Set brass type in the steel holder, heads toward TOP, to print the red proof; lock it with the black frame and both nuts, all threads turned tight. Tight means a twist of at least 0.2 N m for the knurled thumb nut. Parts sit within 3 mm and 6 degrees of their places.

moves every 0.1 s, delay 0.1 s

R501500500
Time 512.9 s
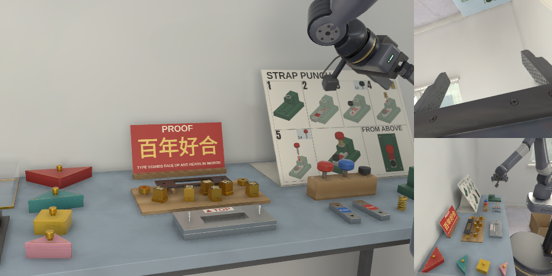C513 R601523475581554525470500595110e591431415

B500504500
B499515500
R500499499 B497529500
B495543500
B495552500
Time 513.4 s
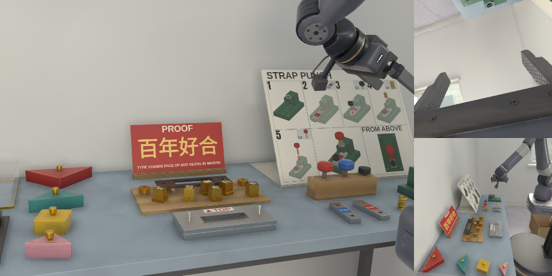C513 R594523473580554525470501595110e585431413

B495558500
B494560500
B494558500
B495551500
B496541500
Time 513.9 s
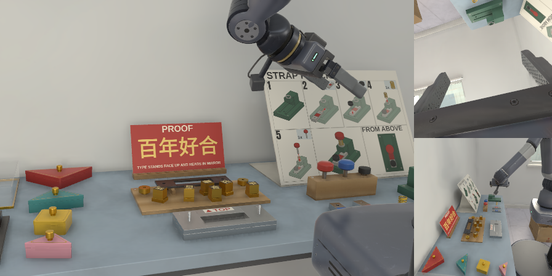C513 R563523464581553525470500595110e555431405

B497529500
B499515500
hold
hold
hold
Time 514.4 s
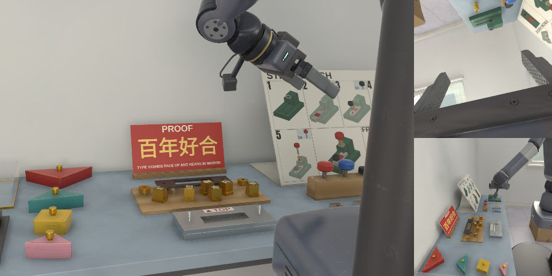C513 R553523462581554525470501595110e542430401

hold
hold
hold
hold
R497500501501500501500
R492500503503499502500
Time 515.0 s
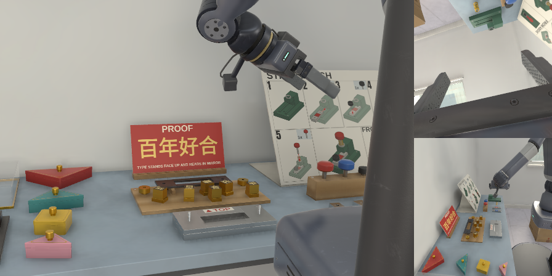C513 R553523462581554525470500595110e542431402

R485500506505499503500
R478500509507499504500
R470500512508498506500
R465502514509498507460
R462508514509498507460
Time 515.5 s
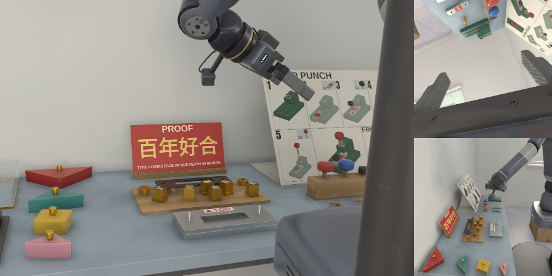C513 R541523467576556534468487594110e539432402

R462515514508499509460
R461526514504500515460
R460537512499501521460
R459549510492503529460
R458557509486505535461
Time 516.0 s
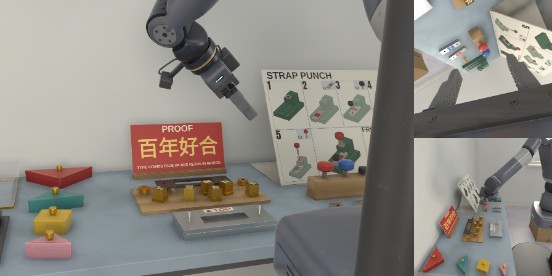C513 R518537474558572537475472593065e530439407

R460558507482506536500
R464553504481507534500
R472543503482506529500
R481532502486505522500
R490521500491503514500
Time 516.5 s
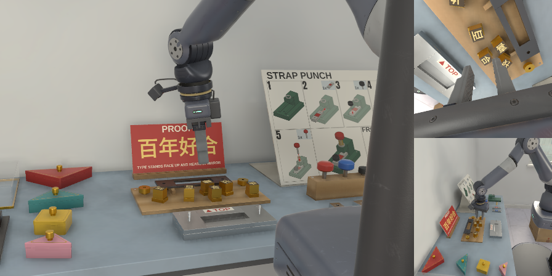C513 R499565478509599506497494600031e531449421

R497512499496501507500
R500505499
hold
hold
hold
hold
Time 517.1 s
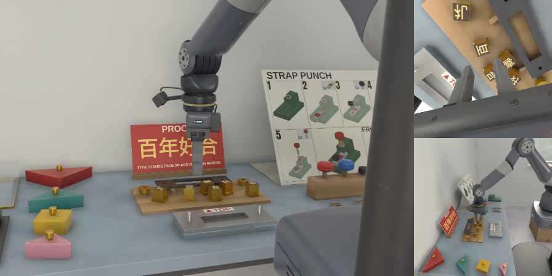C513 R497570478500600500499500600031e532453426

hold
R502498499
hold
R502499499
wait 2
R498501500
R494503500
R492508501
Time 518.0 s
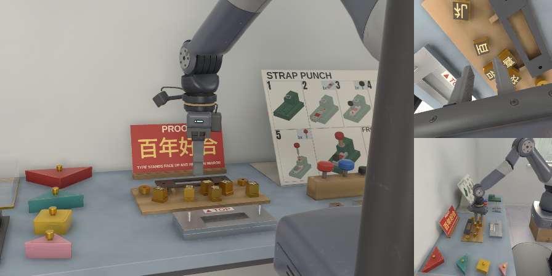C513 R498570478500600500499500600031e532453426

R493513502
R496517501
R498519499
R500516499
R501512499
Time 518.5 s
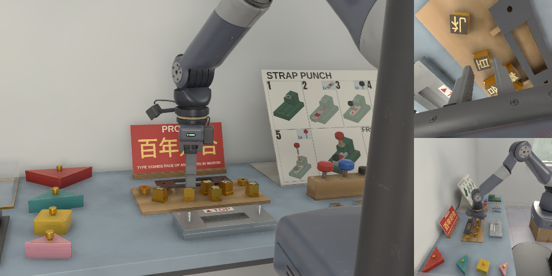C513 R494578479500600500499500600031e528459429

R501506500
R501503500
hold
R501500499
R501499499500500500469
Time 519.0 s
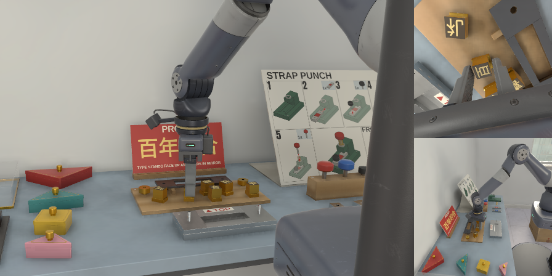C513 R494582479500600500499500600031e527462430

hold
hold
hold
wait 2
R501492499
R501485499
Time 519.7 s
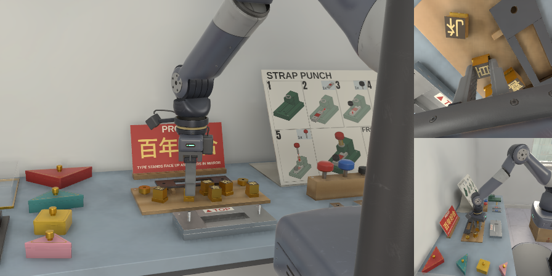C513 R494582479500600500499500600021e527462430

R501477499
R501475499500503501500
R503479497500512500500
R506487494500522500500
R510494490500536500500
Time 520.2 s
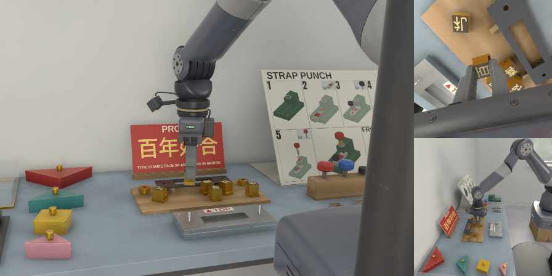C513 R494572478500600500506500600021e530456427

R514497486500548500500
R518498482500554500500
R521498479500556500500
R525499474500558500500
R527499472500558499500
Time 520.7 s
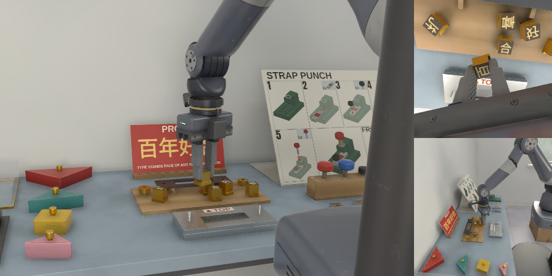C513 R502571470500600500581500559021e534449423

R527498473500558499500
R524498475500558500500
R520499479500558500500
R517499482500557499500
R513500487500554499500
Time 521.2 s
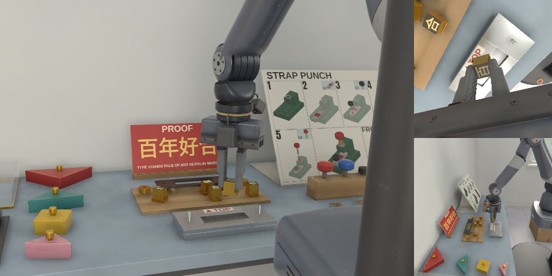C513 R515571456500600500590500456021e539441417

R509502491500547500500
R506504495500535500500
R503504497500522500500
R501502498501510500500
hold
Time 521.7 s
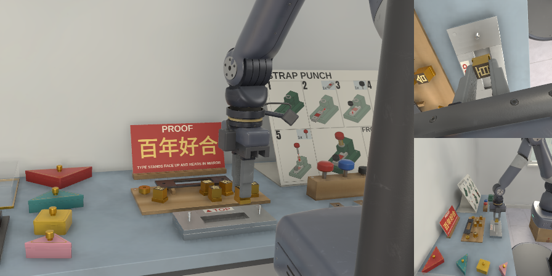C513 R519572452500600500535500406021e541440417

R501499500500500500500
hold
hold
hold
R500505499500500501500
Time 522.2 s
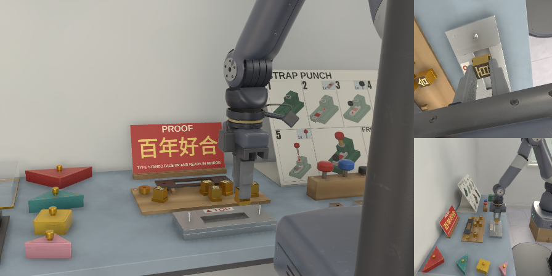C513 R519573452500600500532500405021e540440417

R500511498500500502500
R500512498
R500509499
R500506500
R501505500
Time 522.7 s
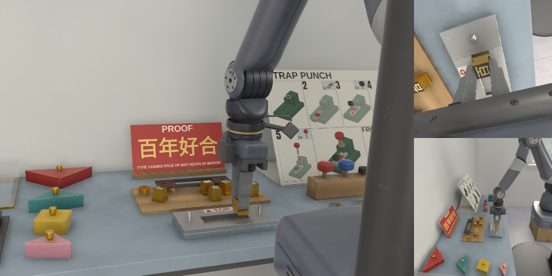C513 R518578452498600500532501405021e539443420

R501504500
R501503501
R501502501
R502502500
R502502500
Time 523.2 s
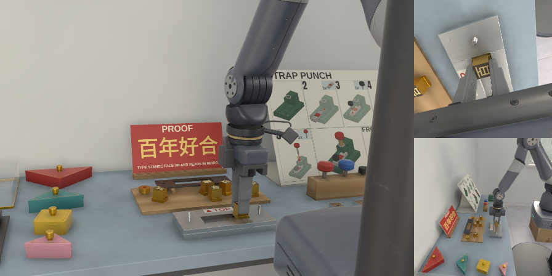C513 R518580452498600500532501405021e538445421

R503501500
R502501500
hold
hold
hold
R501500500500500500510
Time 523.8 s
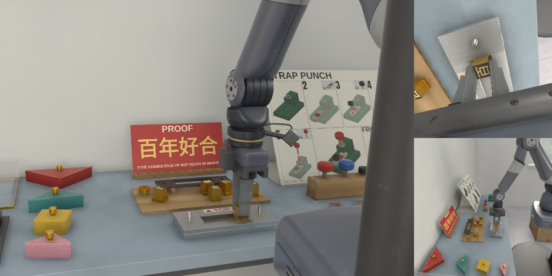C513 R519581452498600500532501405021e538446422

hold
hold
hold
R501496499
R501489499
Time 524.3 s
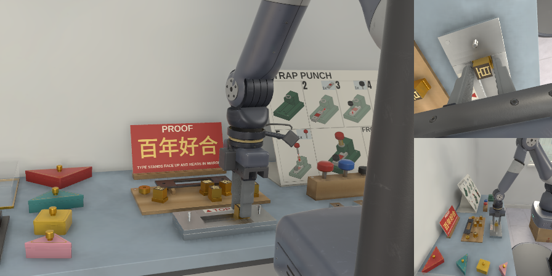C513 R519581452498600500532501405031e538446422

R502483502
R503479508
R505481520
R508488535500501500500
R510495548
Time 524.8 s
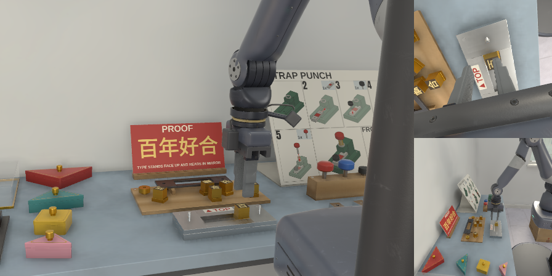C513 R521572459498600500532501405031e542441419

R512499556501501499500
R512500554501501499500
R510500546
R508499532500501500500
R505499517
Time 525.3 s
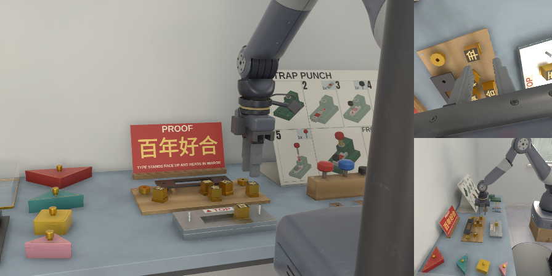C513 R527572486499600500530501405031e547450431

R502499506501501500500
hold
hold
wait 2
R500500499
hold
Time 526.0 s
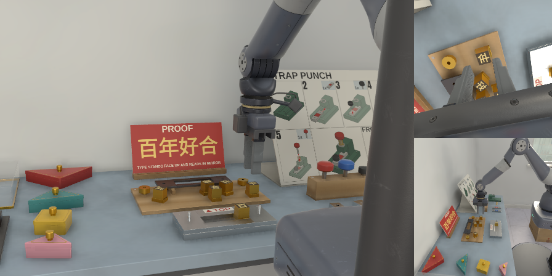C513 R527572488499600501529501404031e548452433

R500499499
hold
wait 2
R501505499
R502512498
R502516498
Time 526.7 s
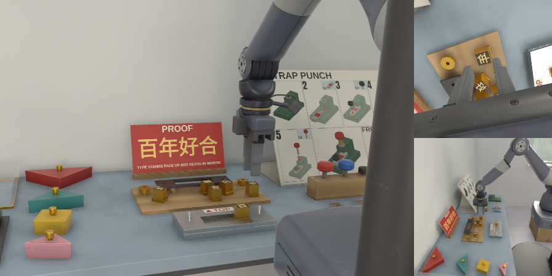C513 R527573488499600501529501404031e547452433

R502517499
R502514499
R501510500
R501507499
R500503499
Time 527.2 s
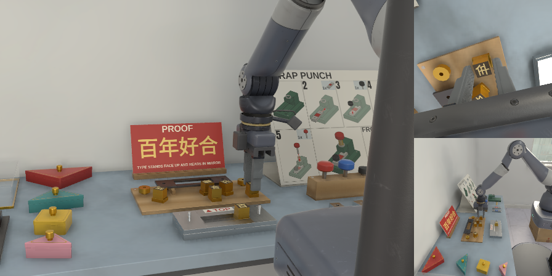C513 R528581488499600501529501404031e546457437

hold
hold
R501500500500500500469
hold
R501499499
hold
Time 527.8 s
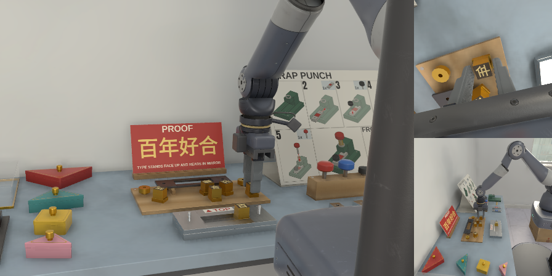C513 R528582488499600501529501404031e546458437

hold
hold
hold
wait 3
R501493500
R501485499
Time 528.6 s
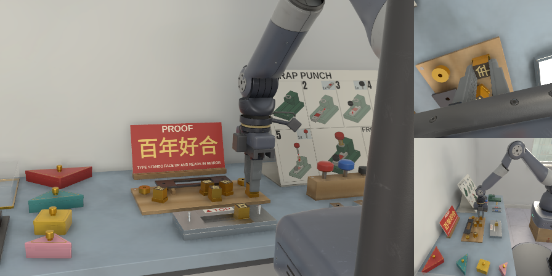C513 R528582488499600501529501404021e546458437

R500477499
R499474496
R496479487
R492487475
R487494461500499500500
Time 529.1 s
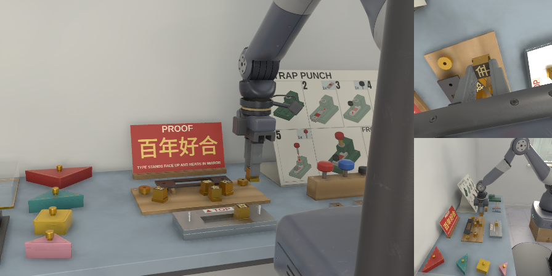C513 R527572486499600501529501404021e547451432

R483497451
R482498447500498500500
R482499448
R485501454
R488503462499499500500
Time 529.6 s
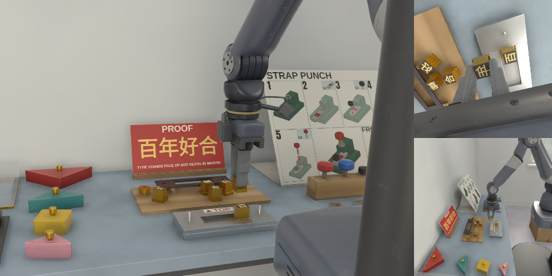C513 R517571461499600501531501405021e541442419

R493504477
R497504490
R499502497
hold
hold
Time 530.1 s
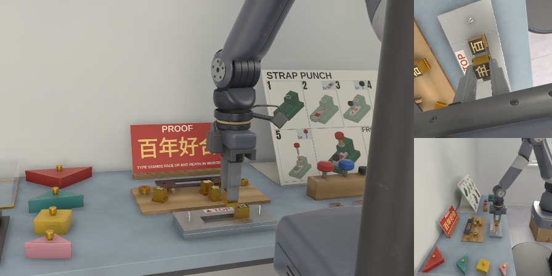C513 R513573450500600500532500405021e537441415

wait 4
R501500500
hold
R501499500
hold
R501499500
R501500500
R501504499501500500500
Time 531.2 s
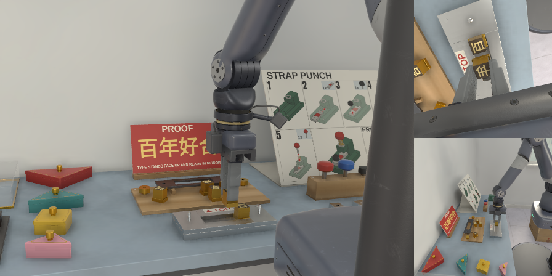C513 R513573450499600500532500405021e537441416

R501509499
R501510499
R501509499
R501507499
R501505500
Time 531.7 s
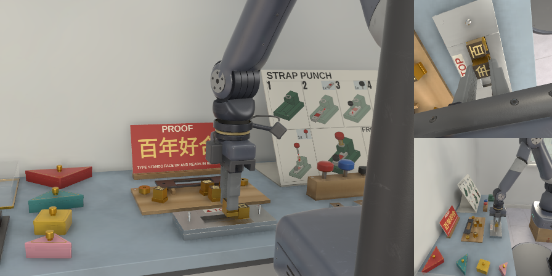C513 R513578450500600501532501405021e535443418

R500503501
R500502501
R501503500
R503503500
R503502501
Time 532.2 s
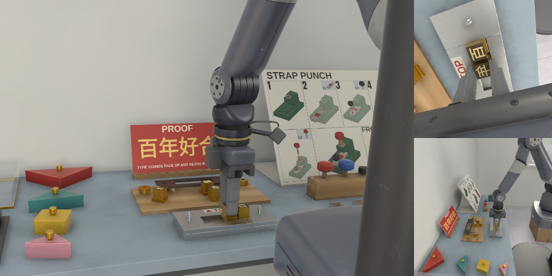C513 R513580450500600501532501405021e534445419

R502501501
hold
R501500500
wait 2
R501500500500500501510
hold
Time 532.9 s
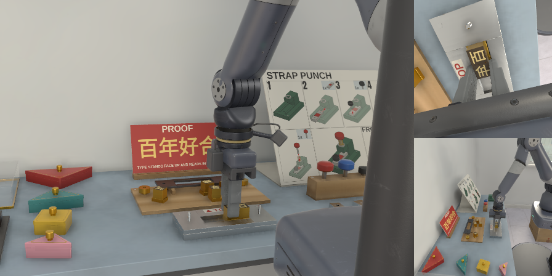C513 R514581451500600501532501405021e534446420

hold
hold
R501498500
R501493500
R501487500
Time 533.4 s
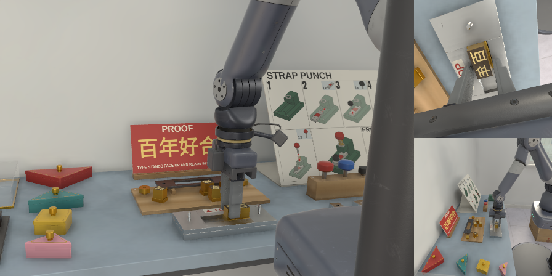C513 R514581451499600501532501405031e535446421

R501481503500499500500
R501479509500497500500
R500484521500495500500
R500492532500493500500
R500497542500490500500
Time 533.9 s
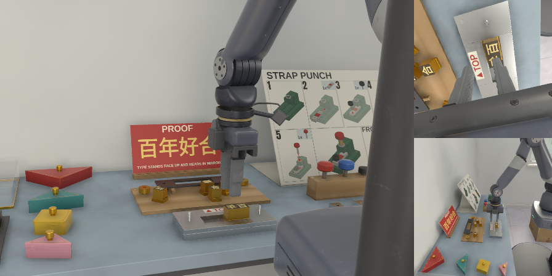C513 R514572457499600501537501407031e538442418

R500499547500487500500
R500500549501485500500
R500500547501485500500
R500500540501488500500
R500500531500491500500
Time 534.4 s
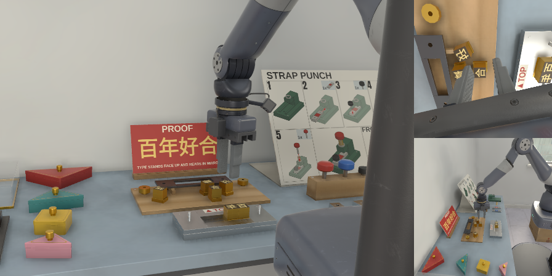C513 R514572480499600501557501418031e540451429

R500499518500493500500
R500499507501496500500
hold
hold
hold
R501505499
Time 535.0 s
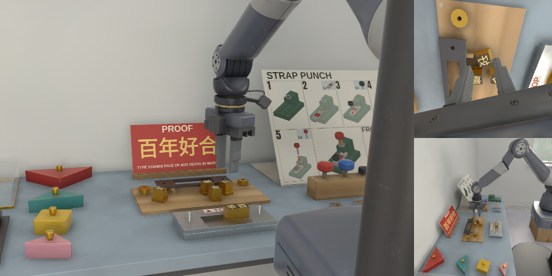C513 R514572490499600501566502425031e540455433

R501511499
R501516499
R501517499
R501515499
R501510499
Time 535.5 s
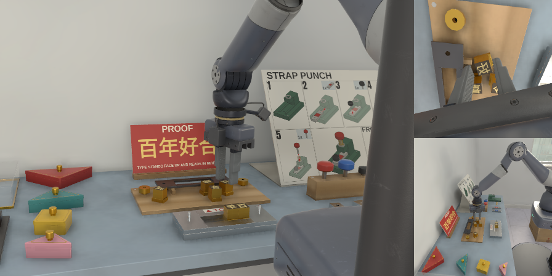C513 R514579490499600501566501425031e539459435

R501506500
R501503500
hold
hold
R501499499500500500469
hold
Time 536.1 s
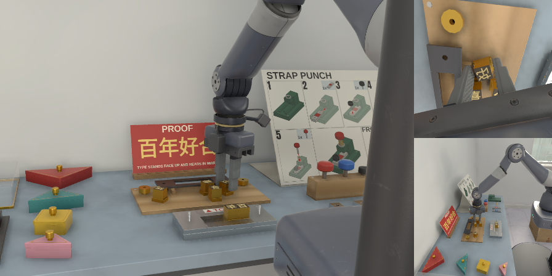C513 R514582490499600501566502425031e539461437

hold
hold
hold
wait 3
R501492499
R501485499
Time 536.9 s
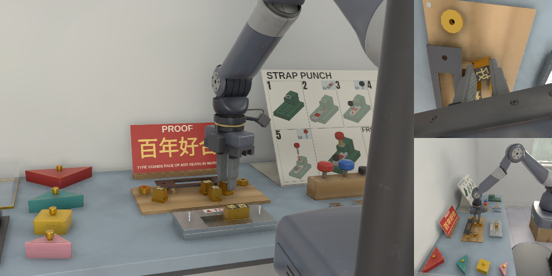C513 R514582490499600501566501425021e539461437

R500478499
R500475498500498500500
R500479495500490500500
R500487491500479500500
R499494485500466500500
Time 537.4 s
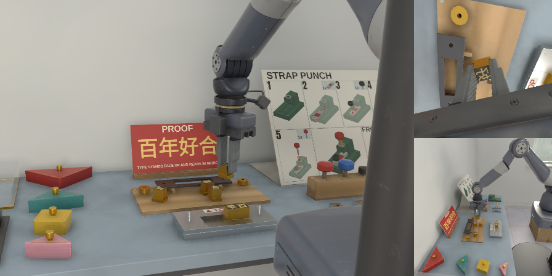C513 R514572488499600501574501432021e540455432

R498497479500455500500
R497498471500447500500
R497498466500443500500
R496499461500443500500
R496499457500443500500
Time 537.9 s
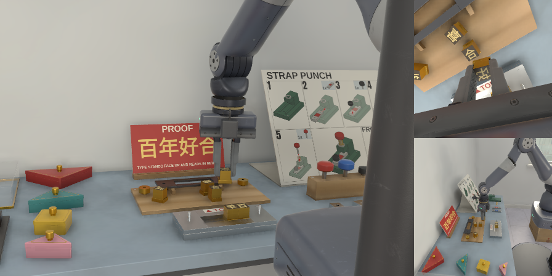C513 R511571474499600501598501517021e539449426

R496498457500442500500
R496498461500441499500
R497499468500442499500
R498500473500443500500
R499501480499448500500
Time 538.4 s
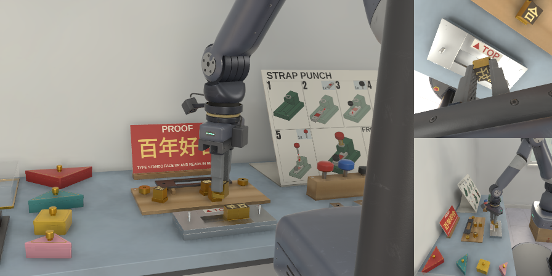C513 R509571454499600501530499595021e536442416

R499503486500455500500
R500505492500468500500
R501505496500480500500
R501503499500490500500
hold
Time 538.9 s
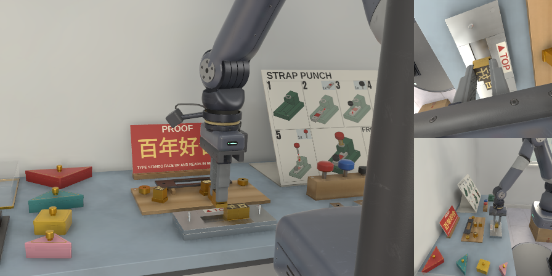C513 R508573448499600501468499595021e534441414

hold
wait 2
R501504499
R501509498
R501510498
R501509499
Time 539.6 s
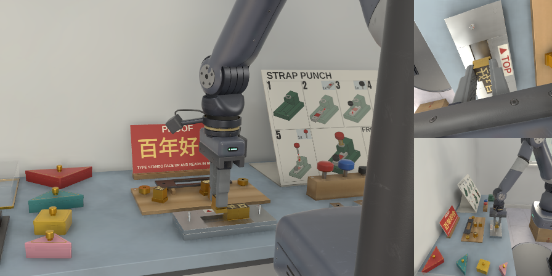C513 R508576448499600501467499594021e533443415

R501507500
R501504500
R501503500
R501503501
R501503501
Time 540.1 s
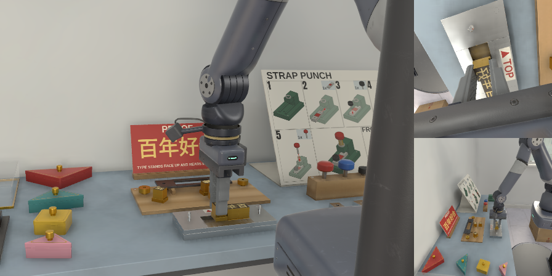C513 R508579448499600501467499595021e532445417

R502503500
R502502500
R503501501
hold
R502500500
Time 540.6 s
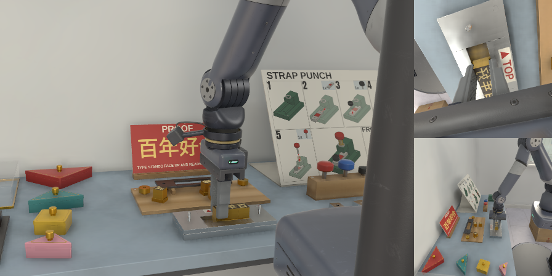C513 R508581449499600501467499595021e531446419

hold
hold
hold
R501500500500500500510
hold
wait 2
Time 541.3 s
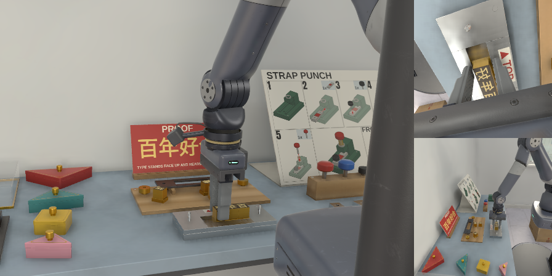C513 R508581449499600501468499595031e531447419

R501496499
R501490499
R501483502
R501478506
R500480516500500500494
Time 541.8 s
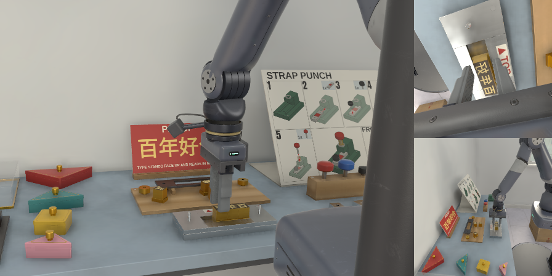C513 R509576450499600501467499595031e533444417

R498488530
R497495542
R498499548
R498499546
R498500539
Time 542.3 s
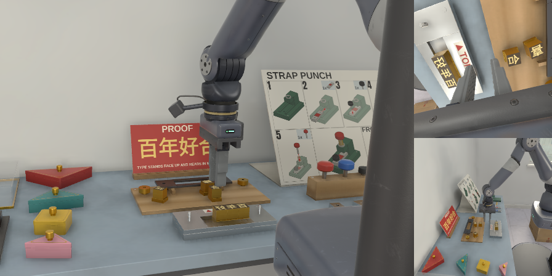C513 R508572469499600501467499595025e536447422

R499500528
R500499515
R500499505
hold
hold
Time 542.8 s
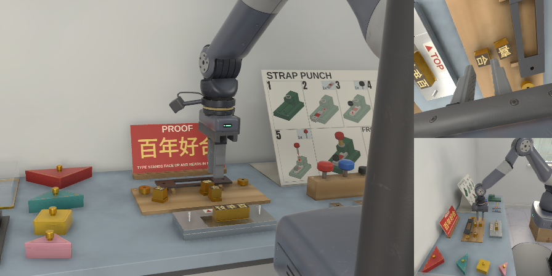C513 R507572480499600501467499595025e536452428

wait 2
R501505499
R501511499
R501516499
R501517499
R501514499
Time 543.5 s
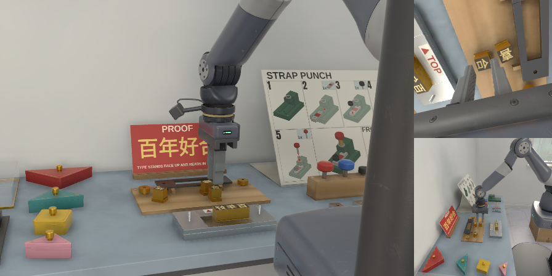C513 R507576480499600501467499595025e535455430

R500510499
R500506499
R501503499
hold
hold
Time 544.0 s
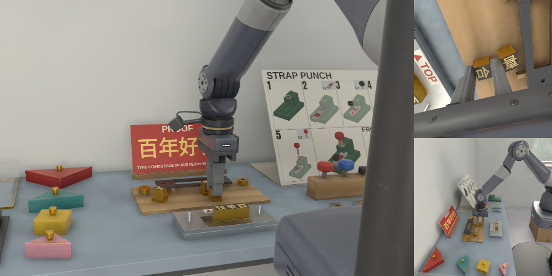C513 R507582480499600501467499595025e534458432

R501499500500500501475
hold
hold
hold
hold
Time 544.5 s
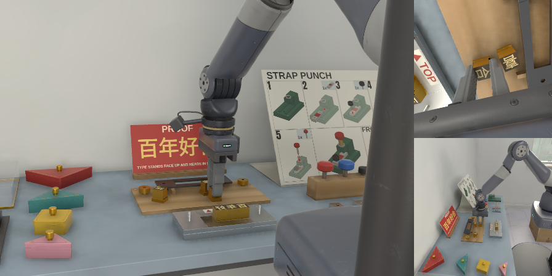C513 R507582480499600501467499595021e534458432

hold
R501493499
R501485499
R500477499
R500474497
R500479489
R499487479
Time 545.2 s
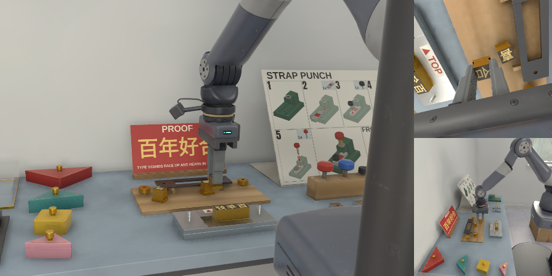C513 R507574479498600501467499595021e536453429

R497494467
R497497457
R496498452
R496499453
R497501460
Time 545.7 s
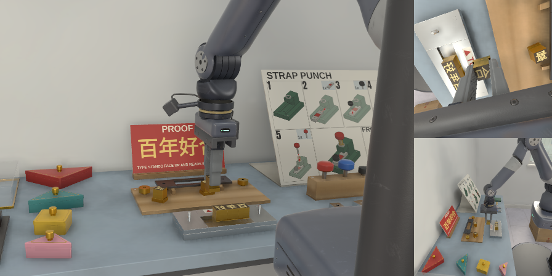C513 R505571463499600501467498595021e535444418

R498502469
R499504482
R500504491500501500500
R501503497
R501500499500500500500
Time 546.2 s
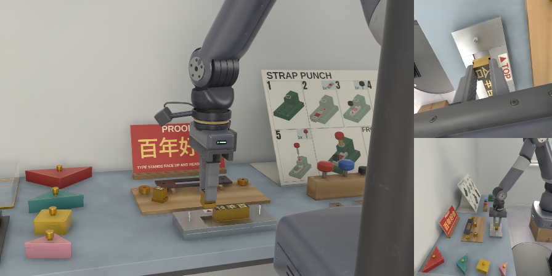C513 R503572447499600501468499595021e532442413

R501499500
hold
hold
R501504500
R501509499
R502510499
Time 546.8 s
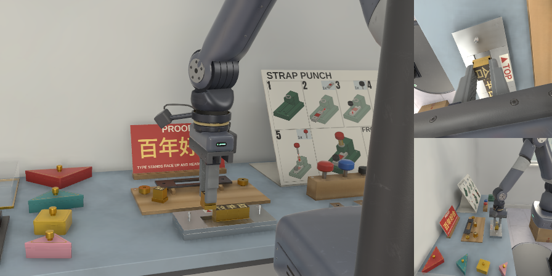C513 R503574447499600501468499595021e532442413

R502509499
R502507500
R501505500
R501503500
R501503501
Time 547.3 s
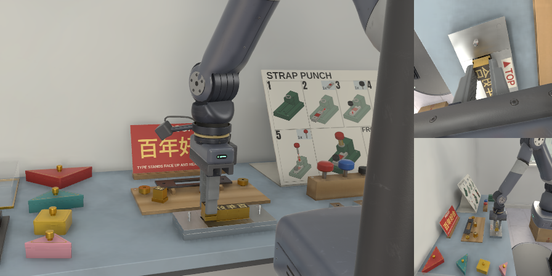C513 R503579447499600501468499595021e530445416

R501503501
R501502500
R501501500
R502501500
R502501500
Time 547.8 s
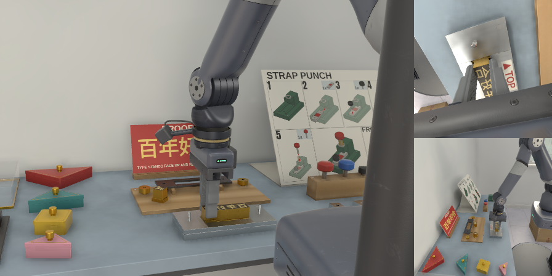C513 R503580447499600501468499595021e529447417

hold
hold
R501500500
hold
hold
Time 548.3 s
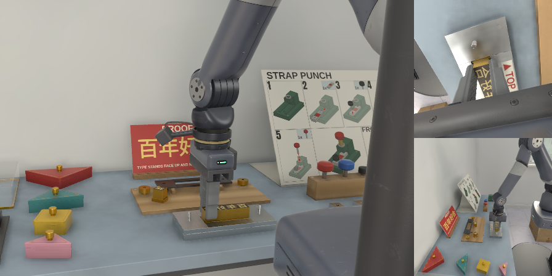C513 R503581447499600501468499595021e529447417

R501499500500500500510
hold
hold
hold
R501499500
R501494500
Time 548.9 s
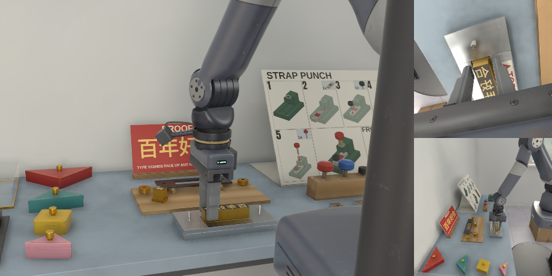C513 R503581447499600501468499595031e529447417

R501488500
R501484502
R500484507500500500524
R496490520
R493496533
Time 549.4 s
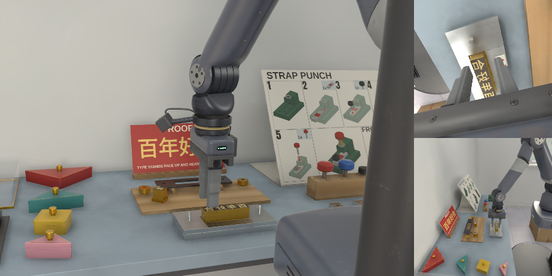C513 R503575450499600501468499595040e531444415

R492500542
R491500546
R490500548
R490500548
R490500548
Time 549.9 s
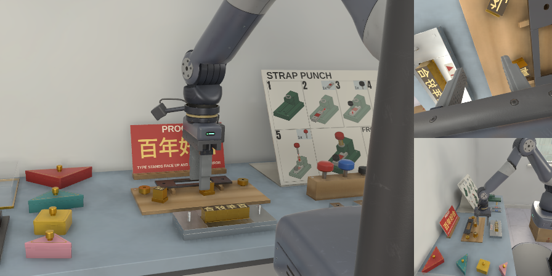C513 R498574474499600500468499595055e531452425

R491499548
R492499541
R493499533
R496499520
R499499509
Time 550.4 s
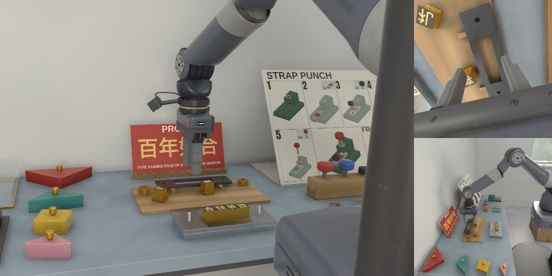C513 R494574496499600500468499595055e530466435

R500499502
hold
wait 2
R501504500
R501510499500499500500
R501513499
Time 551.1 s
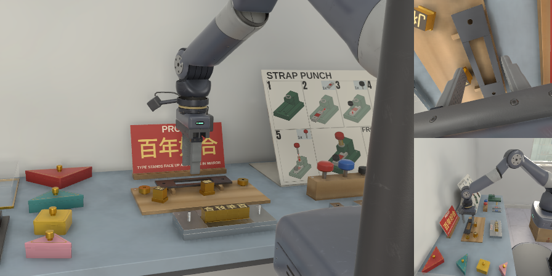C513 R493575497499600501468499595055e530469437

R501513499
R501512499
R501509500
R501505500
R501503499
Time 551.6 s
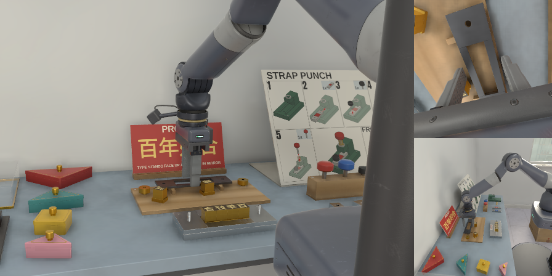C513 R493582497499600501467499594055e529473438

hold
hold
R501499499501500500460
R501499499501500500460
R501499500500500500460
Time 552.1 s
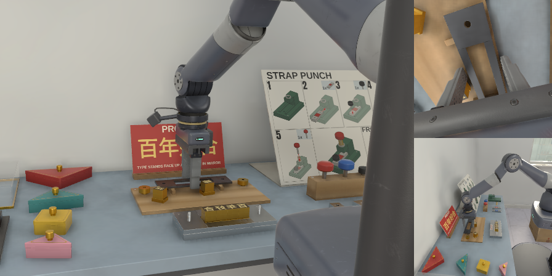C513 R494583497499600501467499594049e529473438

R501499500500500500490
R501499500500500500490
R501499499500500500490
hold
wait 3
R501493499
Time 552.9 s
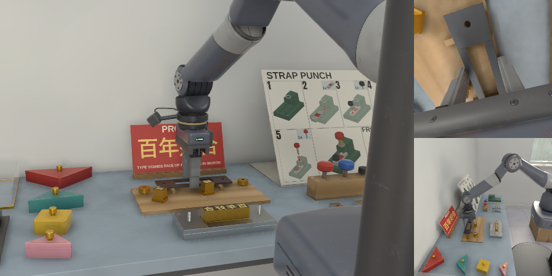C513 R494583497499600501467498594045e529473438

R501486499
R501479497
R503477493
R507483481
R511491469
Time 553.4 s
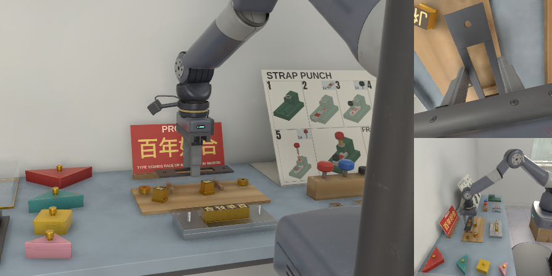C513 R494575495499600501467498594045e530468436

R515496459
R517498454
R518498452
R518498453
R518498452
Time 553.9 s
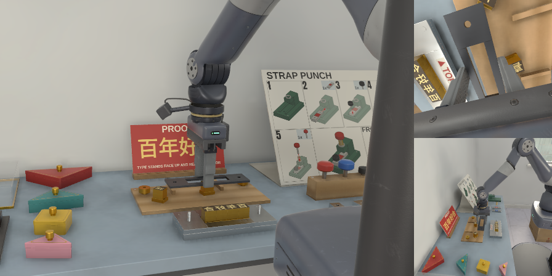C513 R502574472499600502467498594045e532453426

R517499452499501500500
R515500459
R513501467
R508502480
R504503491
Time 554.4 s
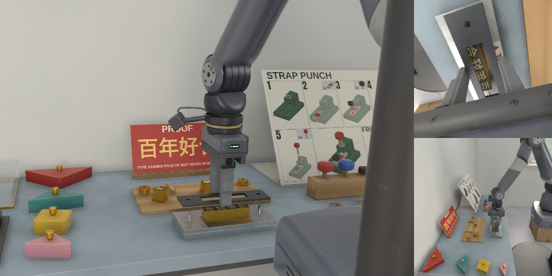C513 R509575450499600501468499595045e534443417

R502502497
hold
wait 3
R501501499
R501503499
R501503500
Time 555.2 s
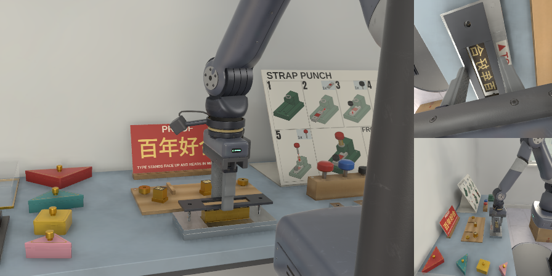C513 R510576449499600501468499595045e534443417

R501501500
R501500500501500500500
R501500499
R501500500
hold
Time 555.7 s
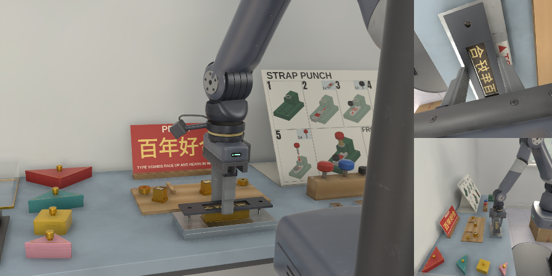C513 R510578449499600501468498595045e533444417

hold
R501500499
R500500498
R500500498
R501501499
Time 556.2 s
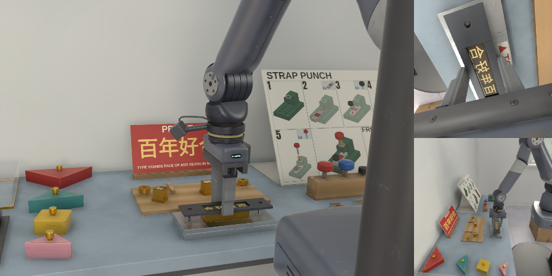C513 R510578449499600501468498595045e533444418

R501501500
R501500500
hold
hold
R501503499
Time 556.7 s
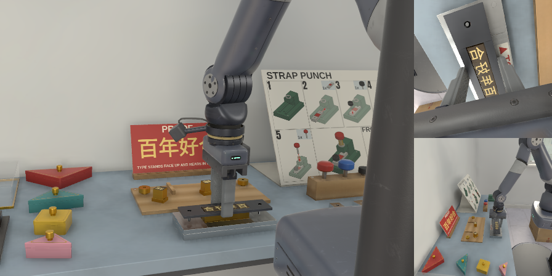C513 R509579449499600501468498595045e533445418

R501507499
R501507500
R501504500
R501502499
R501501499
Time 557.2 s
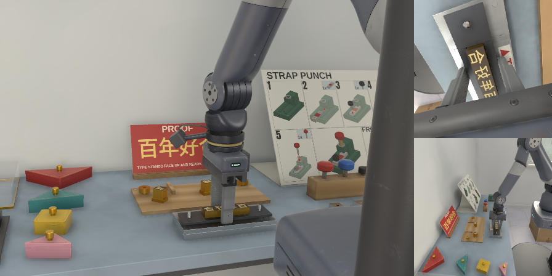C513 R510582449499600501468498595045e531447420

hold
hold
R501500500500500500510
R501500500500500500509
hold
hold
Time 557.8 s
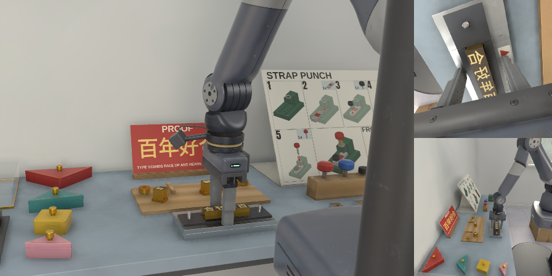C513 R509583449499600501468499595054e531447420

R501497499
R501491499
R501484500
R501480502500499500500
R503482510500497500482
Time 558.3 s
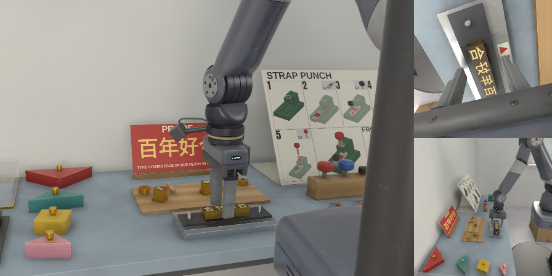C513 R510578449499600501468499595054e533445418

R506489524500495500500
R510496538500492500500
R513499549500488500500
R514500556500484501500
R514500557500480500500
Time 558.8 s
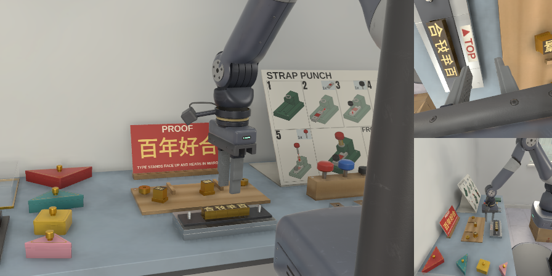C513 R514574468499600501453499588036e538446423

R515500557501479500500
R515500557501480500500
R514500553501482500500
R511499545501485500500
R508499532501489500500
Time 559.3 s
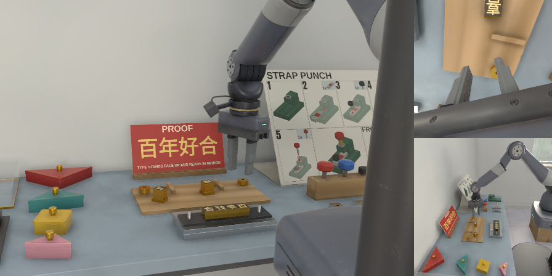C513 R522574498499600501425499566036e544458437

R504499516500493500500
R502499505
R501499501501499500500
hold
hold
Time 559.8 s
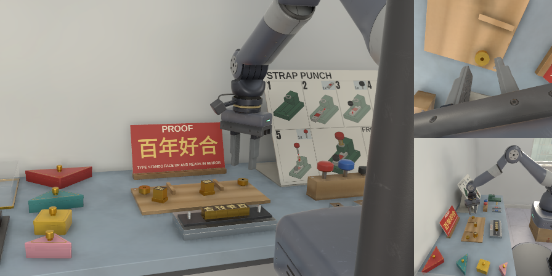C513 R524574505499600501419499559036e546464441

hold
R501506498
R501512498
R502516498
R501517499
R501515499
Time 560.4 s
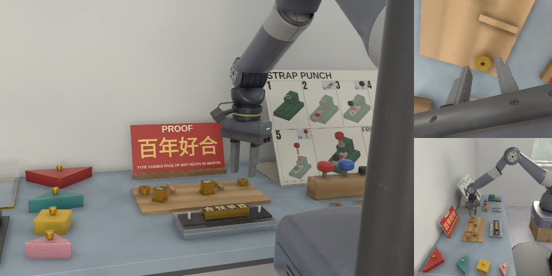C513 R524580504499600501419499559036e546466442

R501511499
R501506499
R501503499
R500500500
hold
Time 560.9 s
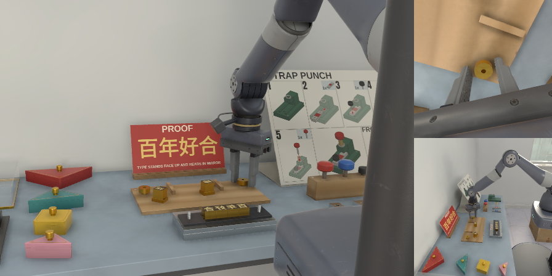C513 R524585504499600501419499559036e545469444

R500499499500500500464
R501499499
hold
hold
hold
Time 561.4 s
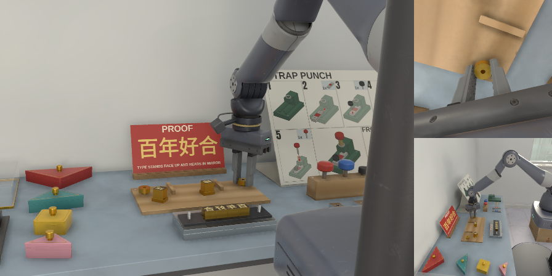C513 R524585504499600501419499559023e545469444

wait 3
R500492500
R500485499
R501478499
R501476496500499500500
R502480487500496500500
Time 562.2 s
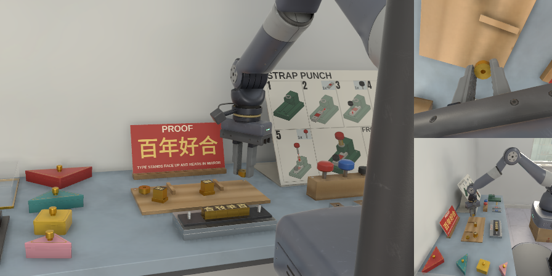C513 R524578504499600502419498559023e545466442

R503487475500492500500
R504493462499486500500
R505497452499481500500
R506499448500476500500
R506499447500472500500
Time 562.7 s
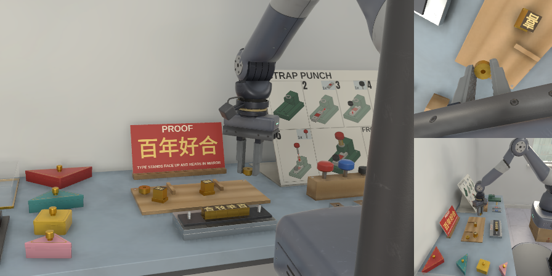C513 R526573486499600501407499537023e546453434

R506499447500471500500
R505499448500472500500
R505501454500477500500
R504503464499482500500
R503504478499488500500
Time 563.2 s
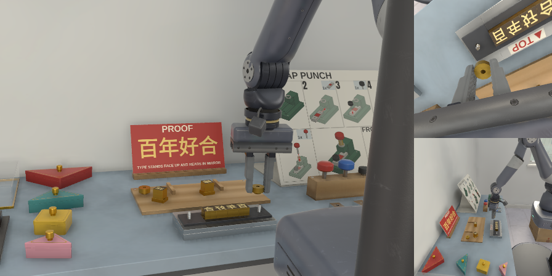C513 R528574459499600502401499489023e546442422

R502504490500493500500
R501503497500497501500
hold
R501500499500500500500
hold
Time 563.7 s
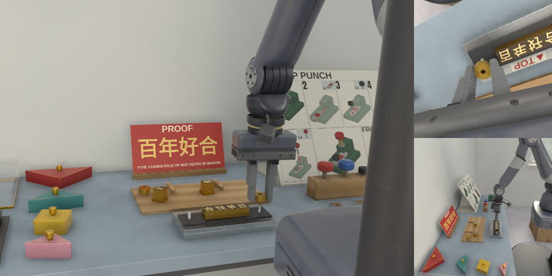C513 R528576455499600501402499479023e545441421

hold
hold
R501501500
R501503500
R501504500
R501504499
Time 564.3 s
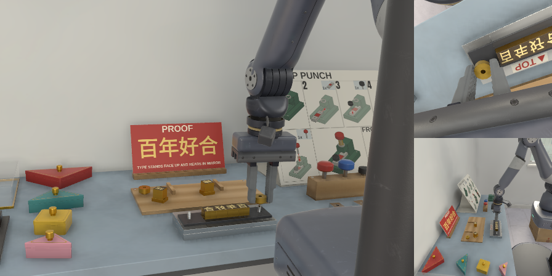C513 R528577455499600501402499479023e545442421

R501504499
R501505499
R501504500
R501503500
hold
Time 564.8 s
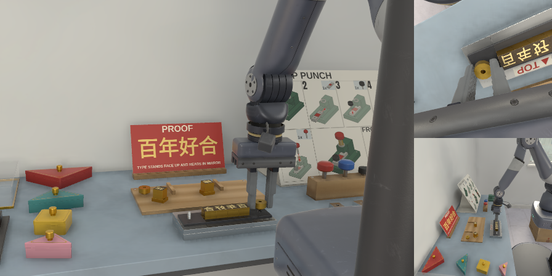C513 R528579455499600501402499479023e544444423

hold
R501500500
hold
R501500500500504500500
R501500500500524500500
R501500500500545500500
R501500500500556500500
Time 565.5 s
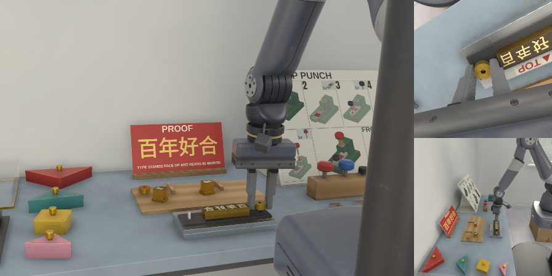C513 R528580455499600501400499494023e544444424

R501500500500558500500
R501500500500558500500
R501500500500557500500
R501500500500558501500
R501500500500558501500
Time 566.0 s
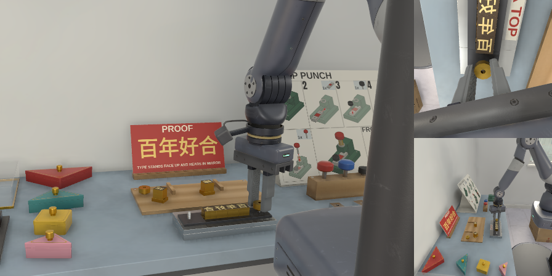C513 R528580455499600501445498584023e544444423

R501500500500559500500
R501500499500558500500
R501500499500558501500
R501500499500557501500
R501500499500557500500
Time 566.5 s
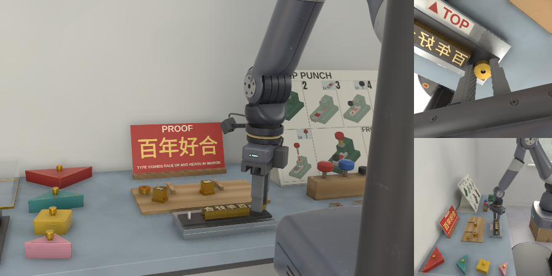C513 R528580455499600502549499587023e544444423

R501500499500558500500
R501500499500558501500
R501500499500557501500
R501500499500557501500
R501500499500557501500
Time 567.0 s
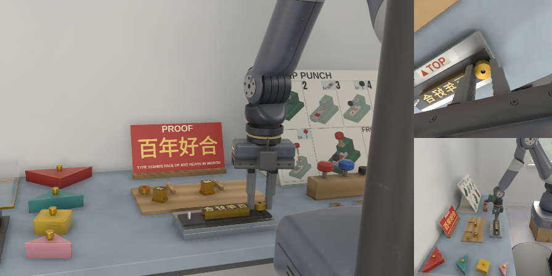C513 R528580455500600501600500499023e543444423

R500500499500558501500
R500500499500558501500
R500500499500557501500
R500500500500558501500
R500500500500558501500
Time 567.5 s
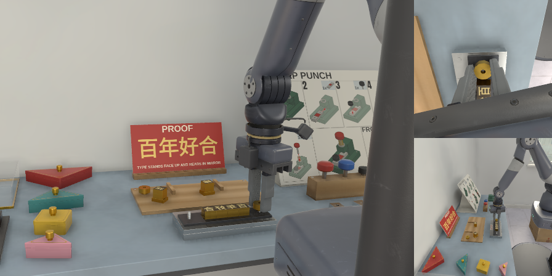C513 R528580455500600501547501412023e543444424

R500500500501555501500
R500500500501543501500
R500500500500530500500
R500500500500517500500
R500500500501508501510
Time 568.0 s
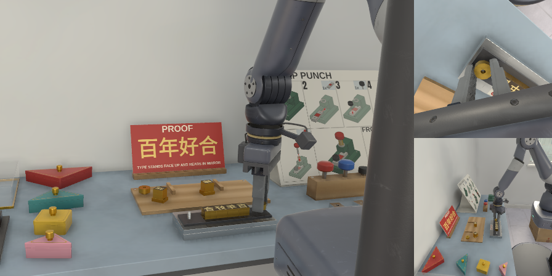C513 R528580455500600501463500407023e544444424

R500500500500502500506
R501500499500500500500
hold
R501499500500496500500
R500497500500475500500
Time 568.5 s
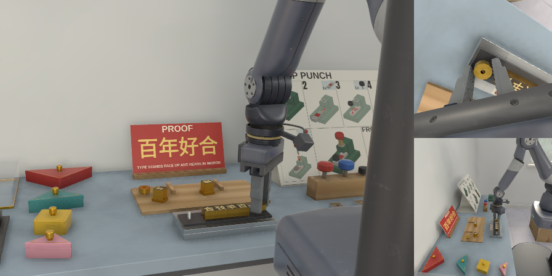C513 R528580455499600501456501410029e544444424

R500495500500453500500
R501493499500443500500
R501493499500441500500
R501495499500440500500
R501497500500440500500
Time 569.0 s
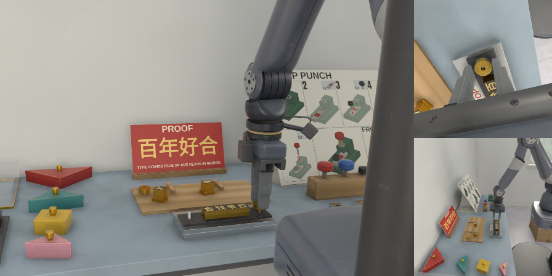C513 R528578455500600501534501406029e544443422

R500498500500439500500
R500499500500440500500
R501499499500441500500
R501499499500440500500
R501500500500440500500
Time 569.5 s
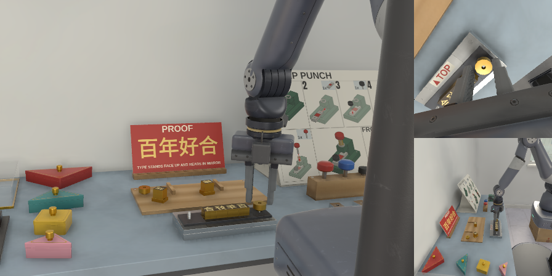C513 R528577455500600501600500490029e544442422

R500500500500441500500
R501499499500440500500
R501499499500440500500
R501500500500440500500
R500500500500440500500
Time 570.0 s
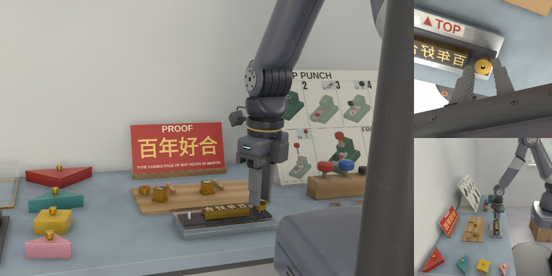C513 R528577455499600501552499586029e545442422

R500501499501441500500
R501503499501440500500
R501504499500440500500
R501504500500443500500
R501503500500452500500
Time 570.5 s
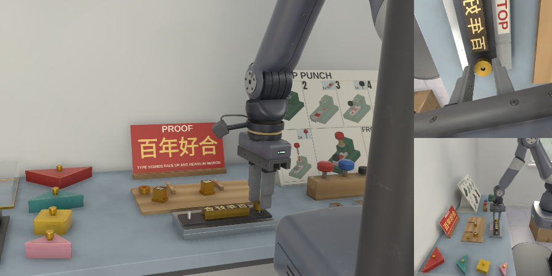C513 R528578455499600501445498584029e544443422

R501502500500465500471
R500501499500482500500
R500500500501494500500
hold
hold
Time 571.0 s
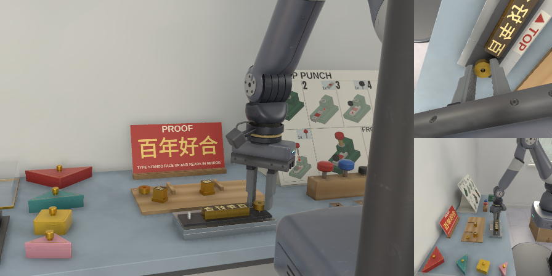C513 R528579455499600501410499544023e544444423

hold
R500500500500525500500
R500500500500550500500
R500500500500560500500
R500500500500560501500
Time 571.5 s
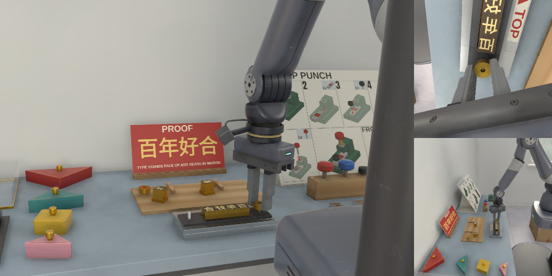C513 R528579455500600501439499579023e544444423

R500500500500561501500
R500500500500561500500
R500500500500560500500
R500500500500560501500
R500500500500561501500
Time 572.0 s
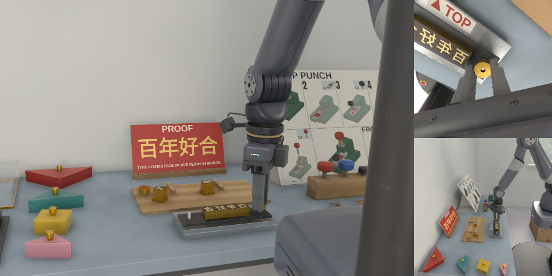C513 R528579455500600501546499589023e544444423

R500500500500561500500
R500500500500560500500
R500500500500560501500
R500500500501560501500
R500500500501560500500
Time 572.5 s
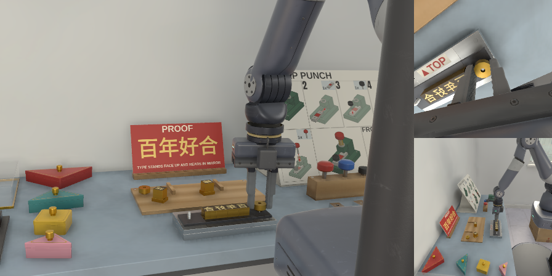C513 R528579455500600501600500496023e544444423

R500500500500560501500
R500500500500560501500
R500500500500560500500
R500500500500560500500
R500500500500560501500
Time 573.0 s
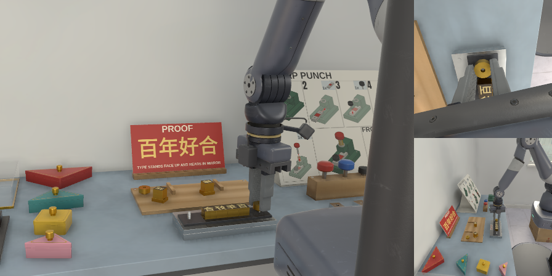C513 R528579455500600501540501408023e544444423

R500500500500557501500
R500500500500546500500
R500500500500531500500
R500500500501518500500
R500500500501508500510
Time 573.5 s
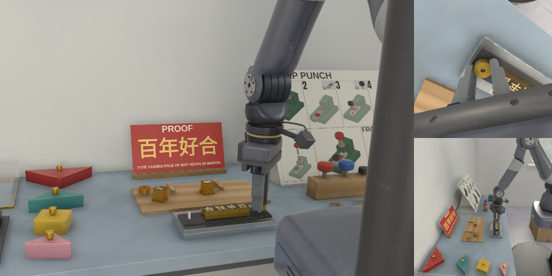C513 R528580455500600501462500407023e544444423

R500500500500502500506
hold
hold
R501499499501496501500
R501498499500477501500
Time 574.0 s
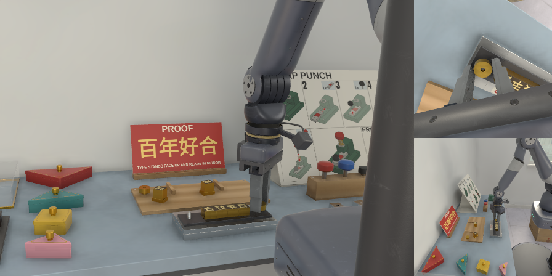C513 R528580455500600501457501410029e543444423

R501496499500457500500
R501495500500447499500
R501495499500445500500
R501496499500444500500
R501496500500445500500
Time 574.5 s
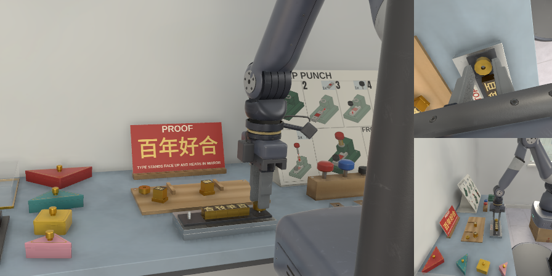C513 R528578455499600501539501408029e544443422

R501497500500445500500
R501499500500445500500
R501500499500445500500
R500500499500445500500
R500499499500445500500
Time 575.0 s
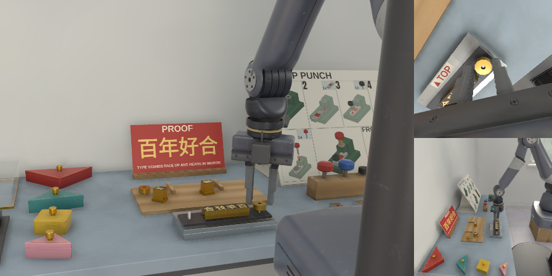C513 R528577455499600501597501477029e544442422

R501499500500445500500
R501499500500445500500
R501500499500445500500
R501501499501445500500
R501503499501445500500
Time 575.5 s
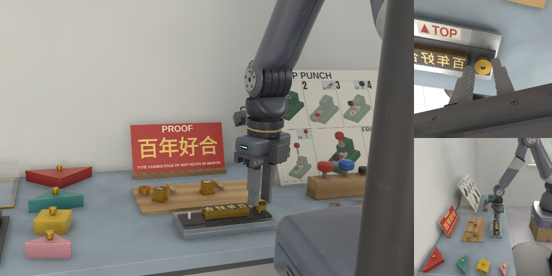C513 R528577455499600501562500578029e544442422

R500504500500445500500
R500504500500447500500
R501504500500456500500
R501503499500469500471
R501501499500483500500
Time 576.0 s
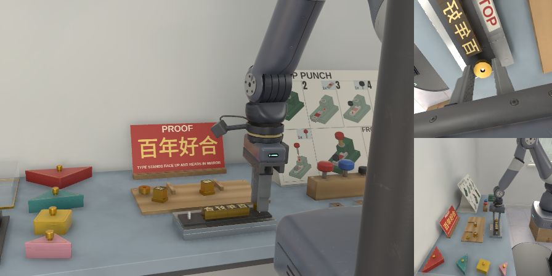C513 R528579455499600501476499597029e544444423

hold
hold
hold
hold
R501500500500523500500
R501500500500546500500
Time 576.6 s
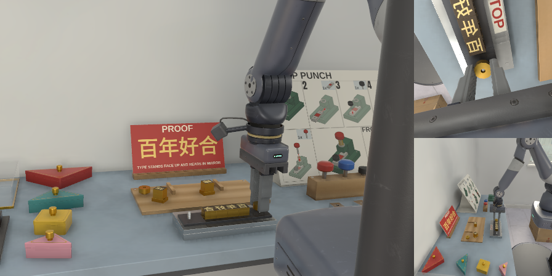C513 R528580455499600501470499595023e544444423

R501500500500555500500
R501500500500556500500
R501500500500556500500
R501500500500555500500
R501500499500555500500
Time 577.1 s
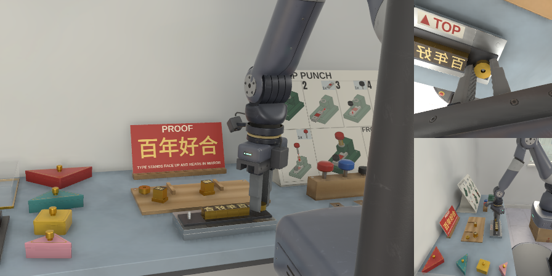C513 R528580455499600501566500575023e544444423

R501500499500555500500
R500500499500555500500
R500500499500556500500
R500500499500556500500
R500500499500555501500
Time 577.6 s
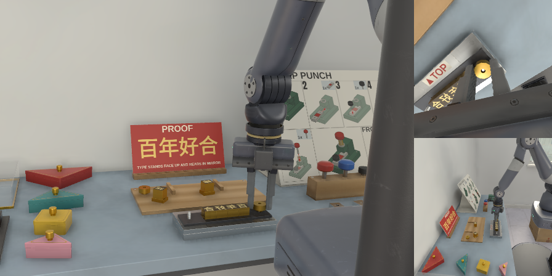C513 R528580455500600501598501481023e544444423

R500500499500555501500
R500500499500556501500
R500500499500555501500
R500500500500555501500
R500500500500556501500
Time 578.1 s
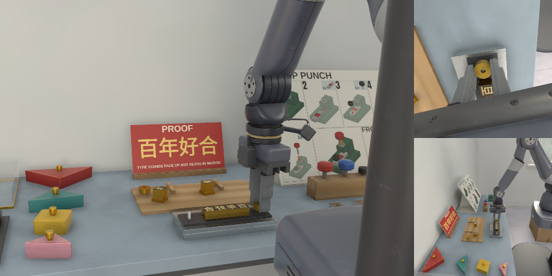C513 R528580455500600501534501406023e544444423

R500500500500554501500
R500500500500542501500
R500500500500528501500
R500500500500516500500
R500500500501507500510
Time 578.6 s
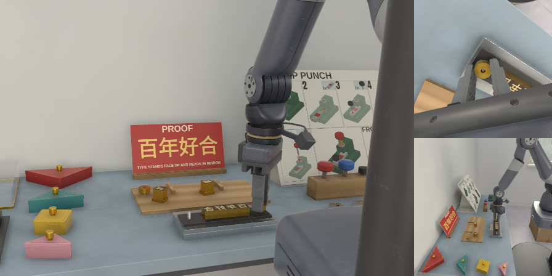C513 R528580455500600501459501409023e544444424

R500500500501502500506
hold
hold
R501499499500496500500
R501497499500477500500
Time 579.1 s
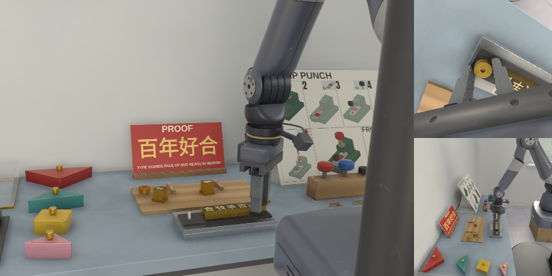C513 R528580455500600502457501410029e543444423

R501496499500456500500
R501495500500447500500
R500495500500445500500
R500495500500444500500
R501496499500444500500
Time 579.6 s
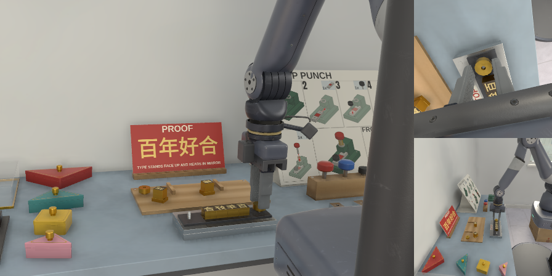C513 R528578455499600502539502408029e544443422

R501497499500445500500
R501499499500444500500
R500499500500445499500
R501499500500445499500
R501500500500445500500
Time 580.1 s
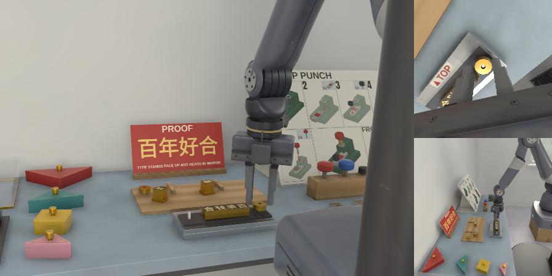C513 R528577455500600501597501477029e544442422

R501500499500444500500
R500500499500444500500
R500499500500444500500
R501501500500444500500
R501503499500445500500
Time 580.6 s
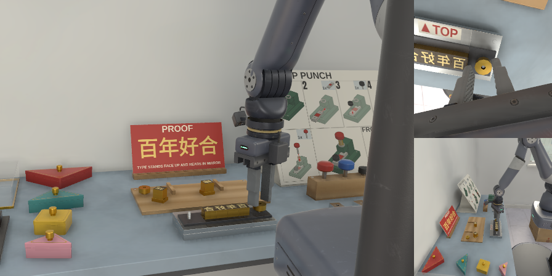C513 R528577455499600501569500573029e544442422

R501504499500445500500
R501505500501446500500
R501504500501456500500
R501503499500468500471
R500501499500483500500
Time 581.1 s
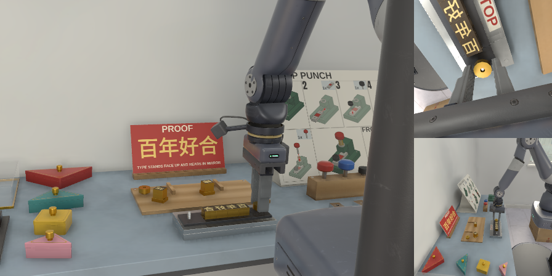C513 R528579455499600502479498598029e544444423

R500500500500494500500
hold
hold
hold
R500499500500524500500
R500499500500547500500
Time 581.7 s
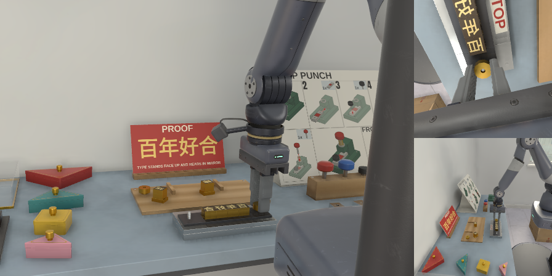C513 R528580455499600501463499593023e544444424

R500499500500555500500
R500499500500557500500
R500499500500556500500
R500499500500556500500
R500499500500557500500
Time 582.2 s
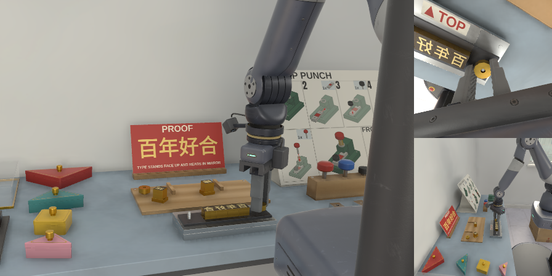C513 R528580455499600501555499583023e543444424

R500500500500557501500
R500500500500557501500
R500500500500556501500
R500500500500556501500
R500500500500556501500
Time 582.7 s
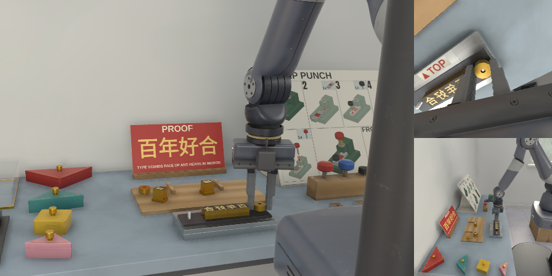C513 R528580455500600501600500493023e543444424

R500500500500556501500
R500500500500556501500
R500500500501555501500
R500500500501555501500
R500500500501555501500
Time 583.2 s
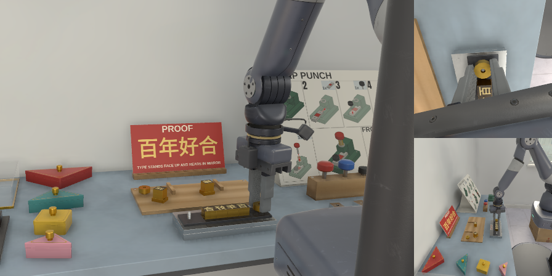C513 R528580455500600501544501410023e543444424

R500500500501553501500
R500500500501543501500
R500500500501529500500
R500500500500516500500
R500500500500507500510
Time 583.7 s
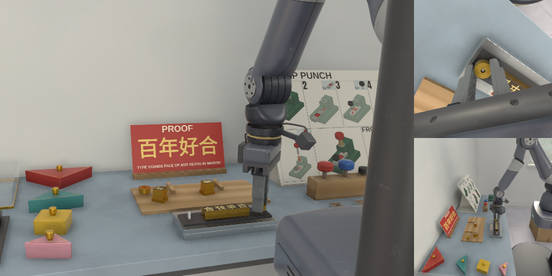C513 R528580455500600501462501407023e543444424

R500500500500503500506
hold
R501499499
R501499499500495500500
R501497499500476500500
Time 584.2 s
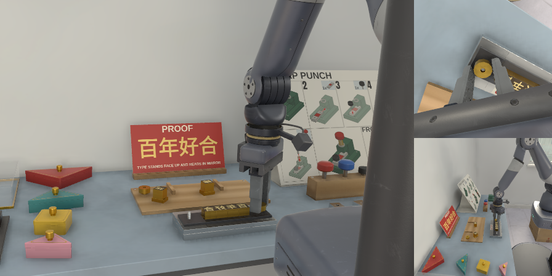C513 R528580455500600501455501411029e543444424

R501496499500456500500
R501494500500446500500
R501494500500445500500
R501495500500445500500
R501496499500444500500
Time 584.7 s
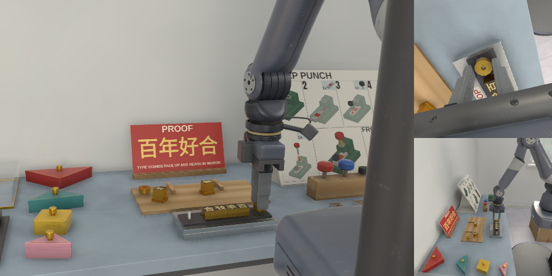C513 R528578455500600501529501404029e544443422

R500497499500444500500
R500499499500445500500
R501500500500445500500
R501500500500444500500
R501499499500445500500
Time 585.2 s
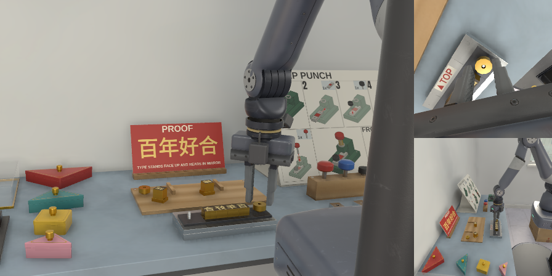C513 R528577455500600501597501477029e544442422

R501499499500445500500
R501499500500444500500
R500500500500444500500
R500502499500445500500
R501503499500444500500
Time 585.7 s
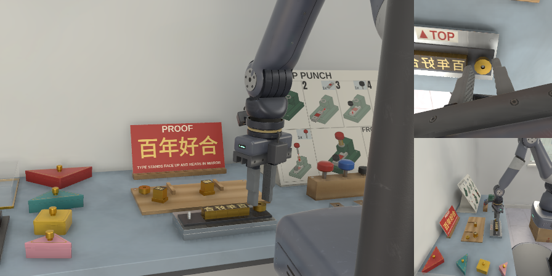C513 R528577455499600501569500573029e544442422

R501504500500445500500
R501505500501447500500
R501505499501456500500
R501503499500468500471
R500501500500483500500
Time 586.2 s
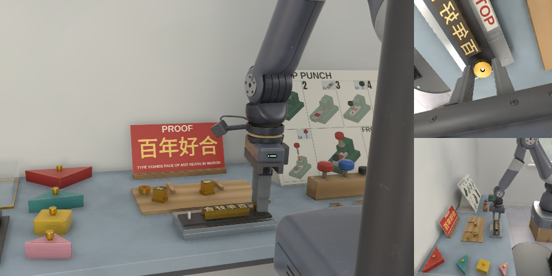C513 R528580455499600501479498598029e544444423

R500500500500494500500
hold
hold
hold
R500500500500524500500
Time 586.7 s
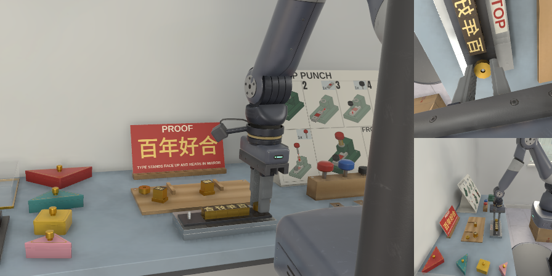C513 R528580455499600501464499593023e544444424

R500500500500547500500
R500500500500556500500
R500500500500556500500
R500500500500557500500
R500500500500557500500
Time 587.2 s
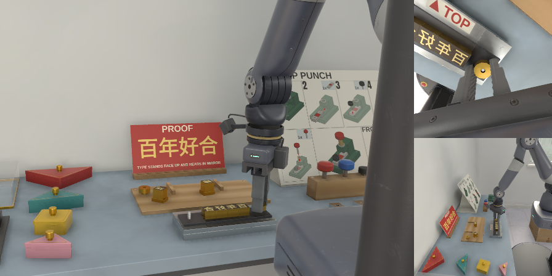C513 R528580455499600501546499589023e543444424

R500500500500557500500
R500500500500557501500
R500500500500557501500
R500500500500557501500
R500500500500556501500
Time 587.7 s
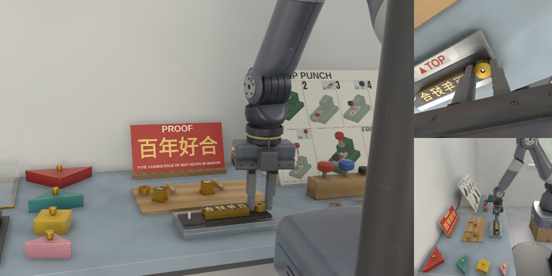C513 R528580455500600501600500503023e543444424

R500500500500556501500
R500500500500556501500
R500500500500556501500
R500500500501556501500
R500500500501556501500
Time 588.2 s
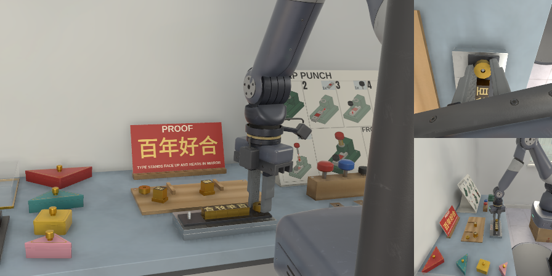C513 R528580455500600501553501415023e543445424

R500500500501555501500
R500500500501553501500
R500500500501543501500
R500500500500529500500
R500500500500516500500
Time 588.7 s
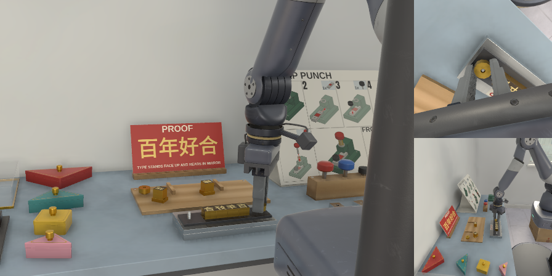C513 R528580455500600501466501406023e543444424

R500500500501507500510
R500500500501502500506
R500500499500500500500
hold
R501499500500496500500
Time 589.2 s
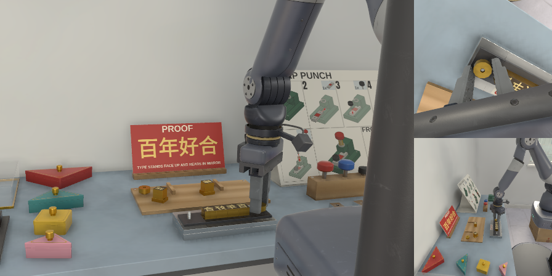C513 R528580455500600501456501410029e543445424

R501497500500477500500
R501495499500456500500
R501494499500446500500
R501494500500445500500
R501495500500444500500
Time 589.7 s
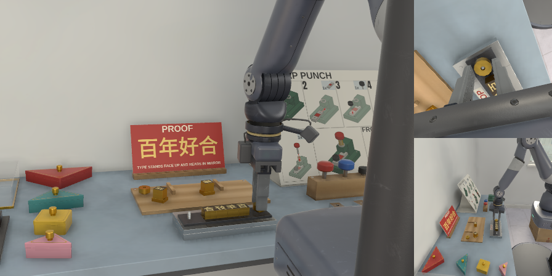C513 R528578455500600501520501402029e544443423

R501496499500444500500
R501497499500445500500
R501499500500445500500
R501500500500444500500
R500500499500444500500
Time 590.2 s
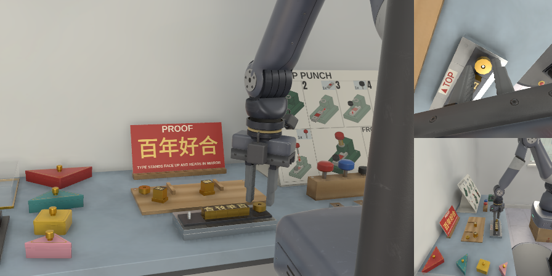C513 R528577455499600501595501468029e544442422

R500499499500445500500
R501499500500445500500
R501499500500444500500
R501500499500444500500
R500501499501444500500
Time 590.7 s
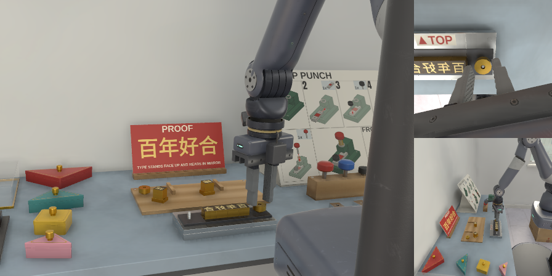C513 R528577455499600501582500557029e545442422

R501503500501444500500
R501505500500444499500
R501506499500447499500
R500505499500456500500
R500503500500467500471
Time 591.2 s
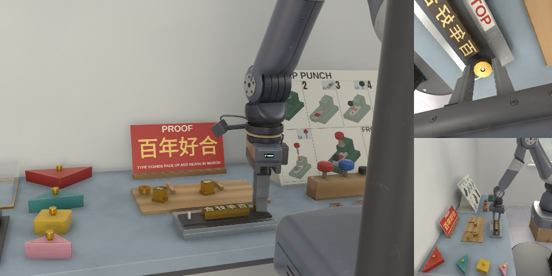C513 R528580455500600501484499599029e544444423

R501501500500483500500
hold
hold
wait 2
R501500500500522501500
R501500500500545501500
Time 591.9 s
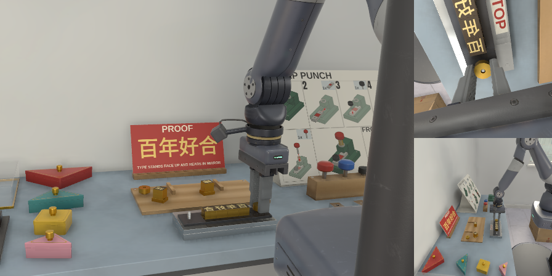C513 R528580455500600501463499593023e543445424

R501500500500554500500
R501500500500554500500
R501500500500554500500
R501500500500553500500
R501500499500553500500
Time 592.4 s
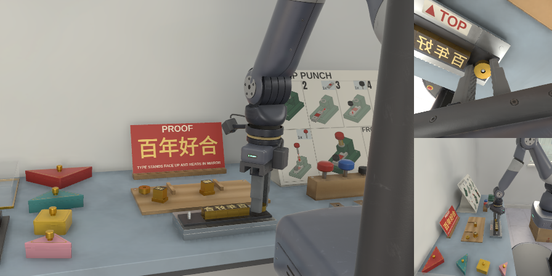C513 R528580455499600501553500585023e543445424

R501500499500553500500
R501500499500554500500
R500500499500554500500
R500500499500554500500
R500500499500553500500
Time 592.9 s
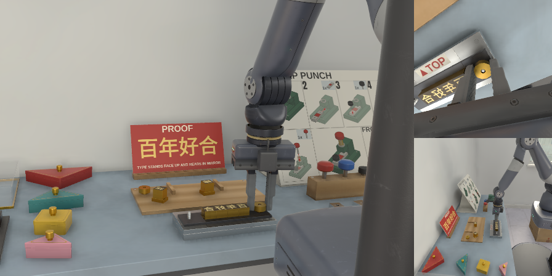C513 R528580455500600501600500501023e543445424

R500500499500554500500
R500500499500553500500
R500500499500551501500
R500500499500547501500
R500500500500543500500
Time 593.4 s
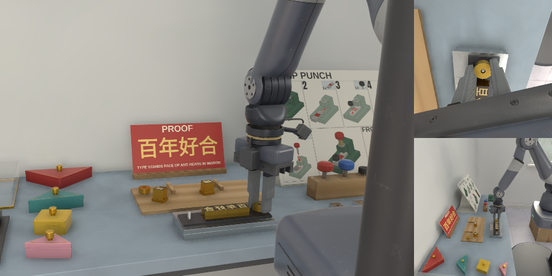C513 R528580455500600501556501417023e543445424

R500500500500539500500
R500500500500534501500
R500500500501530501500
R500500500500528500500
R500500500500525500500
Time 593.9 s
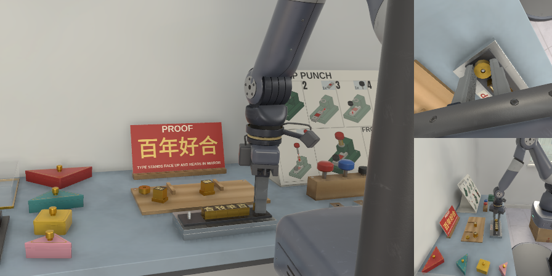C513 R528580455499600501492501400023e543445424

R501500500500516500500
hold
hold
R501500499500501500510
R501500500500501500505
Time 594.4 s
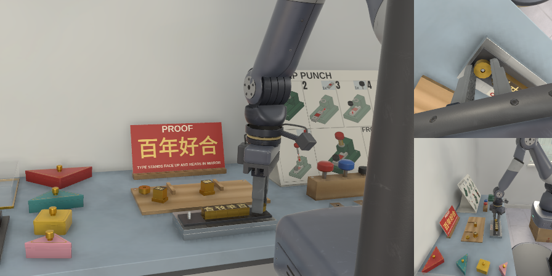C513 R528580455499600501469501405024e543445424

hold
hold
R500498499
R500494499
R500489499501499500500
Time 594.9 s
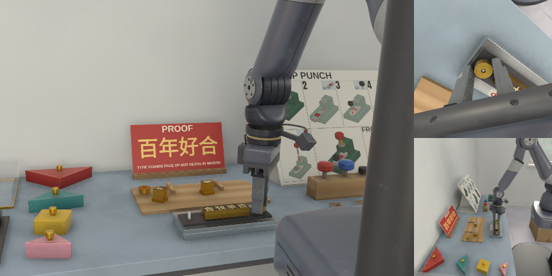C513 R528580455500600501468501405029e543445424

R497486502501495500500
R491486505500489500506
R479492511500477500500
R466497517500464500500
R458500520500453500500
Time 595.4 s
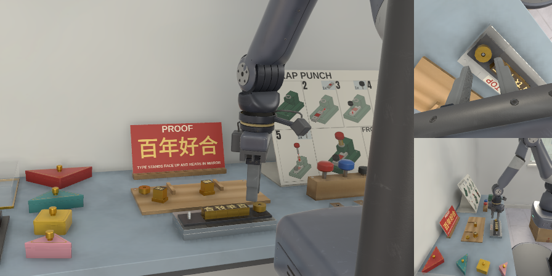C513 R523575458500600502487501401035e543442421

R455500522500446500500
R455500522500443500500
R454500522500442500500
R453500522500442500500
R455500522500443500500
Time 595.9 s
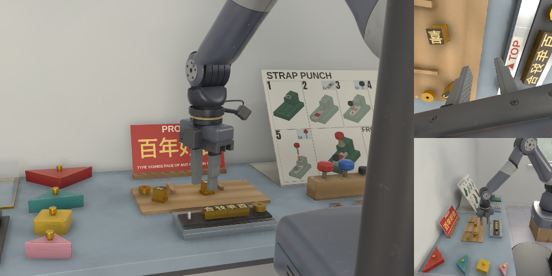C513 R499575470500600501576501435035e531452424

R455499523500442500500
R455499522500442501500
R460500519500446501500
R469500515500453500500
R481499509501465500500
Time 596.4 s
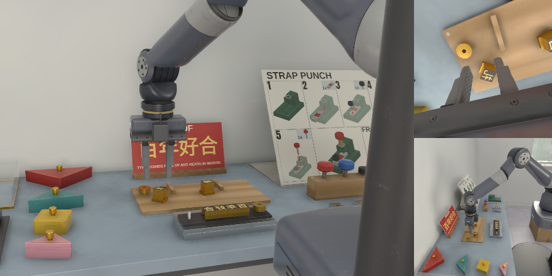C513 R474575482500600501594500534035e519468428

R492498504501479501500
R499498501500490501500
hold
hold
hold
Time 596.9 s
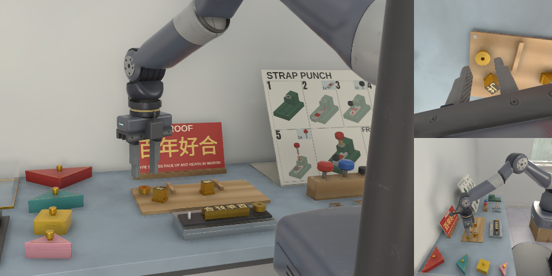C513 R469575485499600501575500566035e517472429

R500505500
R500511501
R500516500
R501517499
R501515499
R501511500
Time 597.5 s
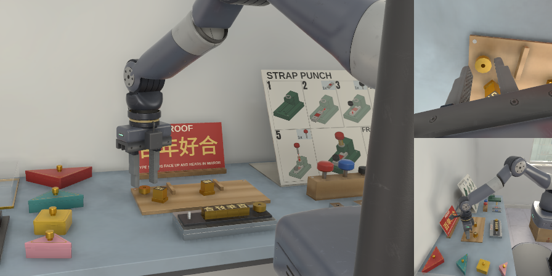C513 R469581485499600501575500566035e516477431

R501506500
R501503499
hold
hold
R500499500500500500464
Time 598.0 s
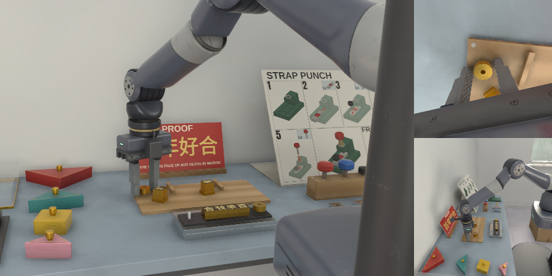C513 R469585485499600501575500566035e515479431

hold
hold
hold
hold
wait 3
R501492499
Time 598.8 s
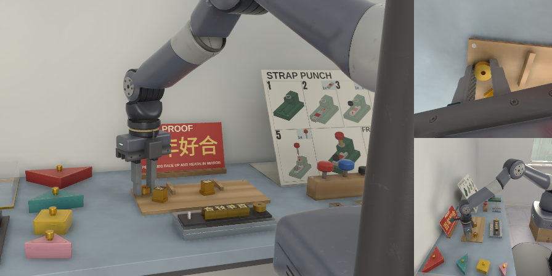C513 R469585485499600501575500566023e515479432

R501484499
R501477499
R502475498500497500500
R504480495500486500500
R507487491500474500500
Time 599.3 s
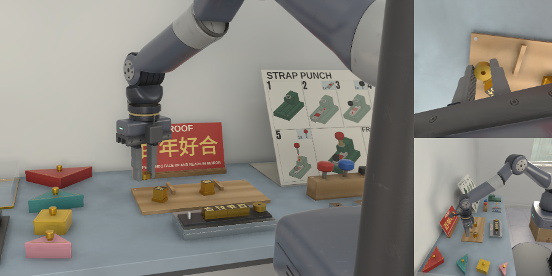C513 R469576485499600501572500570023e516474430

R511494484500460500500
R515497478500449500500
R520499471500443499500
R523499466500442499500
R525498462500443500500
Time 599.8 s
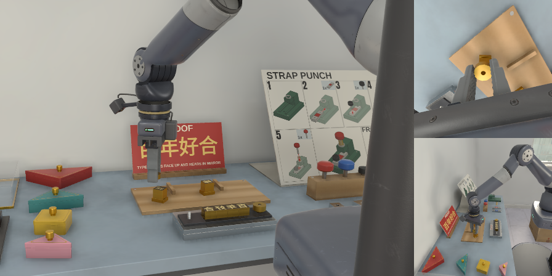C513 R476574473499600501494499600023e519463425

R527498459500443500500
R528499459500441499500
R526499461500441499500
R522499467499442499500
R519499473499442500500
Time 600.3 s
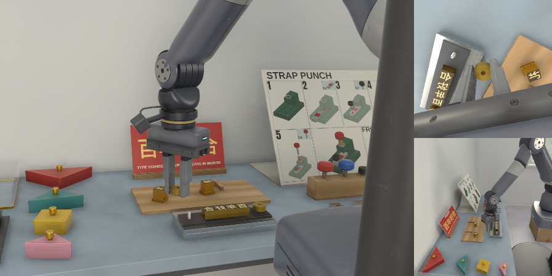C513 R489574452499600502409499541023e525449415

R514501480500445500500
R510503485500449500500
R507505491500461499500
R504505496500475500500
R502503499500488500500
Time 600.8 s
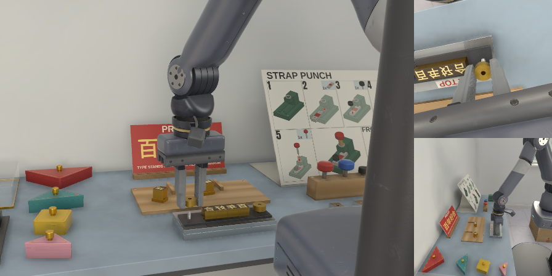C513 R495576444500600501411500455023e526445412

R501501500
hold
hold
hold
R501501500
R500503500500499501500
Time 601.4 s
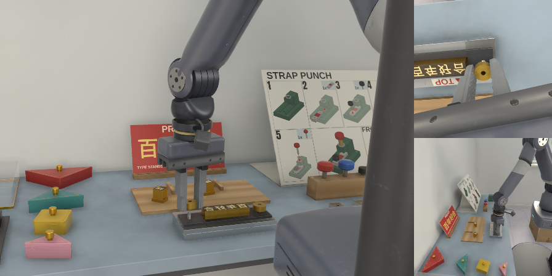C513 R495577444500600501414500450023e526445412

R500503500
R501503500
R501504499
R501504499
R501505500
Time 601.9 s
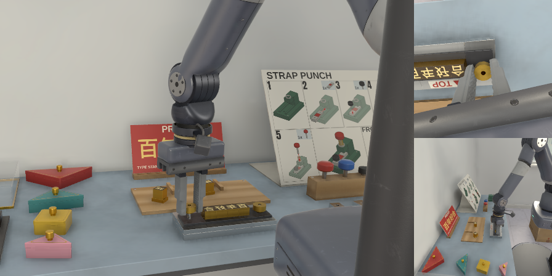C513 R495579444499600501414500449023e525446413

R501504500
hold
hold
R501500500500524500500
R501500500500547500500
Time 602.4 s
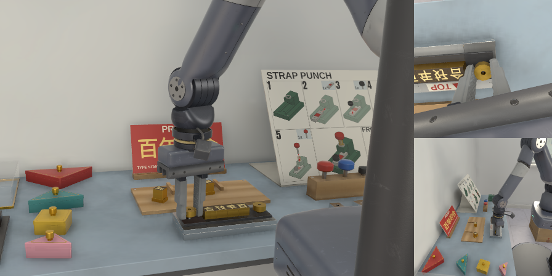C513 R495580444499600501412499452023e524448414

R501500500500556500500
R501500500500556500500
R501500500500556500500
R501500500500556500500
R501500500500556501500
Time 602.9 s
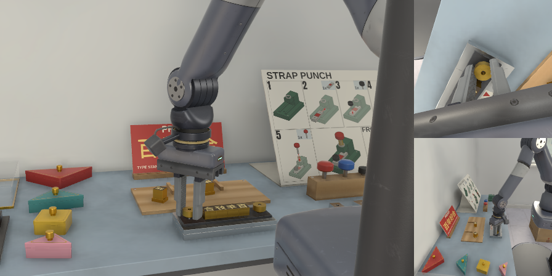C513 R494580444499600501415499552023e524448414

R501500500500556501500
R501500500500557500500
R501500500500557500500
R501500500500556501500
R501500500500556501500
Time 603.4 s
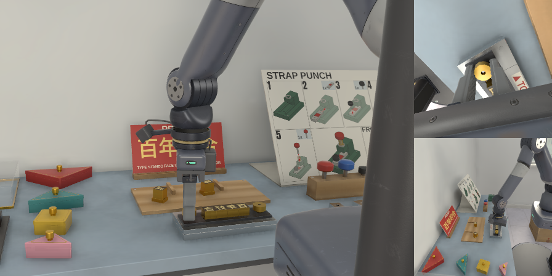C513 R494580444499600501504499600023e524448414

R502500500500556500500
R502500499500556500500
R501500499500556500500
R501500499500557500500
R501500499501556501500
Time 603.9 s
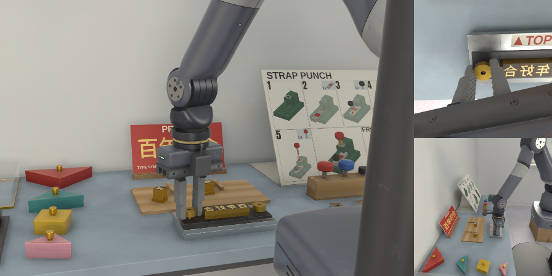C513 R494580444500600501588500547023e524448414

R501500499501557501500
R501500499500556500500
R501500499500556501500
R501500499500556501500
R501500499500556501500
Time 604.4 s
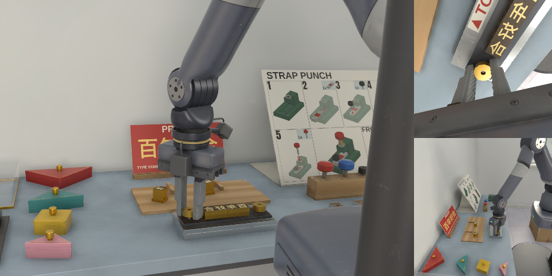C513 R495580444500600501584501445023e524448414

R501500499500556501500
R500500499500557501500
R500500499500556501500
R500500499500554501500
R500500499501543501500
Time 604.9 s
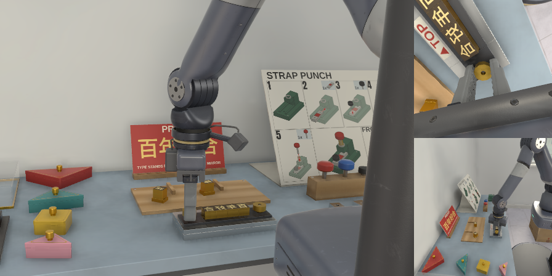C513 R495581444500600501494501400023e524448414

R500500500501529501500
R500500500500516501500
R500500500500507501510
R500500500500503500506
hold
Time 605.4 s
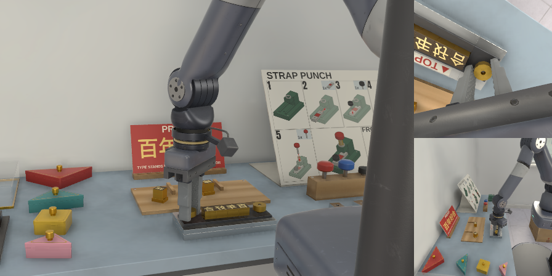C513 R495581444499600501456500410030e524448414

hold
R501499499500495501500
R501496499500475501500
R501494500501453500500
R501492500501442500500
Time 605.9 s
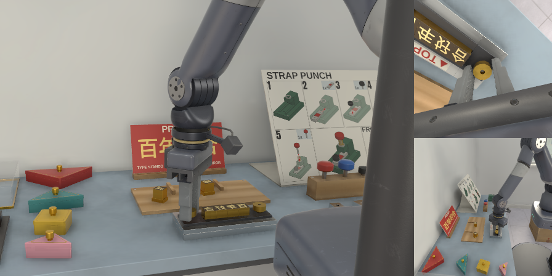C513 R495580444499600501480501402029e524448414

R501493500500440500500
R501494500500440499500
R501495500500440499500
R501497500500440500500
R501499500500440500500
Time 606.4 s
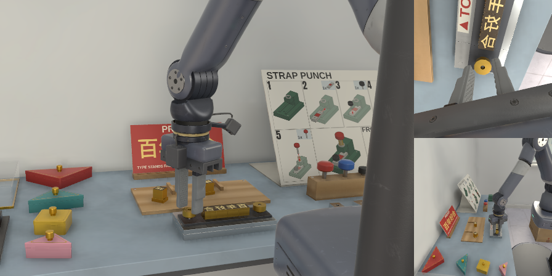C513 R495577444500600501579501439029e525446413

R501500500500440500500
R500499500500440499500
R501499500500441499500
R501499499500441500500
R501500500500440500500
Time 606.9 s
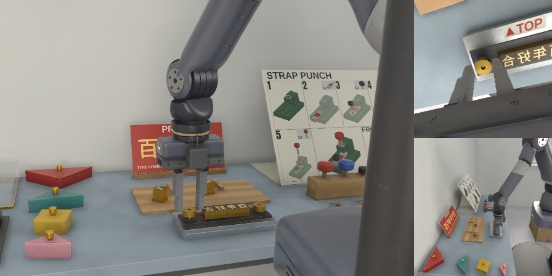C513 R495577444500600501589500545029e525446412

R501500500500440500500
R501499500500440499500
R501499499500440499500
R501501499500440500500
R501503500500440500500
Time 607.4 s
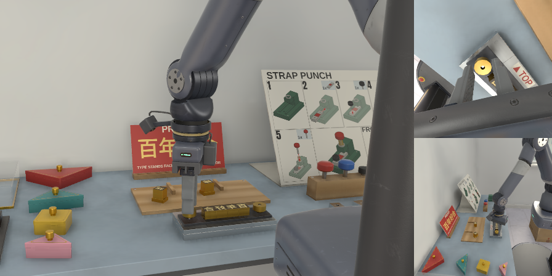C513 R494577444500600501498499600029e525446412

R501504500500440500500
R501504500500443500500
R501503499500452500500
R501502499500466500471
R501501499500482500500
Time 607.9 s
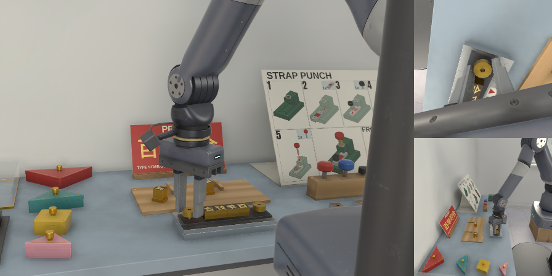C513 R494579444499600501415498553029e525447414

R501500500
hold
hold
hold
R501499500500525500500
R501499500500550500500
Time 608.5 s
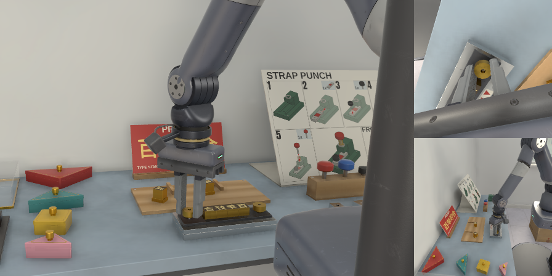C513 R495580444499600501412499548023e524447414

R501499500500558500500
R501499500500560500500
R501499500501560501500
R501499500501560501500
R501499500500560500500
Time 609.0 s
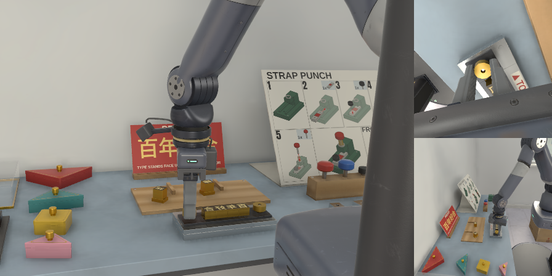C513 R495580444499600501503499600023e524447414

R501499500500559500500
R501499500500560501500
R501499500500561501500
R501499500500560500500
R501499500500560500500
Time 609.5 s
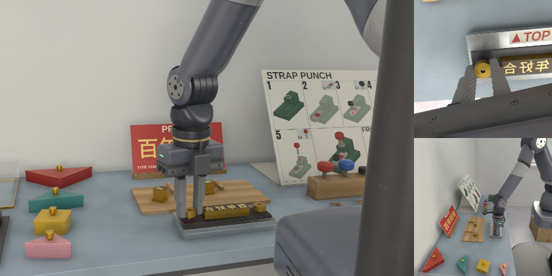C513 R495580444500600501591500540023e524447414

R501499500501560501500
R501499500501561501500
R501499500500560501500
R501499500500560501500
R501499500501560500500
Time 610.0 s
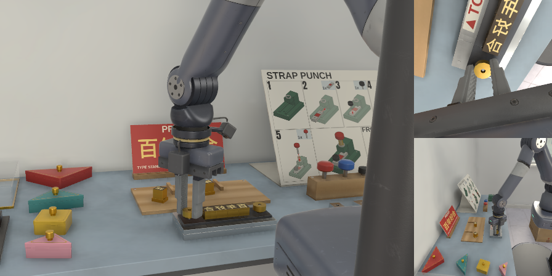C513 R495580444500600501583501444023e524448414

R501500500501560500500
R500500500501561501500
R500500500501557501500
R500499500501545501500
R500499500501531501500
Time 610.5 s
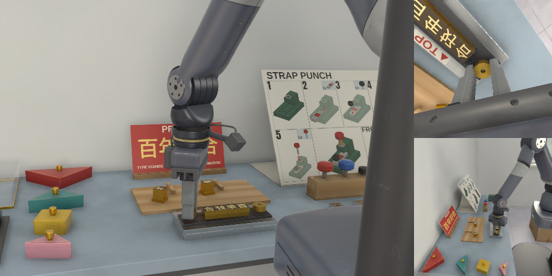C513 R495580444499600501478500402023e524448414

R501499500501518500500
R501499500500508500510
R501499500500502500506
hold
R501500499501500500500
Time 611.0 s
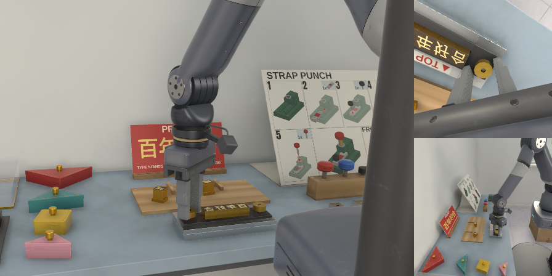C513 R495580444499600500456500410029e524448414

R501500499501496500500
R501498500500477500500
R501495500500456500500
R501494500500447500500
R501495499500445500500
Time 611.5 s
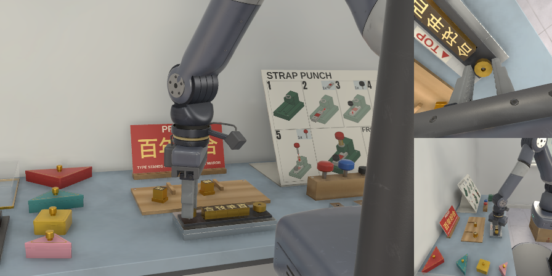C513 R495579444499600501499501400029e525447414

R501496500500445500500
R501496500500444500500
R501497500500444500500
R501498500500444500500
R501499500500445499500
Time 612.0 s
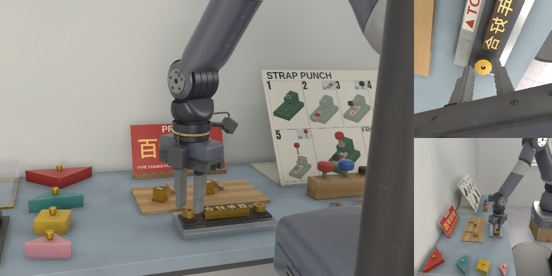C513 R495577444499600501586501449029e525446413

R501499499500445499500
R501500499500445500500
R501500500500444500500
R501499500500444500500
R501499500500444500500
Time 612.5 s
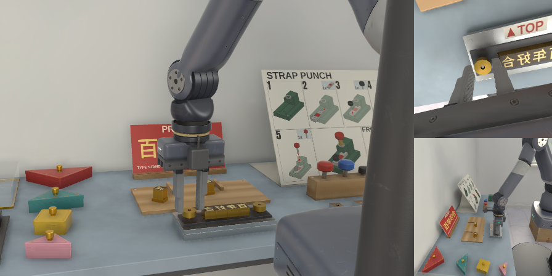C513 R495577444499600501592500539029e525446413

R501501500500445500500
R501503500500445499500
R501504499500445500500
R501504499500446500500
R501504500500456500500
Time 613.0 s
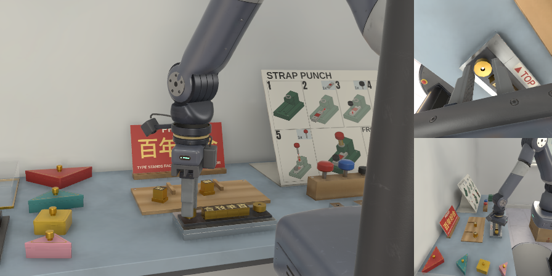C513 R495579444499600501503499600029e525447413

R500502500500469500471
R501501499500483500500
hold
hold
hold
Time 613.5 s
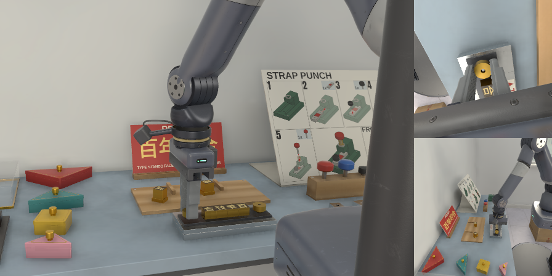C513 R494580444499600501464499593023e524447414

hold
R501500500501523500500
R501500500501547500500
R501500500500555500500
R501500500500555501500
R501500500501556501500
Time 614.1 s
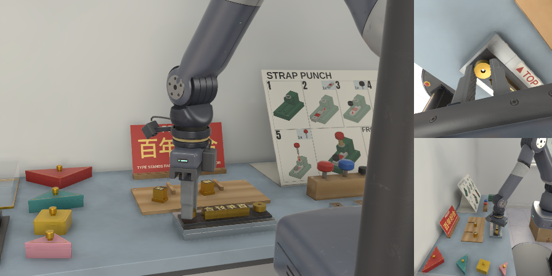C513 R494580444500600501528499596023e524447414

R501500500500555500500
R501500500500556500500
R501500500500556500500
R501500499500556501500
R501500499501555501500
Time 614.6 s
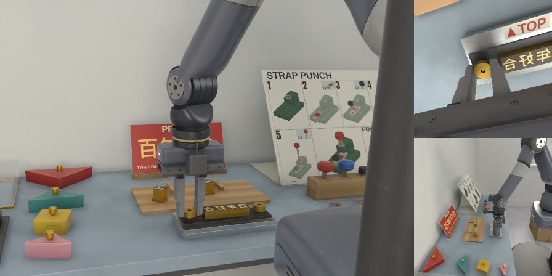C513 R495580444500600501597500524023e524448414

R501500499500556500500
R501500499500556501500
R501500499500556501500
R501500499500556501500
R500500499500555501500
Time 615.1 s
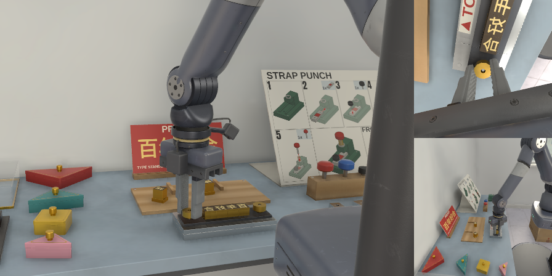C513 R495580444500600501569501428023e524448414

R500500500500555501500
R500500500500556501500
R500500500500554501500
R500500500501542501500
R500500500501529501500
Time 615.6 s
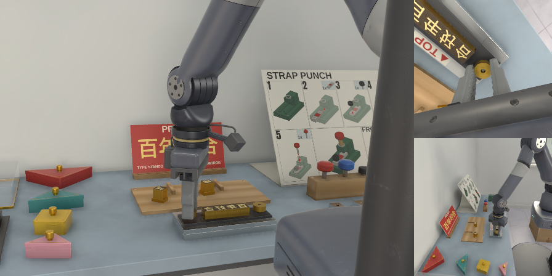C513 R495580444500600500476500403023e524448414

R500500500500516501500
R500500500500507501510
R500500500500503501506
hold
hold
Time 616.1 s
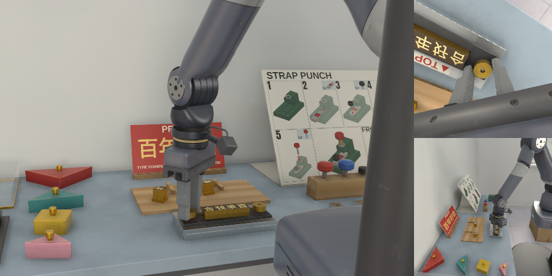C513 R494580444499600501456500410029e524448414

R501499500500495500500
R501497500501476500500
R501496499501456500500
R501495499500447500500
R501494500500445499500
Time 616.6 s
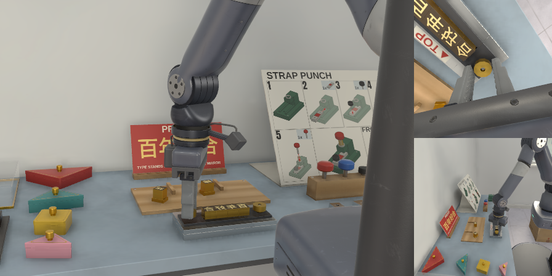C513 R494579444499600501489501401029e525447414

R501494500500444499500
R501496500500444500500
R501498500500445500500
R501499500500444500500
R501499499500444500500
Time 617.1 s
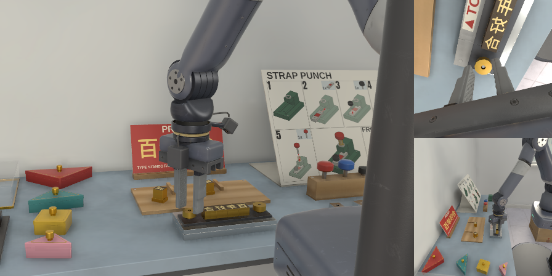C513 R495577444500600501586501449029e525446413

R501499500500445500500
R501499500500444499500
R501499500500444499500
R501499499500444500500
R501500500500444500500
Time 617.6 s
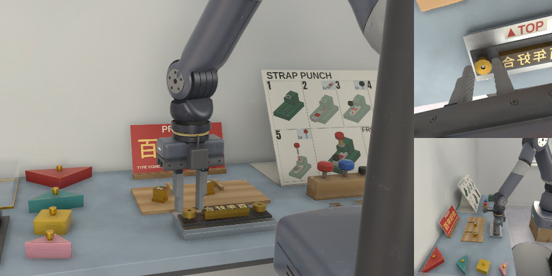C513 R495577444500600501587500549029e525446413

R501501500500445500500
R501503500500445500500
R501504499500444500500
R501505499500446499500
R501504499500456499500
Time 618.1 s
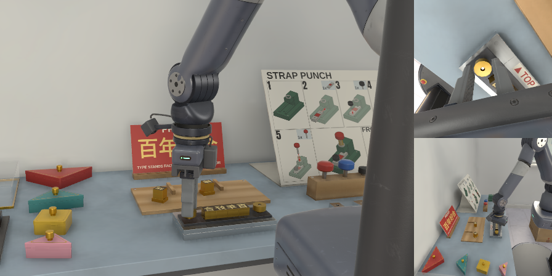C513 R495579444499600501502499600029e525447413

R501503500500468500471
R501501500500483500500
hold
hold
hold
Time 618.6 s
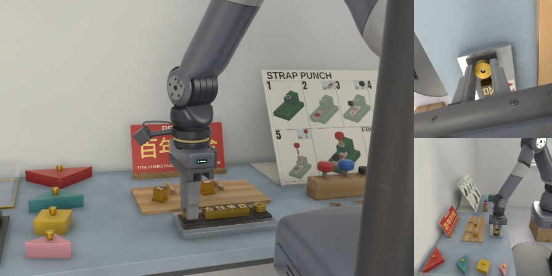C513 R495580444499600501463499593023e524448414

hold
R501500500500523501500
R501500500501546501500
R501500500501555500500
R501500500500556500500
R501500500500556501500
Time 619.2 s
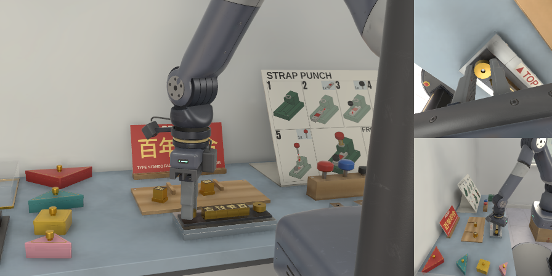C513 R495580444500600501527499596023e524448414

R501500500501556501500
R501500500500555500500
R501500500500556500500
R501500500500556501500
R501500500500556501500
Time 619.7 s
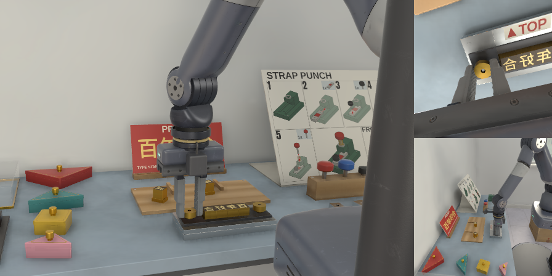C513 R495580444500600501597500525023e524448414

R501500500501556501500
R501500499501556501500
R501500499500556501500
R501500499500555501500
R501500500500555501500
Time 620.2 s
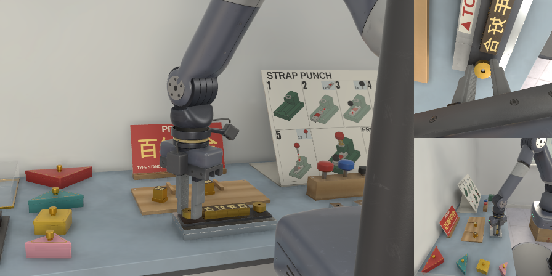C513 R495580444500600501570501428023e524448414

R501500500500557501500
R500500500500556501500
R500500500500553501500
R500500500501543501500
R500500500501530501500
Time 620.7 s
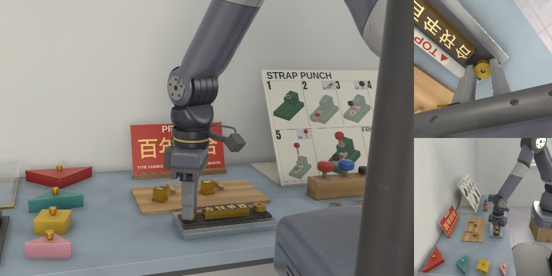C513 R495580444499600501477500403023e524448414

R500500500500516500500
R500500500500507500510
R500500500500502500506
hold
hold
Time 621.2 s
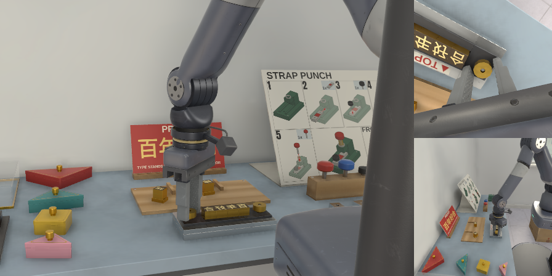C513 R494580444499600501456500410029e524448414

R502499499500496500500
R502497499500477500500
R501495500500456500500
R501494500500446500500
R501494500500444500500
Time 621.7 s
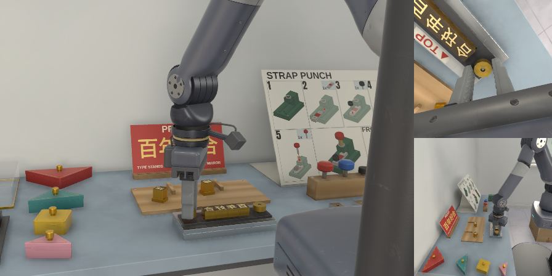C513 R495579444500600501499501400029e524447414

R501495500500445500500
R501496500500444500500
R501497499500444500500
R501499499500444500500
R501499500500444500500
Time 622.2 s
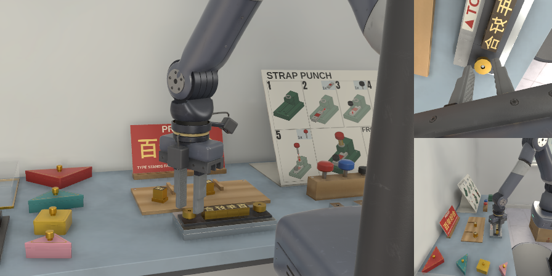C513 R495577444500600501586501449029e525446413

R501499500500444500500
R501499500500444500500
R501500500500445500500
R501500500500444500500
R501500500500444500500
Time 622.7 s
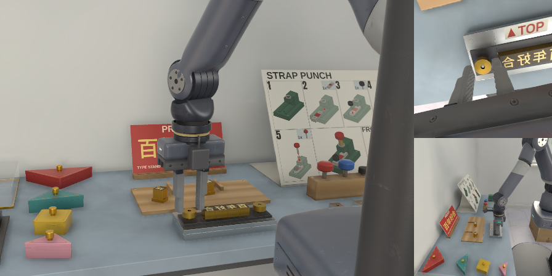C513 R495577444499600501587500549029e525446413

R501501500500444499500
R501503500500444499500
R500504499500444500500
R501505499500447500500
R501504499500456500500
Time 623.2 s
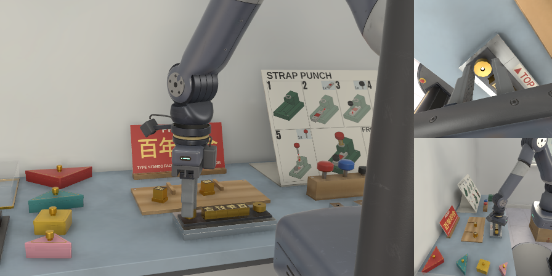C513 R494579444499600501500499600029e525447413

R501503500500468500471
R501501500500483500500
hold
hold
hold
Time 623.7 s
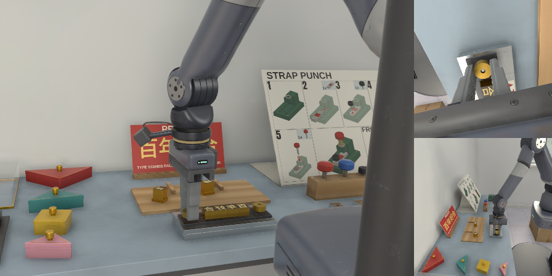C513 R495580444499600501462499592023e524448414

hold
R501499500501523501500
R501499500501546501500
R501499500500556501500
R501499500500555501500
R501499500501556500500
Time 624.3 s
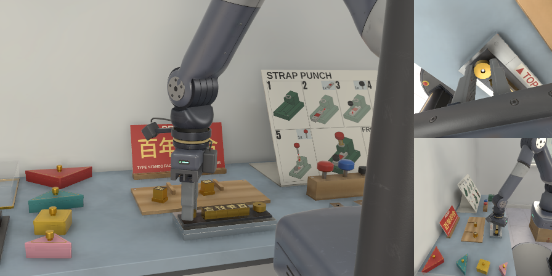C513 R495580444499600501526499597023e524448414

R501499500500556500500
R501499500500557501500
R501499500501556501500
R501499500500556500500
R501499500500556500500
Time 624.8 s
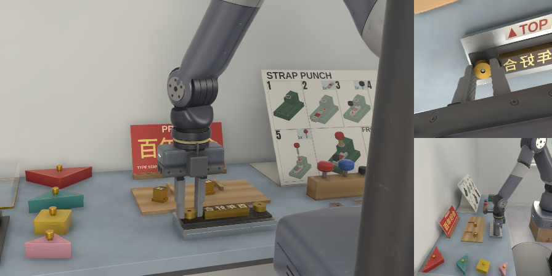C513 R495580444499600501597500526023e524448414

R501499500500556500500
R501499500500556501500
R501499500501557501500
R501500500501556500500
R501500500500555500500
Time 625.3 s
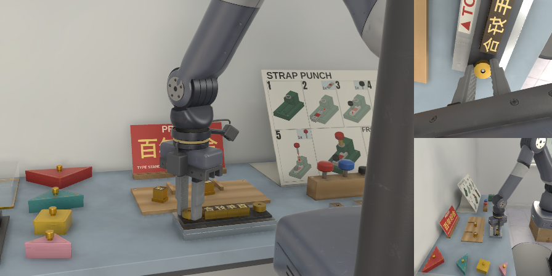C513 R495580444500600501570501429023e524448414

R501500500500556501500
R501500500501556501500
R501500500500554500500
R501500500500542500500
R501500500501529500500
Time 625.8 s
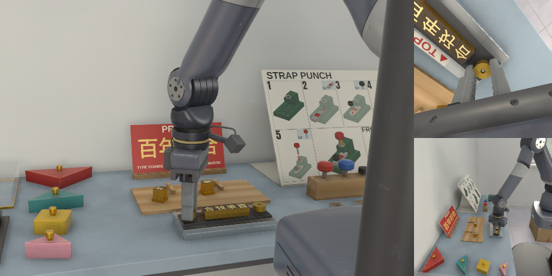C513 R495580444499600501477500403023e524448414

R501499500500516500500
R501499500500507500510
R501499500501502500506
hold
R501500499500500500500
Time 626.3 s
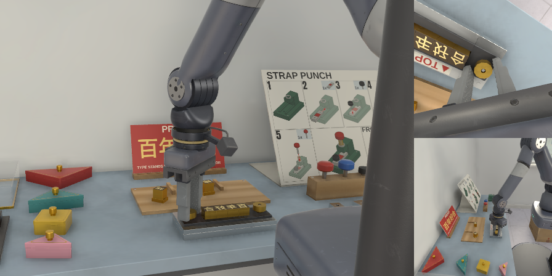C513 R495580444499600501456501410029e524448414

R501499499500496500500
R501497500500477500500
R501495500500456500500
R501495500500447500500
R501494499500445500500
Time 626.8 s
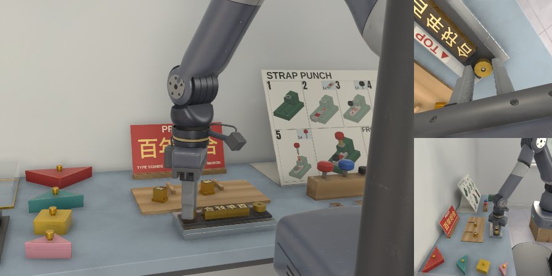C513 R495579444499600501499501400029e524447414

R501494499500445500500
R501495500500444499500
R501497500500444499500
R501499500500444500500
R501500500500445500500
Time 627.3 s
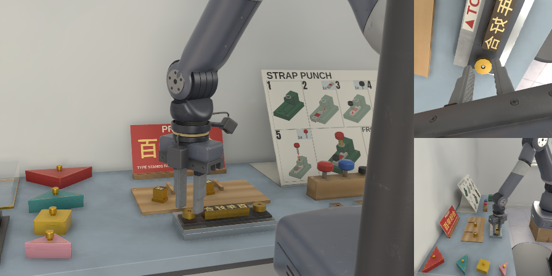C513 R495577444500600501586501448029e525446413

R501499500500444500500
R501499500500444500500
R501499500500444499500
R501500499500445499500
R500500499500444500500
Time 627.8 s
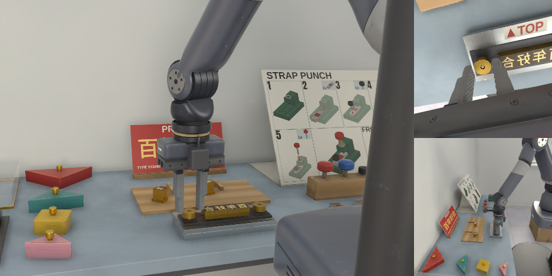C513 R495577444500600502592500539029e525446413

R501501500500444500500
R501503500500444500500
R501505500500445500500
R501505500500446499500
R501504499500455499500
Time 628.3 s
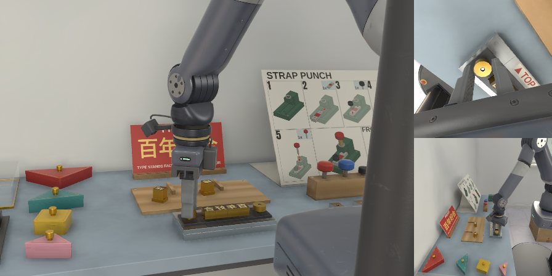C513 R495579444499600502502499600029e525447413

R501503499500469500471
R501501499500483500500
R501500500
hold
hold
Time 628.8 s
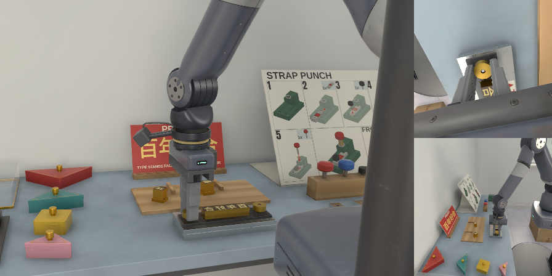C513 R495580444500600501463499593023e524448414

hold
R501499500500521501500
R501499500500542501500
R501499500501551501500
R501499500501551501500
R501500500500551501500
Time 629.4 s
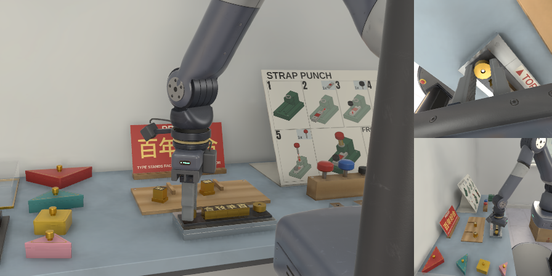C513 R495580444499600501522499598023e524448414

R501500500500551500500
R501500500500551500500
R501500500500551500500
R501500500501551500500
R501500500501551501500
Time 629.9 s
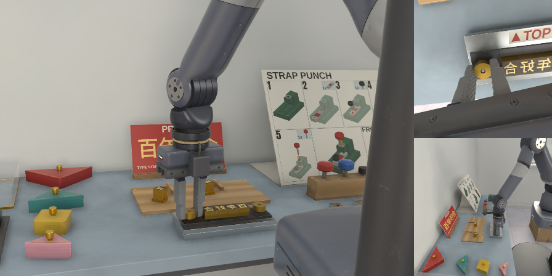C513 R495580444500600501592500539023e524448414

R501500500501551501500
R501500500500551501500
R501500500500551501500
R501500500500551501500
R501500500500550501500
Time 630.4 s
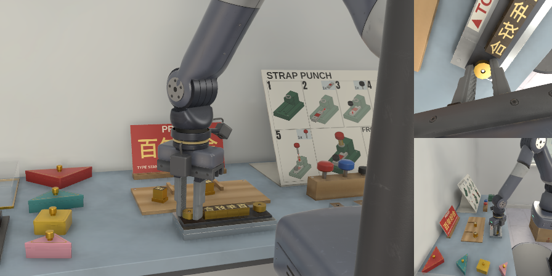C513 R495581444500600501585501447023e524448414

R501500500500547501500
R501500500500543501500
R501500500500539501500
R501500500501534500500
R500500500501531500500
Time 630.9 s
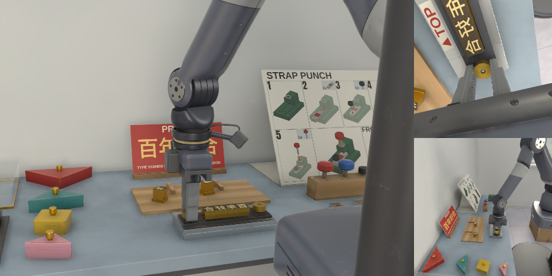C513 R495581444499600500521501402023e524448414

R500500500500528500500
R500500500500525501500
R501499500500516501500
R501499500500506500500
hold
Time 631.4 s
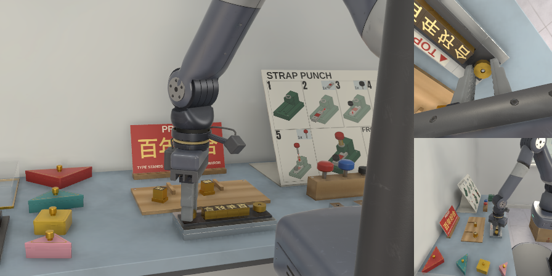C513 R494581444499600501483501401024e524448414

hold
R501499500500501500510
R501499500500501500505
hold
hold
R501498499
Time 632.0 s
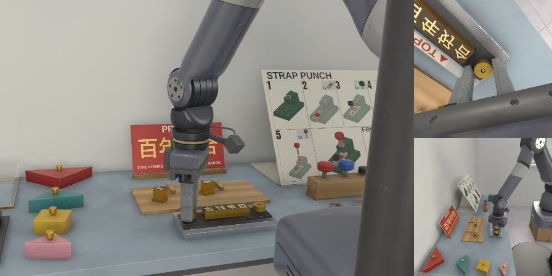C513 R494581444499600501482500402029e524448414

R501495499
R501492499
R502491500
R505492501500497500500
R511495503500492500500
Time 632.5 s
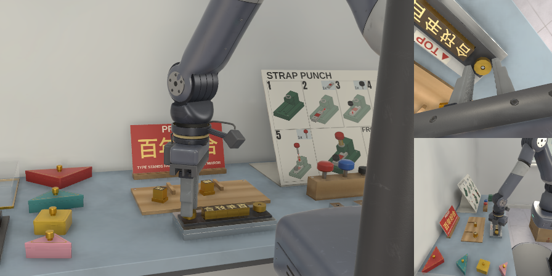C513 R495578444499600501482500402029e525446413

R521496507500483500500
R533498511500474500500
R543499514500467500500
R549499516500462500500
R547499516500462500500
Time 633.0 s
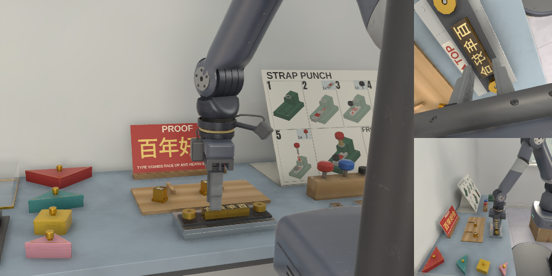C513 R508576449499600501520501402029e533443416

R541500514500467500500
R530501510500475500500
R518501506501485500500
R509503502501493499500
R504507501500497499500
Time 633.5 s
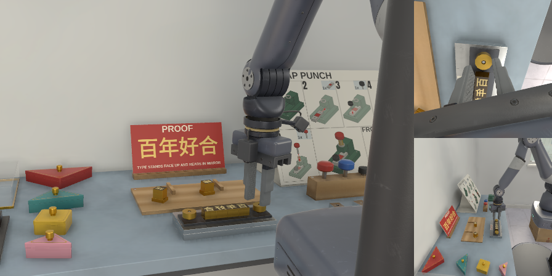C513 R527577455499600501566501425029e544442421

R501509500
R500508499
R500504499500500500470
hold
hold
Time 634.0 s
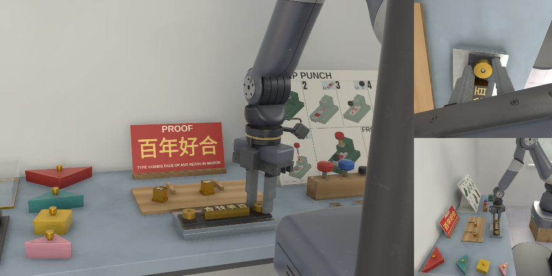C513 R528581455500600501568501427027e543445424

hold
hold
hold
R501499500501514501500
R501499500501527501500
R501500500500530500500
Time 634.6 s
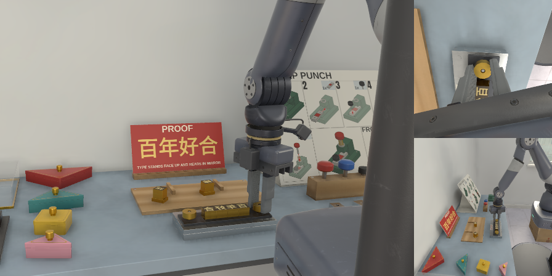C513 R528581455499600501558501419023e543445424

R501500500500525500500
R500500500500516500500
hold
hold
R500499500500501501510
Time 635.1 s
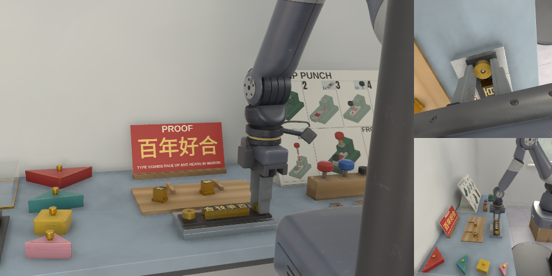C513 R528581455500600501533501406024e543445424

R500499500500501501505
hold
R501500499
hold
R501497499
R501494499
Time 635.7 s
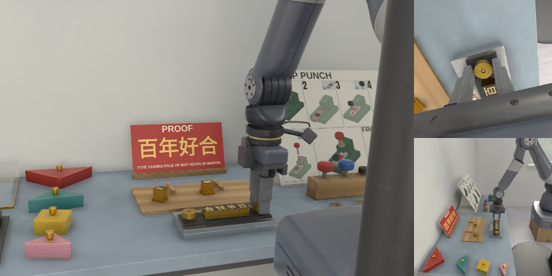C513 R528581455499600501532501405029e544445424

R501489500
R501484500501500502531
R501480499502500506500
R501477499503500510500
R502474499504500514500
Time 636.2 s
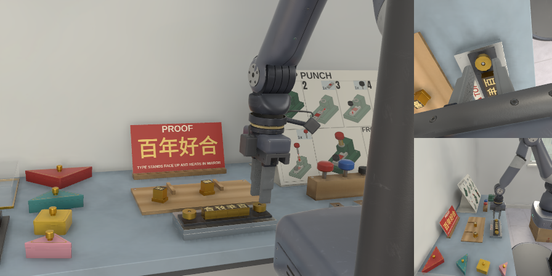C513 R528574455495600502532504405029e547440420

R503474498505500516500
R504474499506500518500
R504473498506499518500
R504472498506500519500
R504472498506500519500
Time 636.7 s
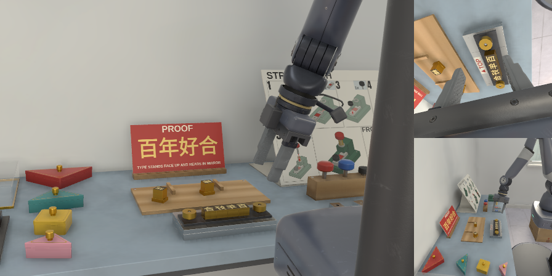C513 R530560455466593512528522407060e560430410

R505473499507500519500
R505472499507500519500
R504471499506500519500
R504472499506499518500
R504475499506499516500
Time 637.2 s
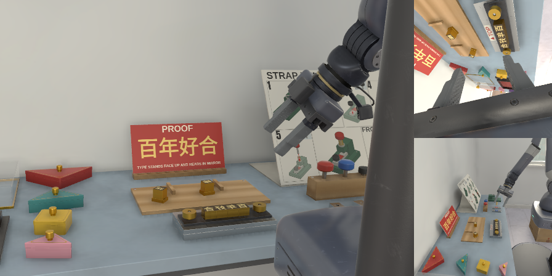C513 R532545454437574523517542411060e570426402

R503480499504500513500
R502486499503500509500
R502491499502500506500
hold
hold
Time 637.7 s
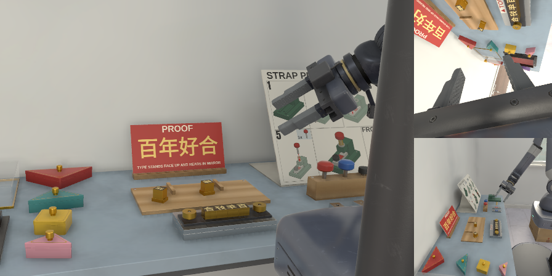C513 R534535453423557528507552415060e575425401

hold
hold
hold
hold
R500500499
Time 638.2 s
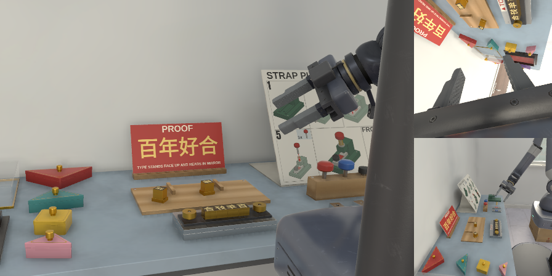C513 R534535453422557528507551415060e575425401

hold
R500500500
hold
hold
hold
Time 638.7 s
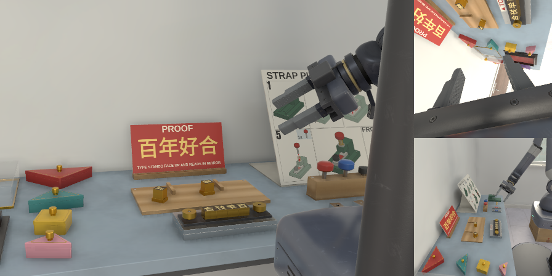C513 R534535453422557528507551415060e575425401

done
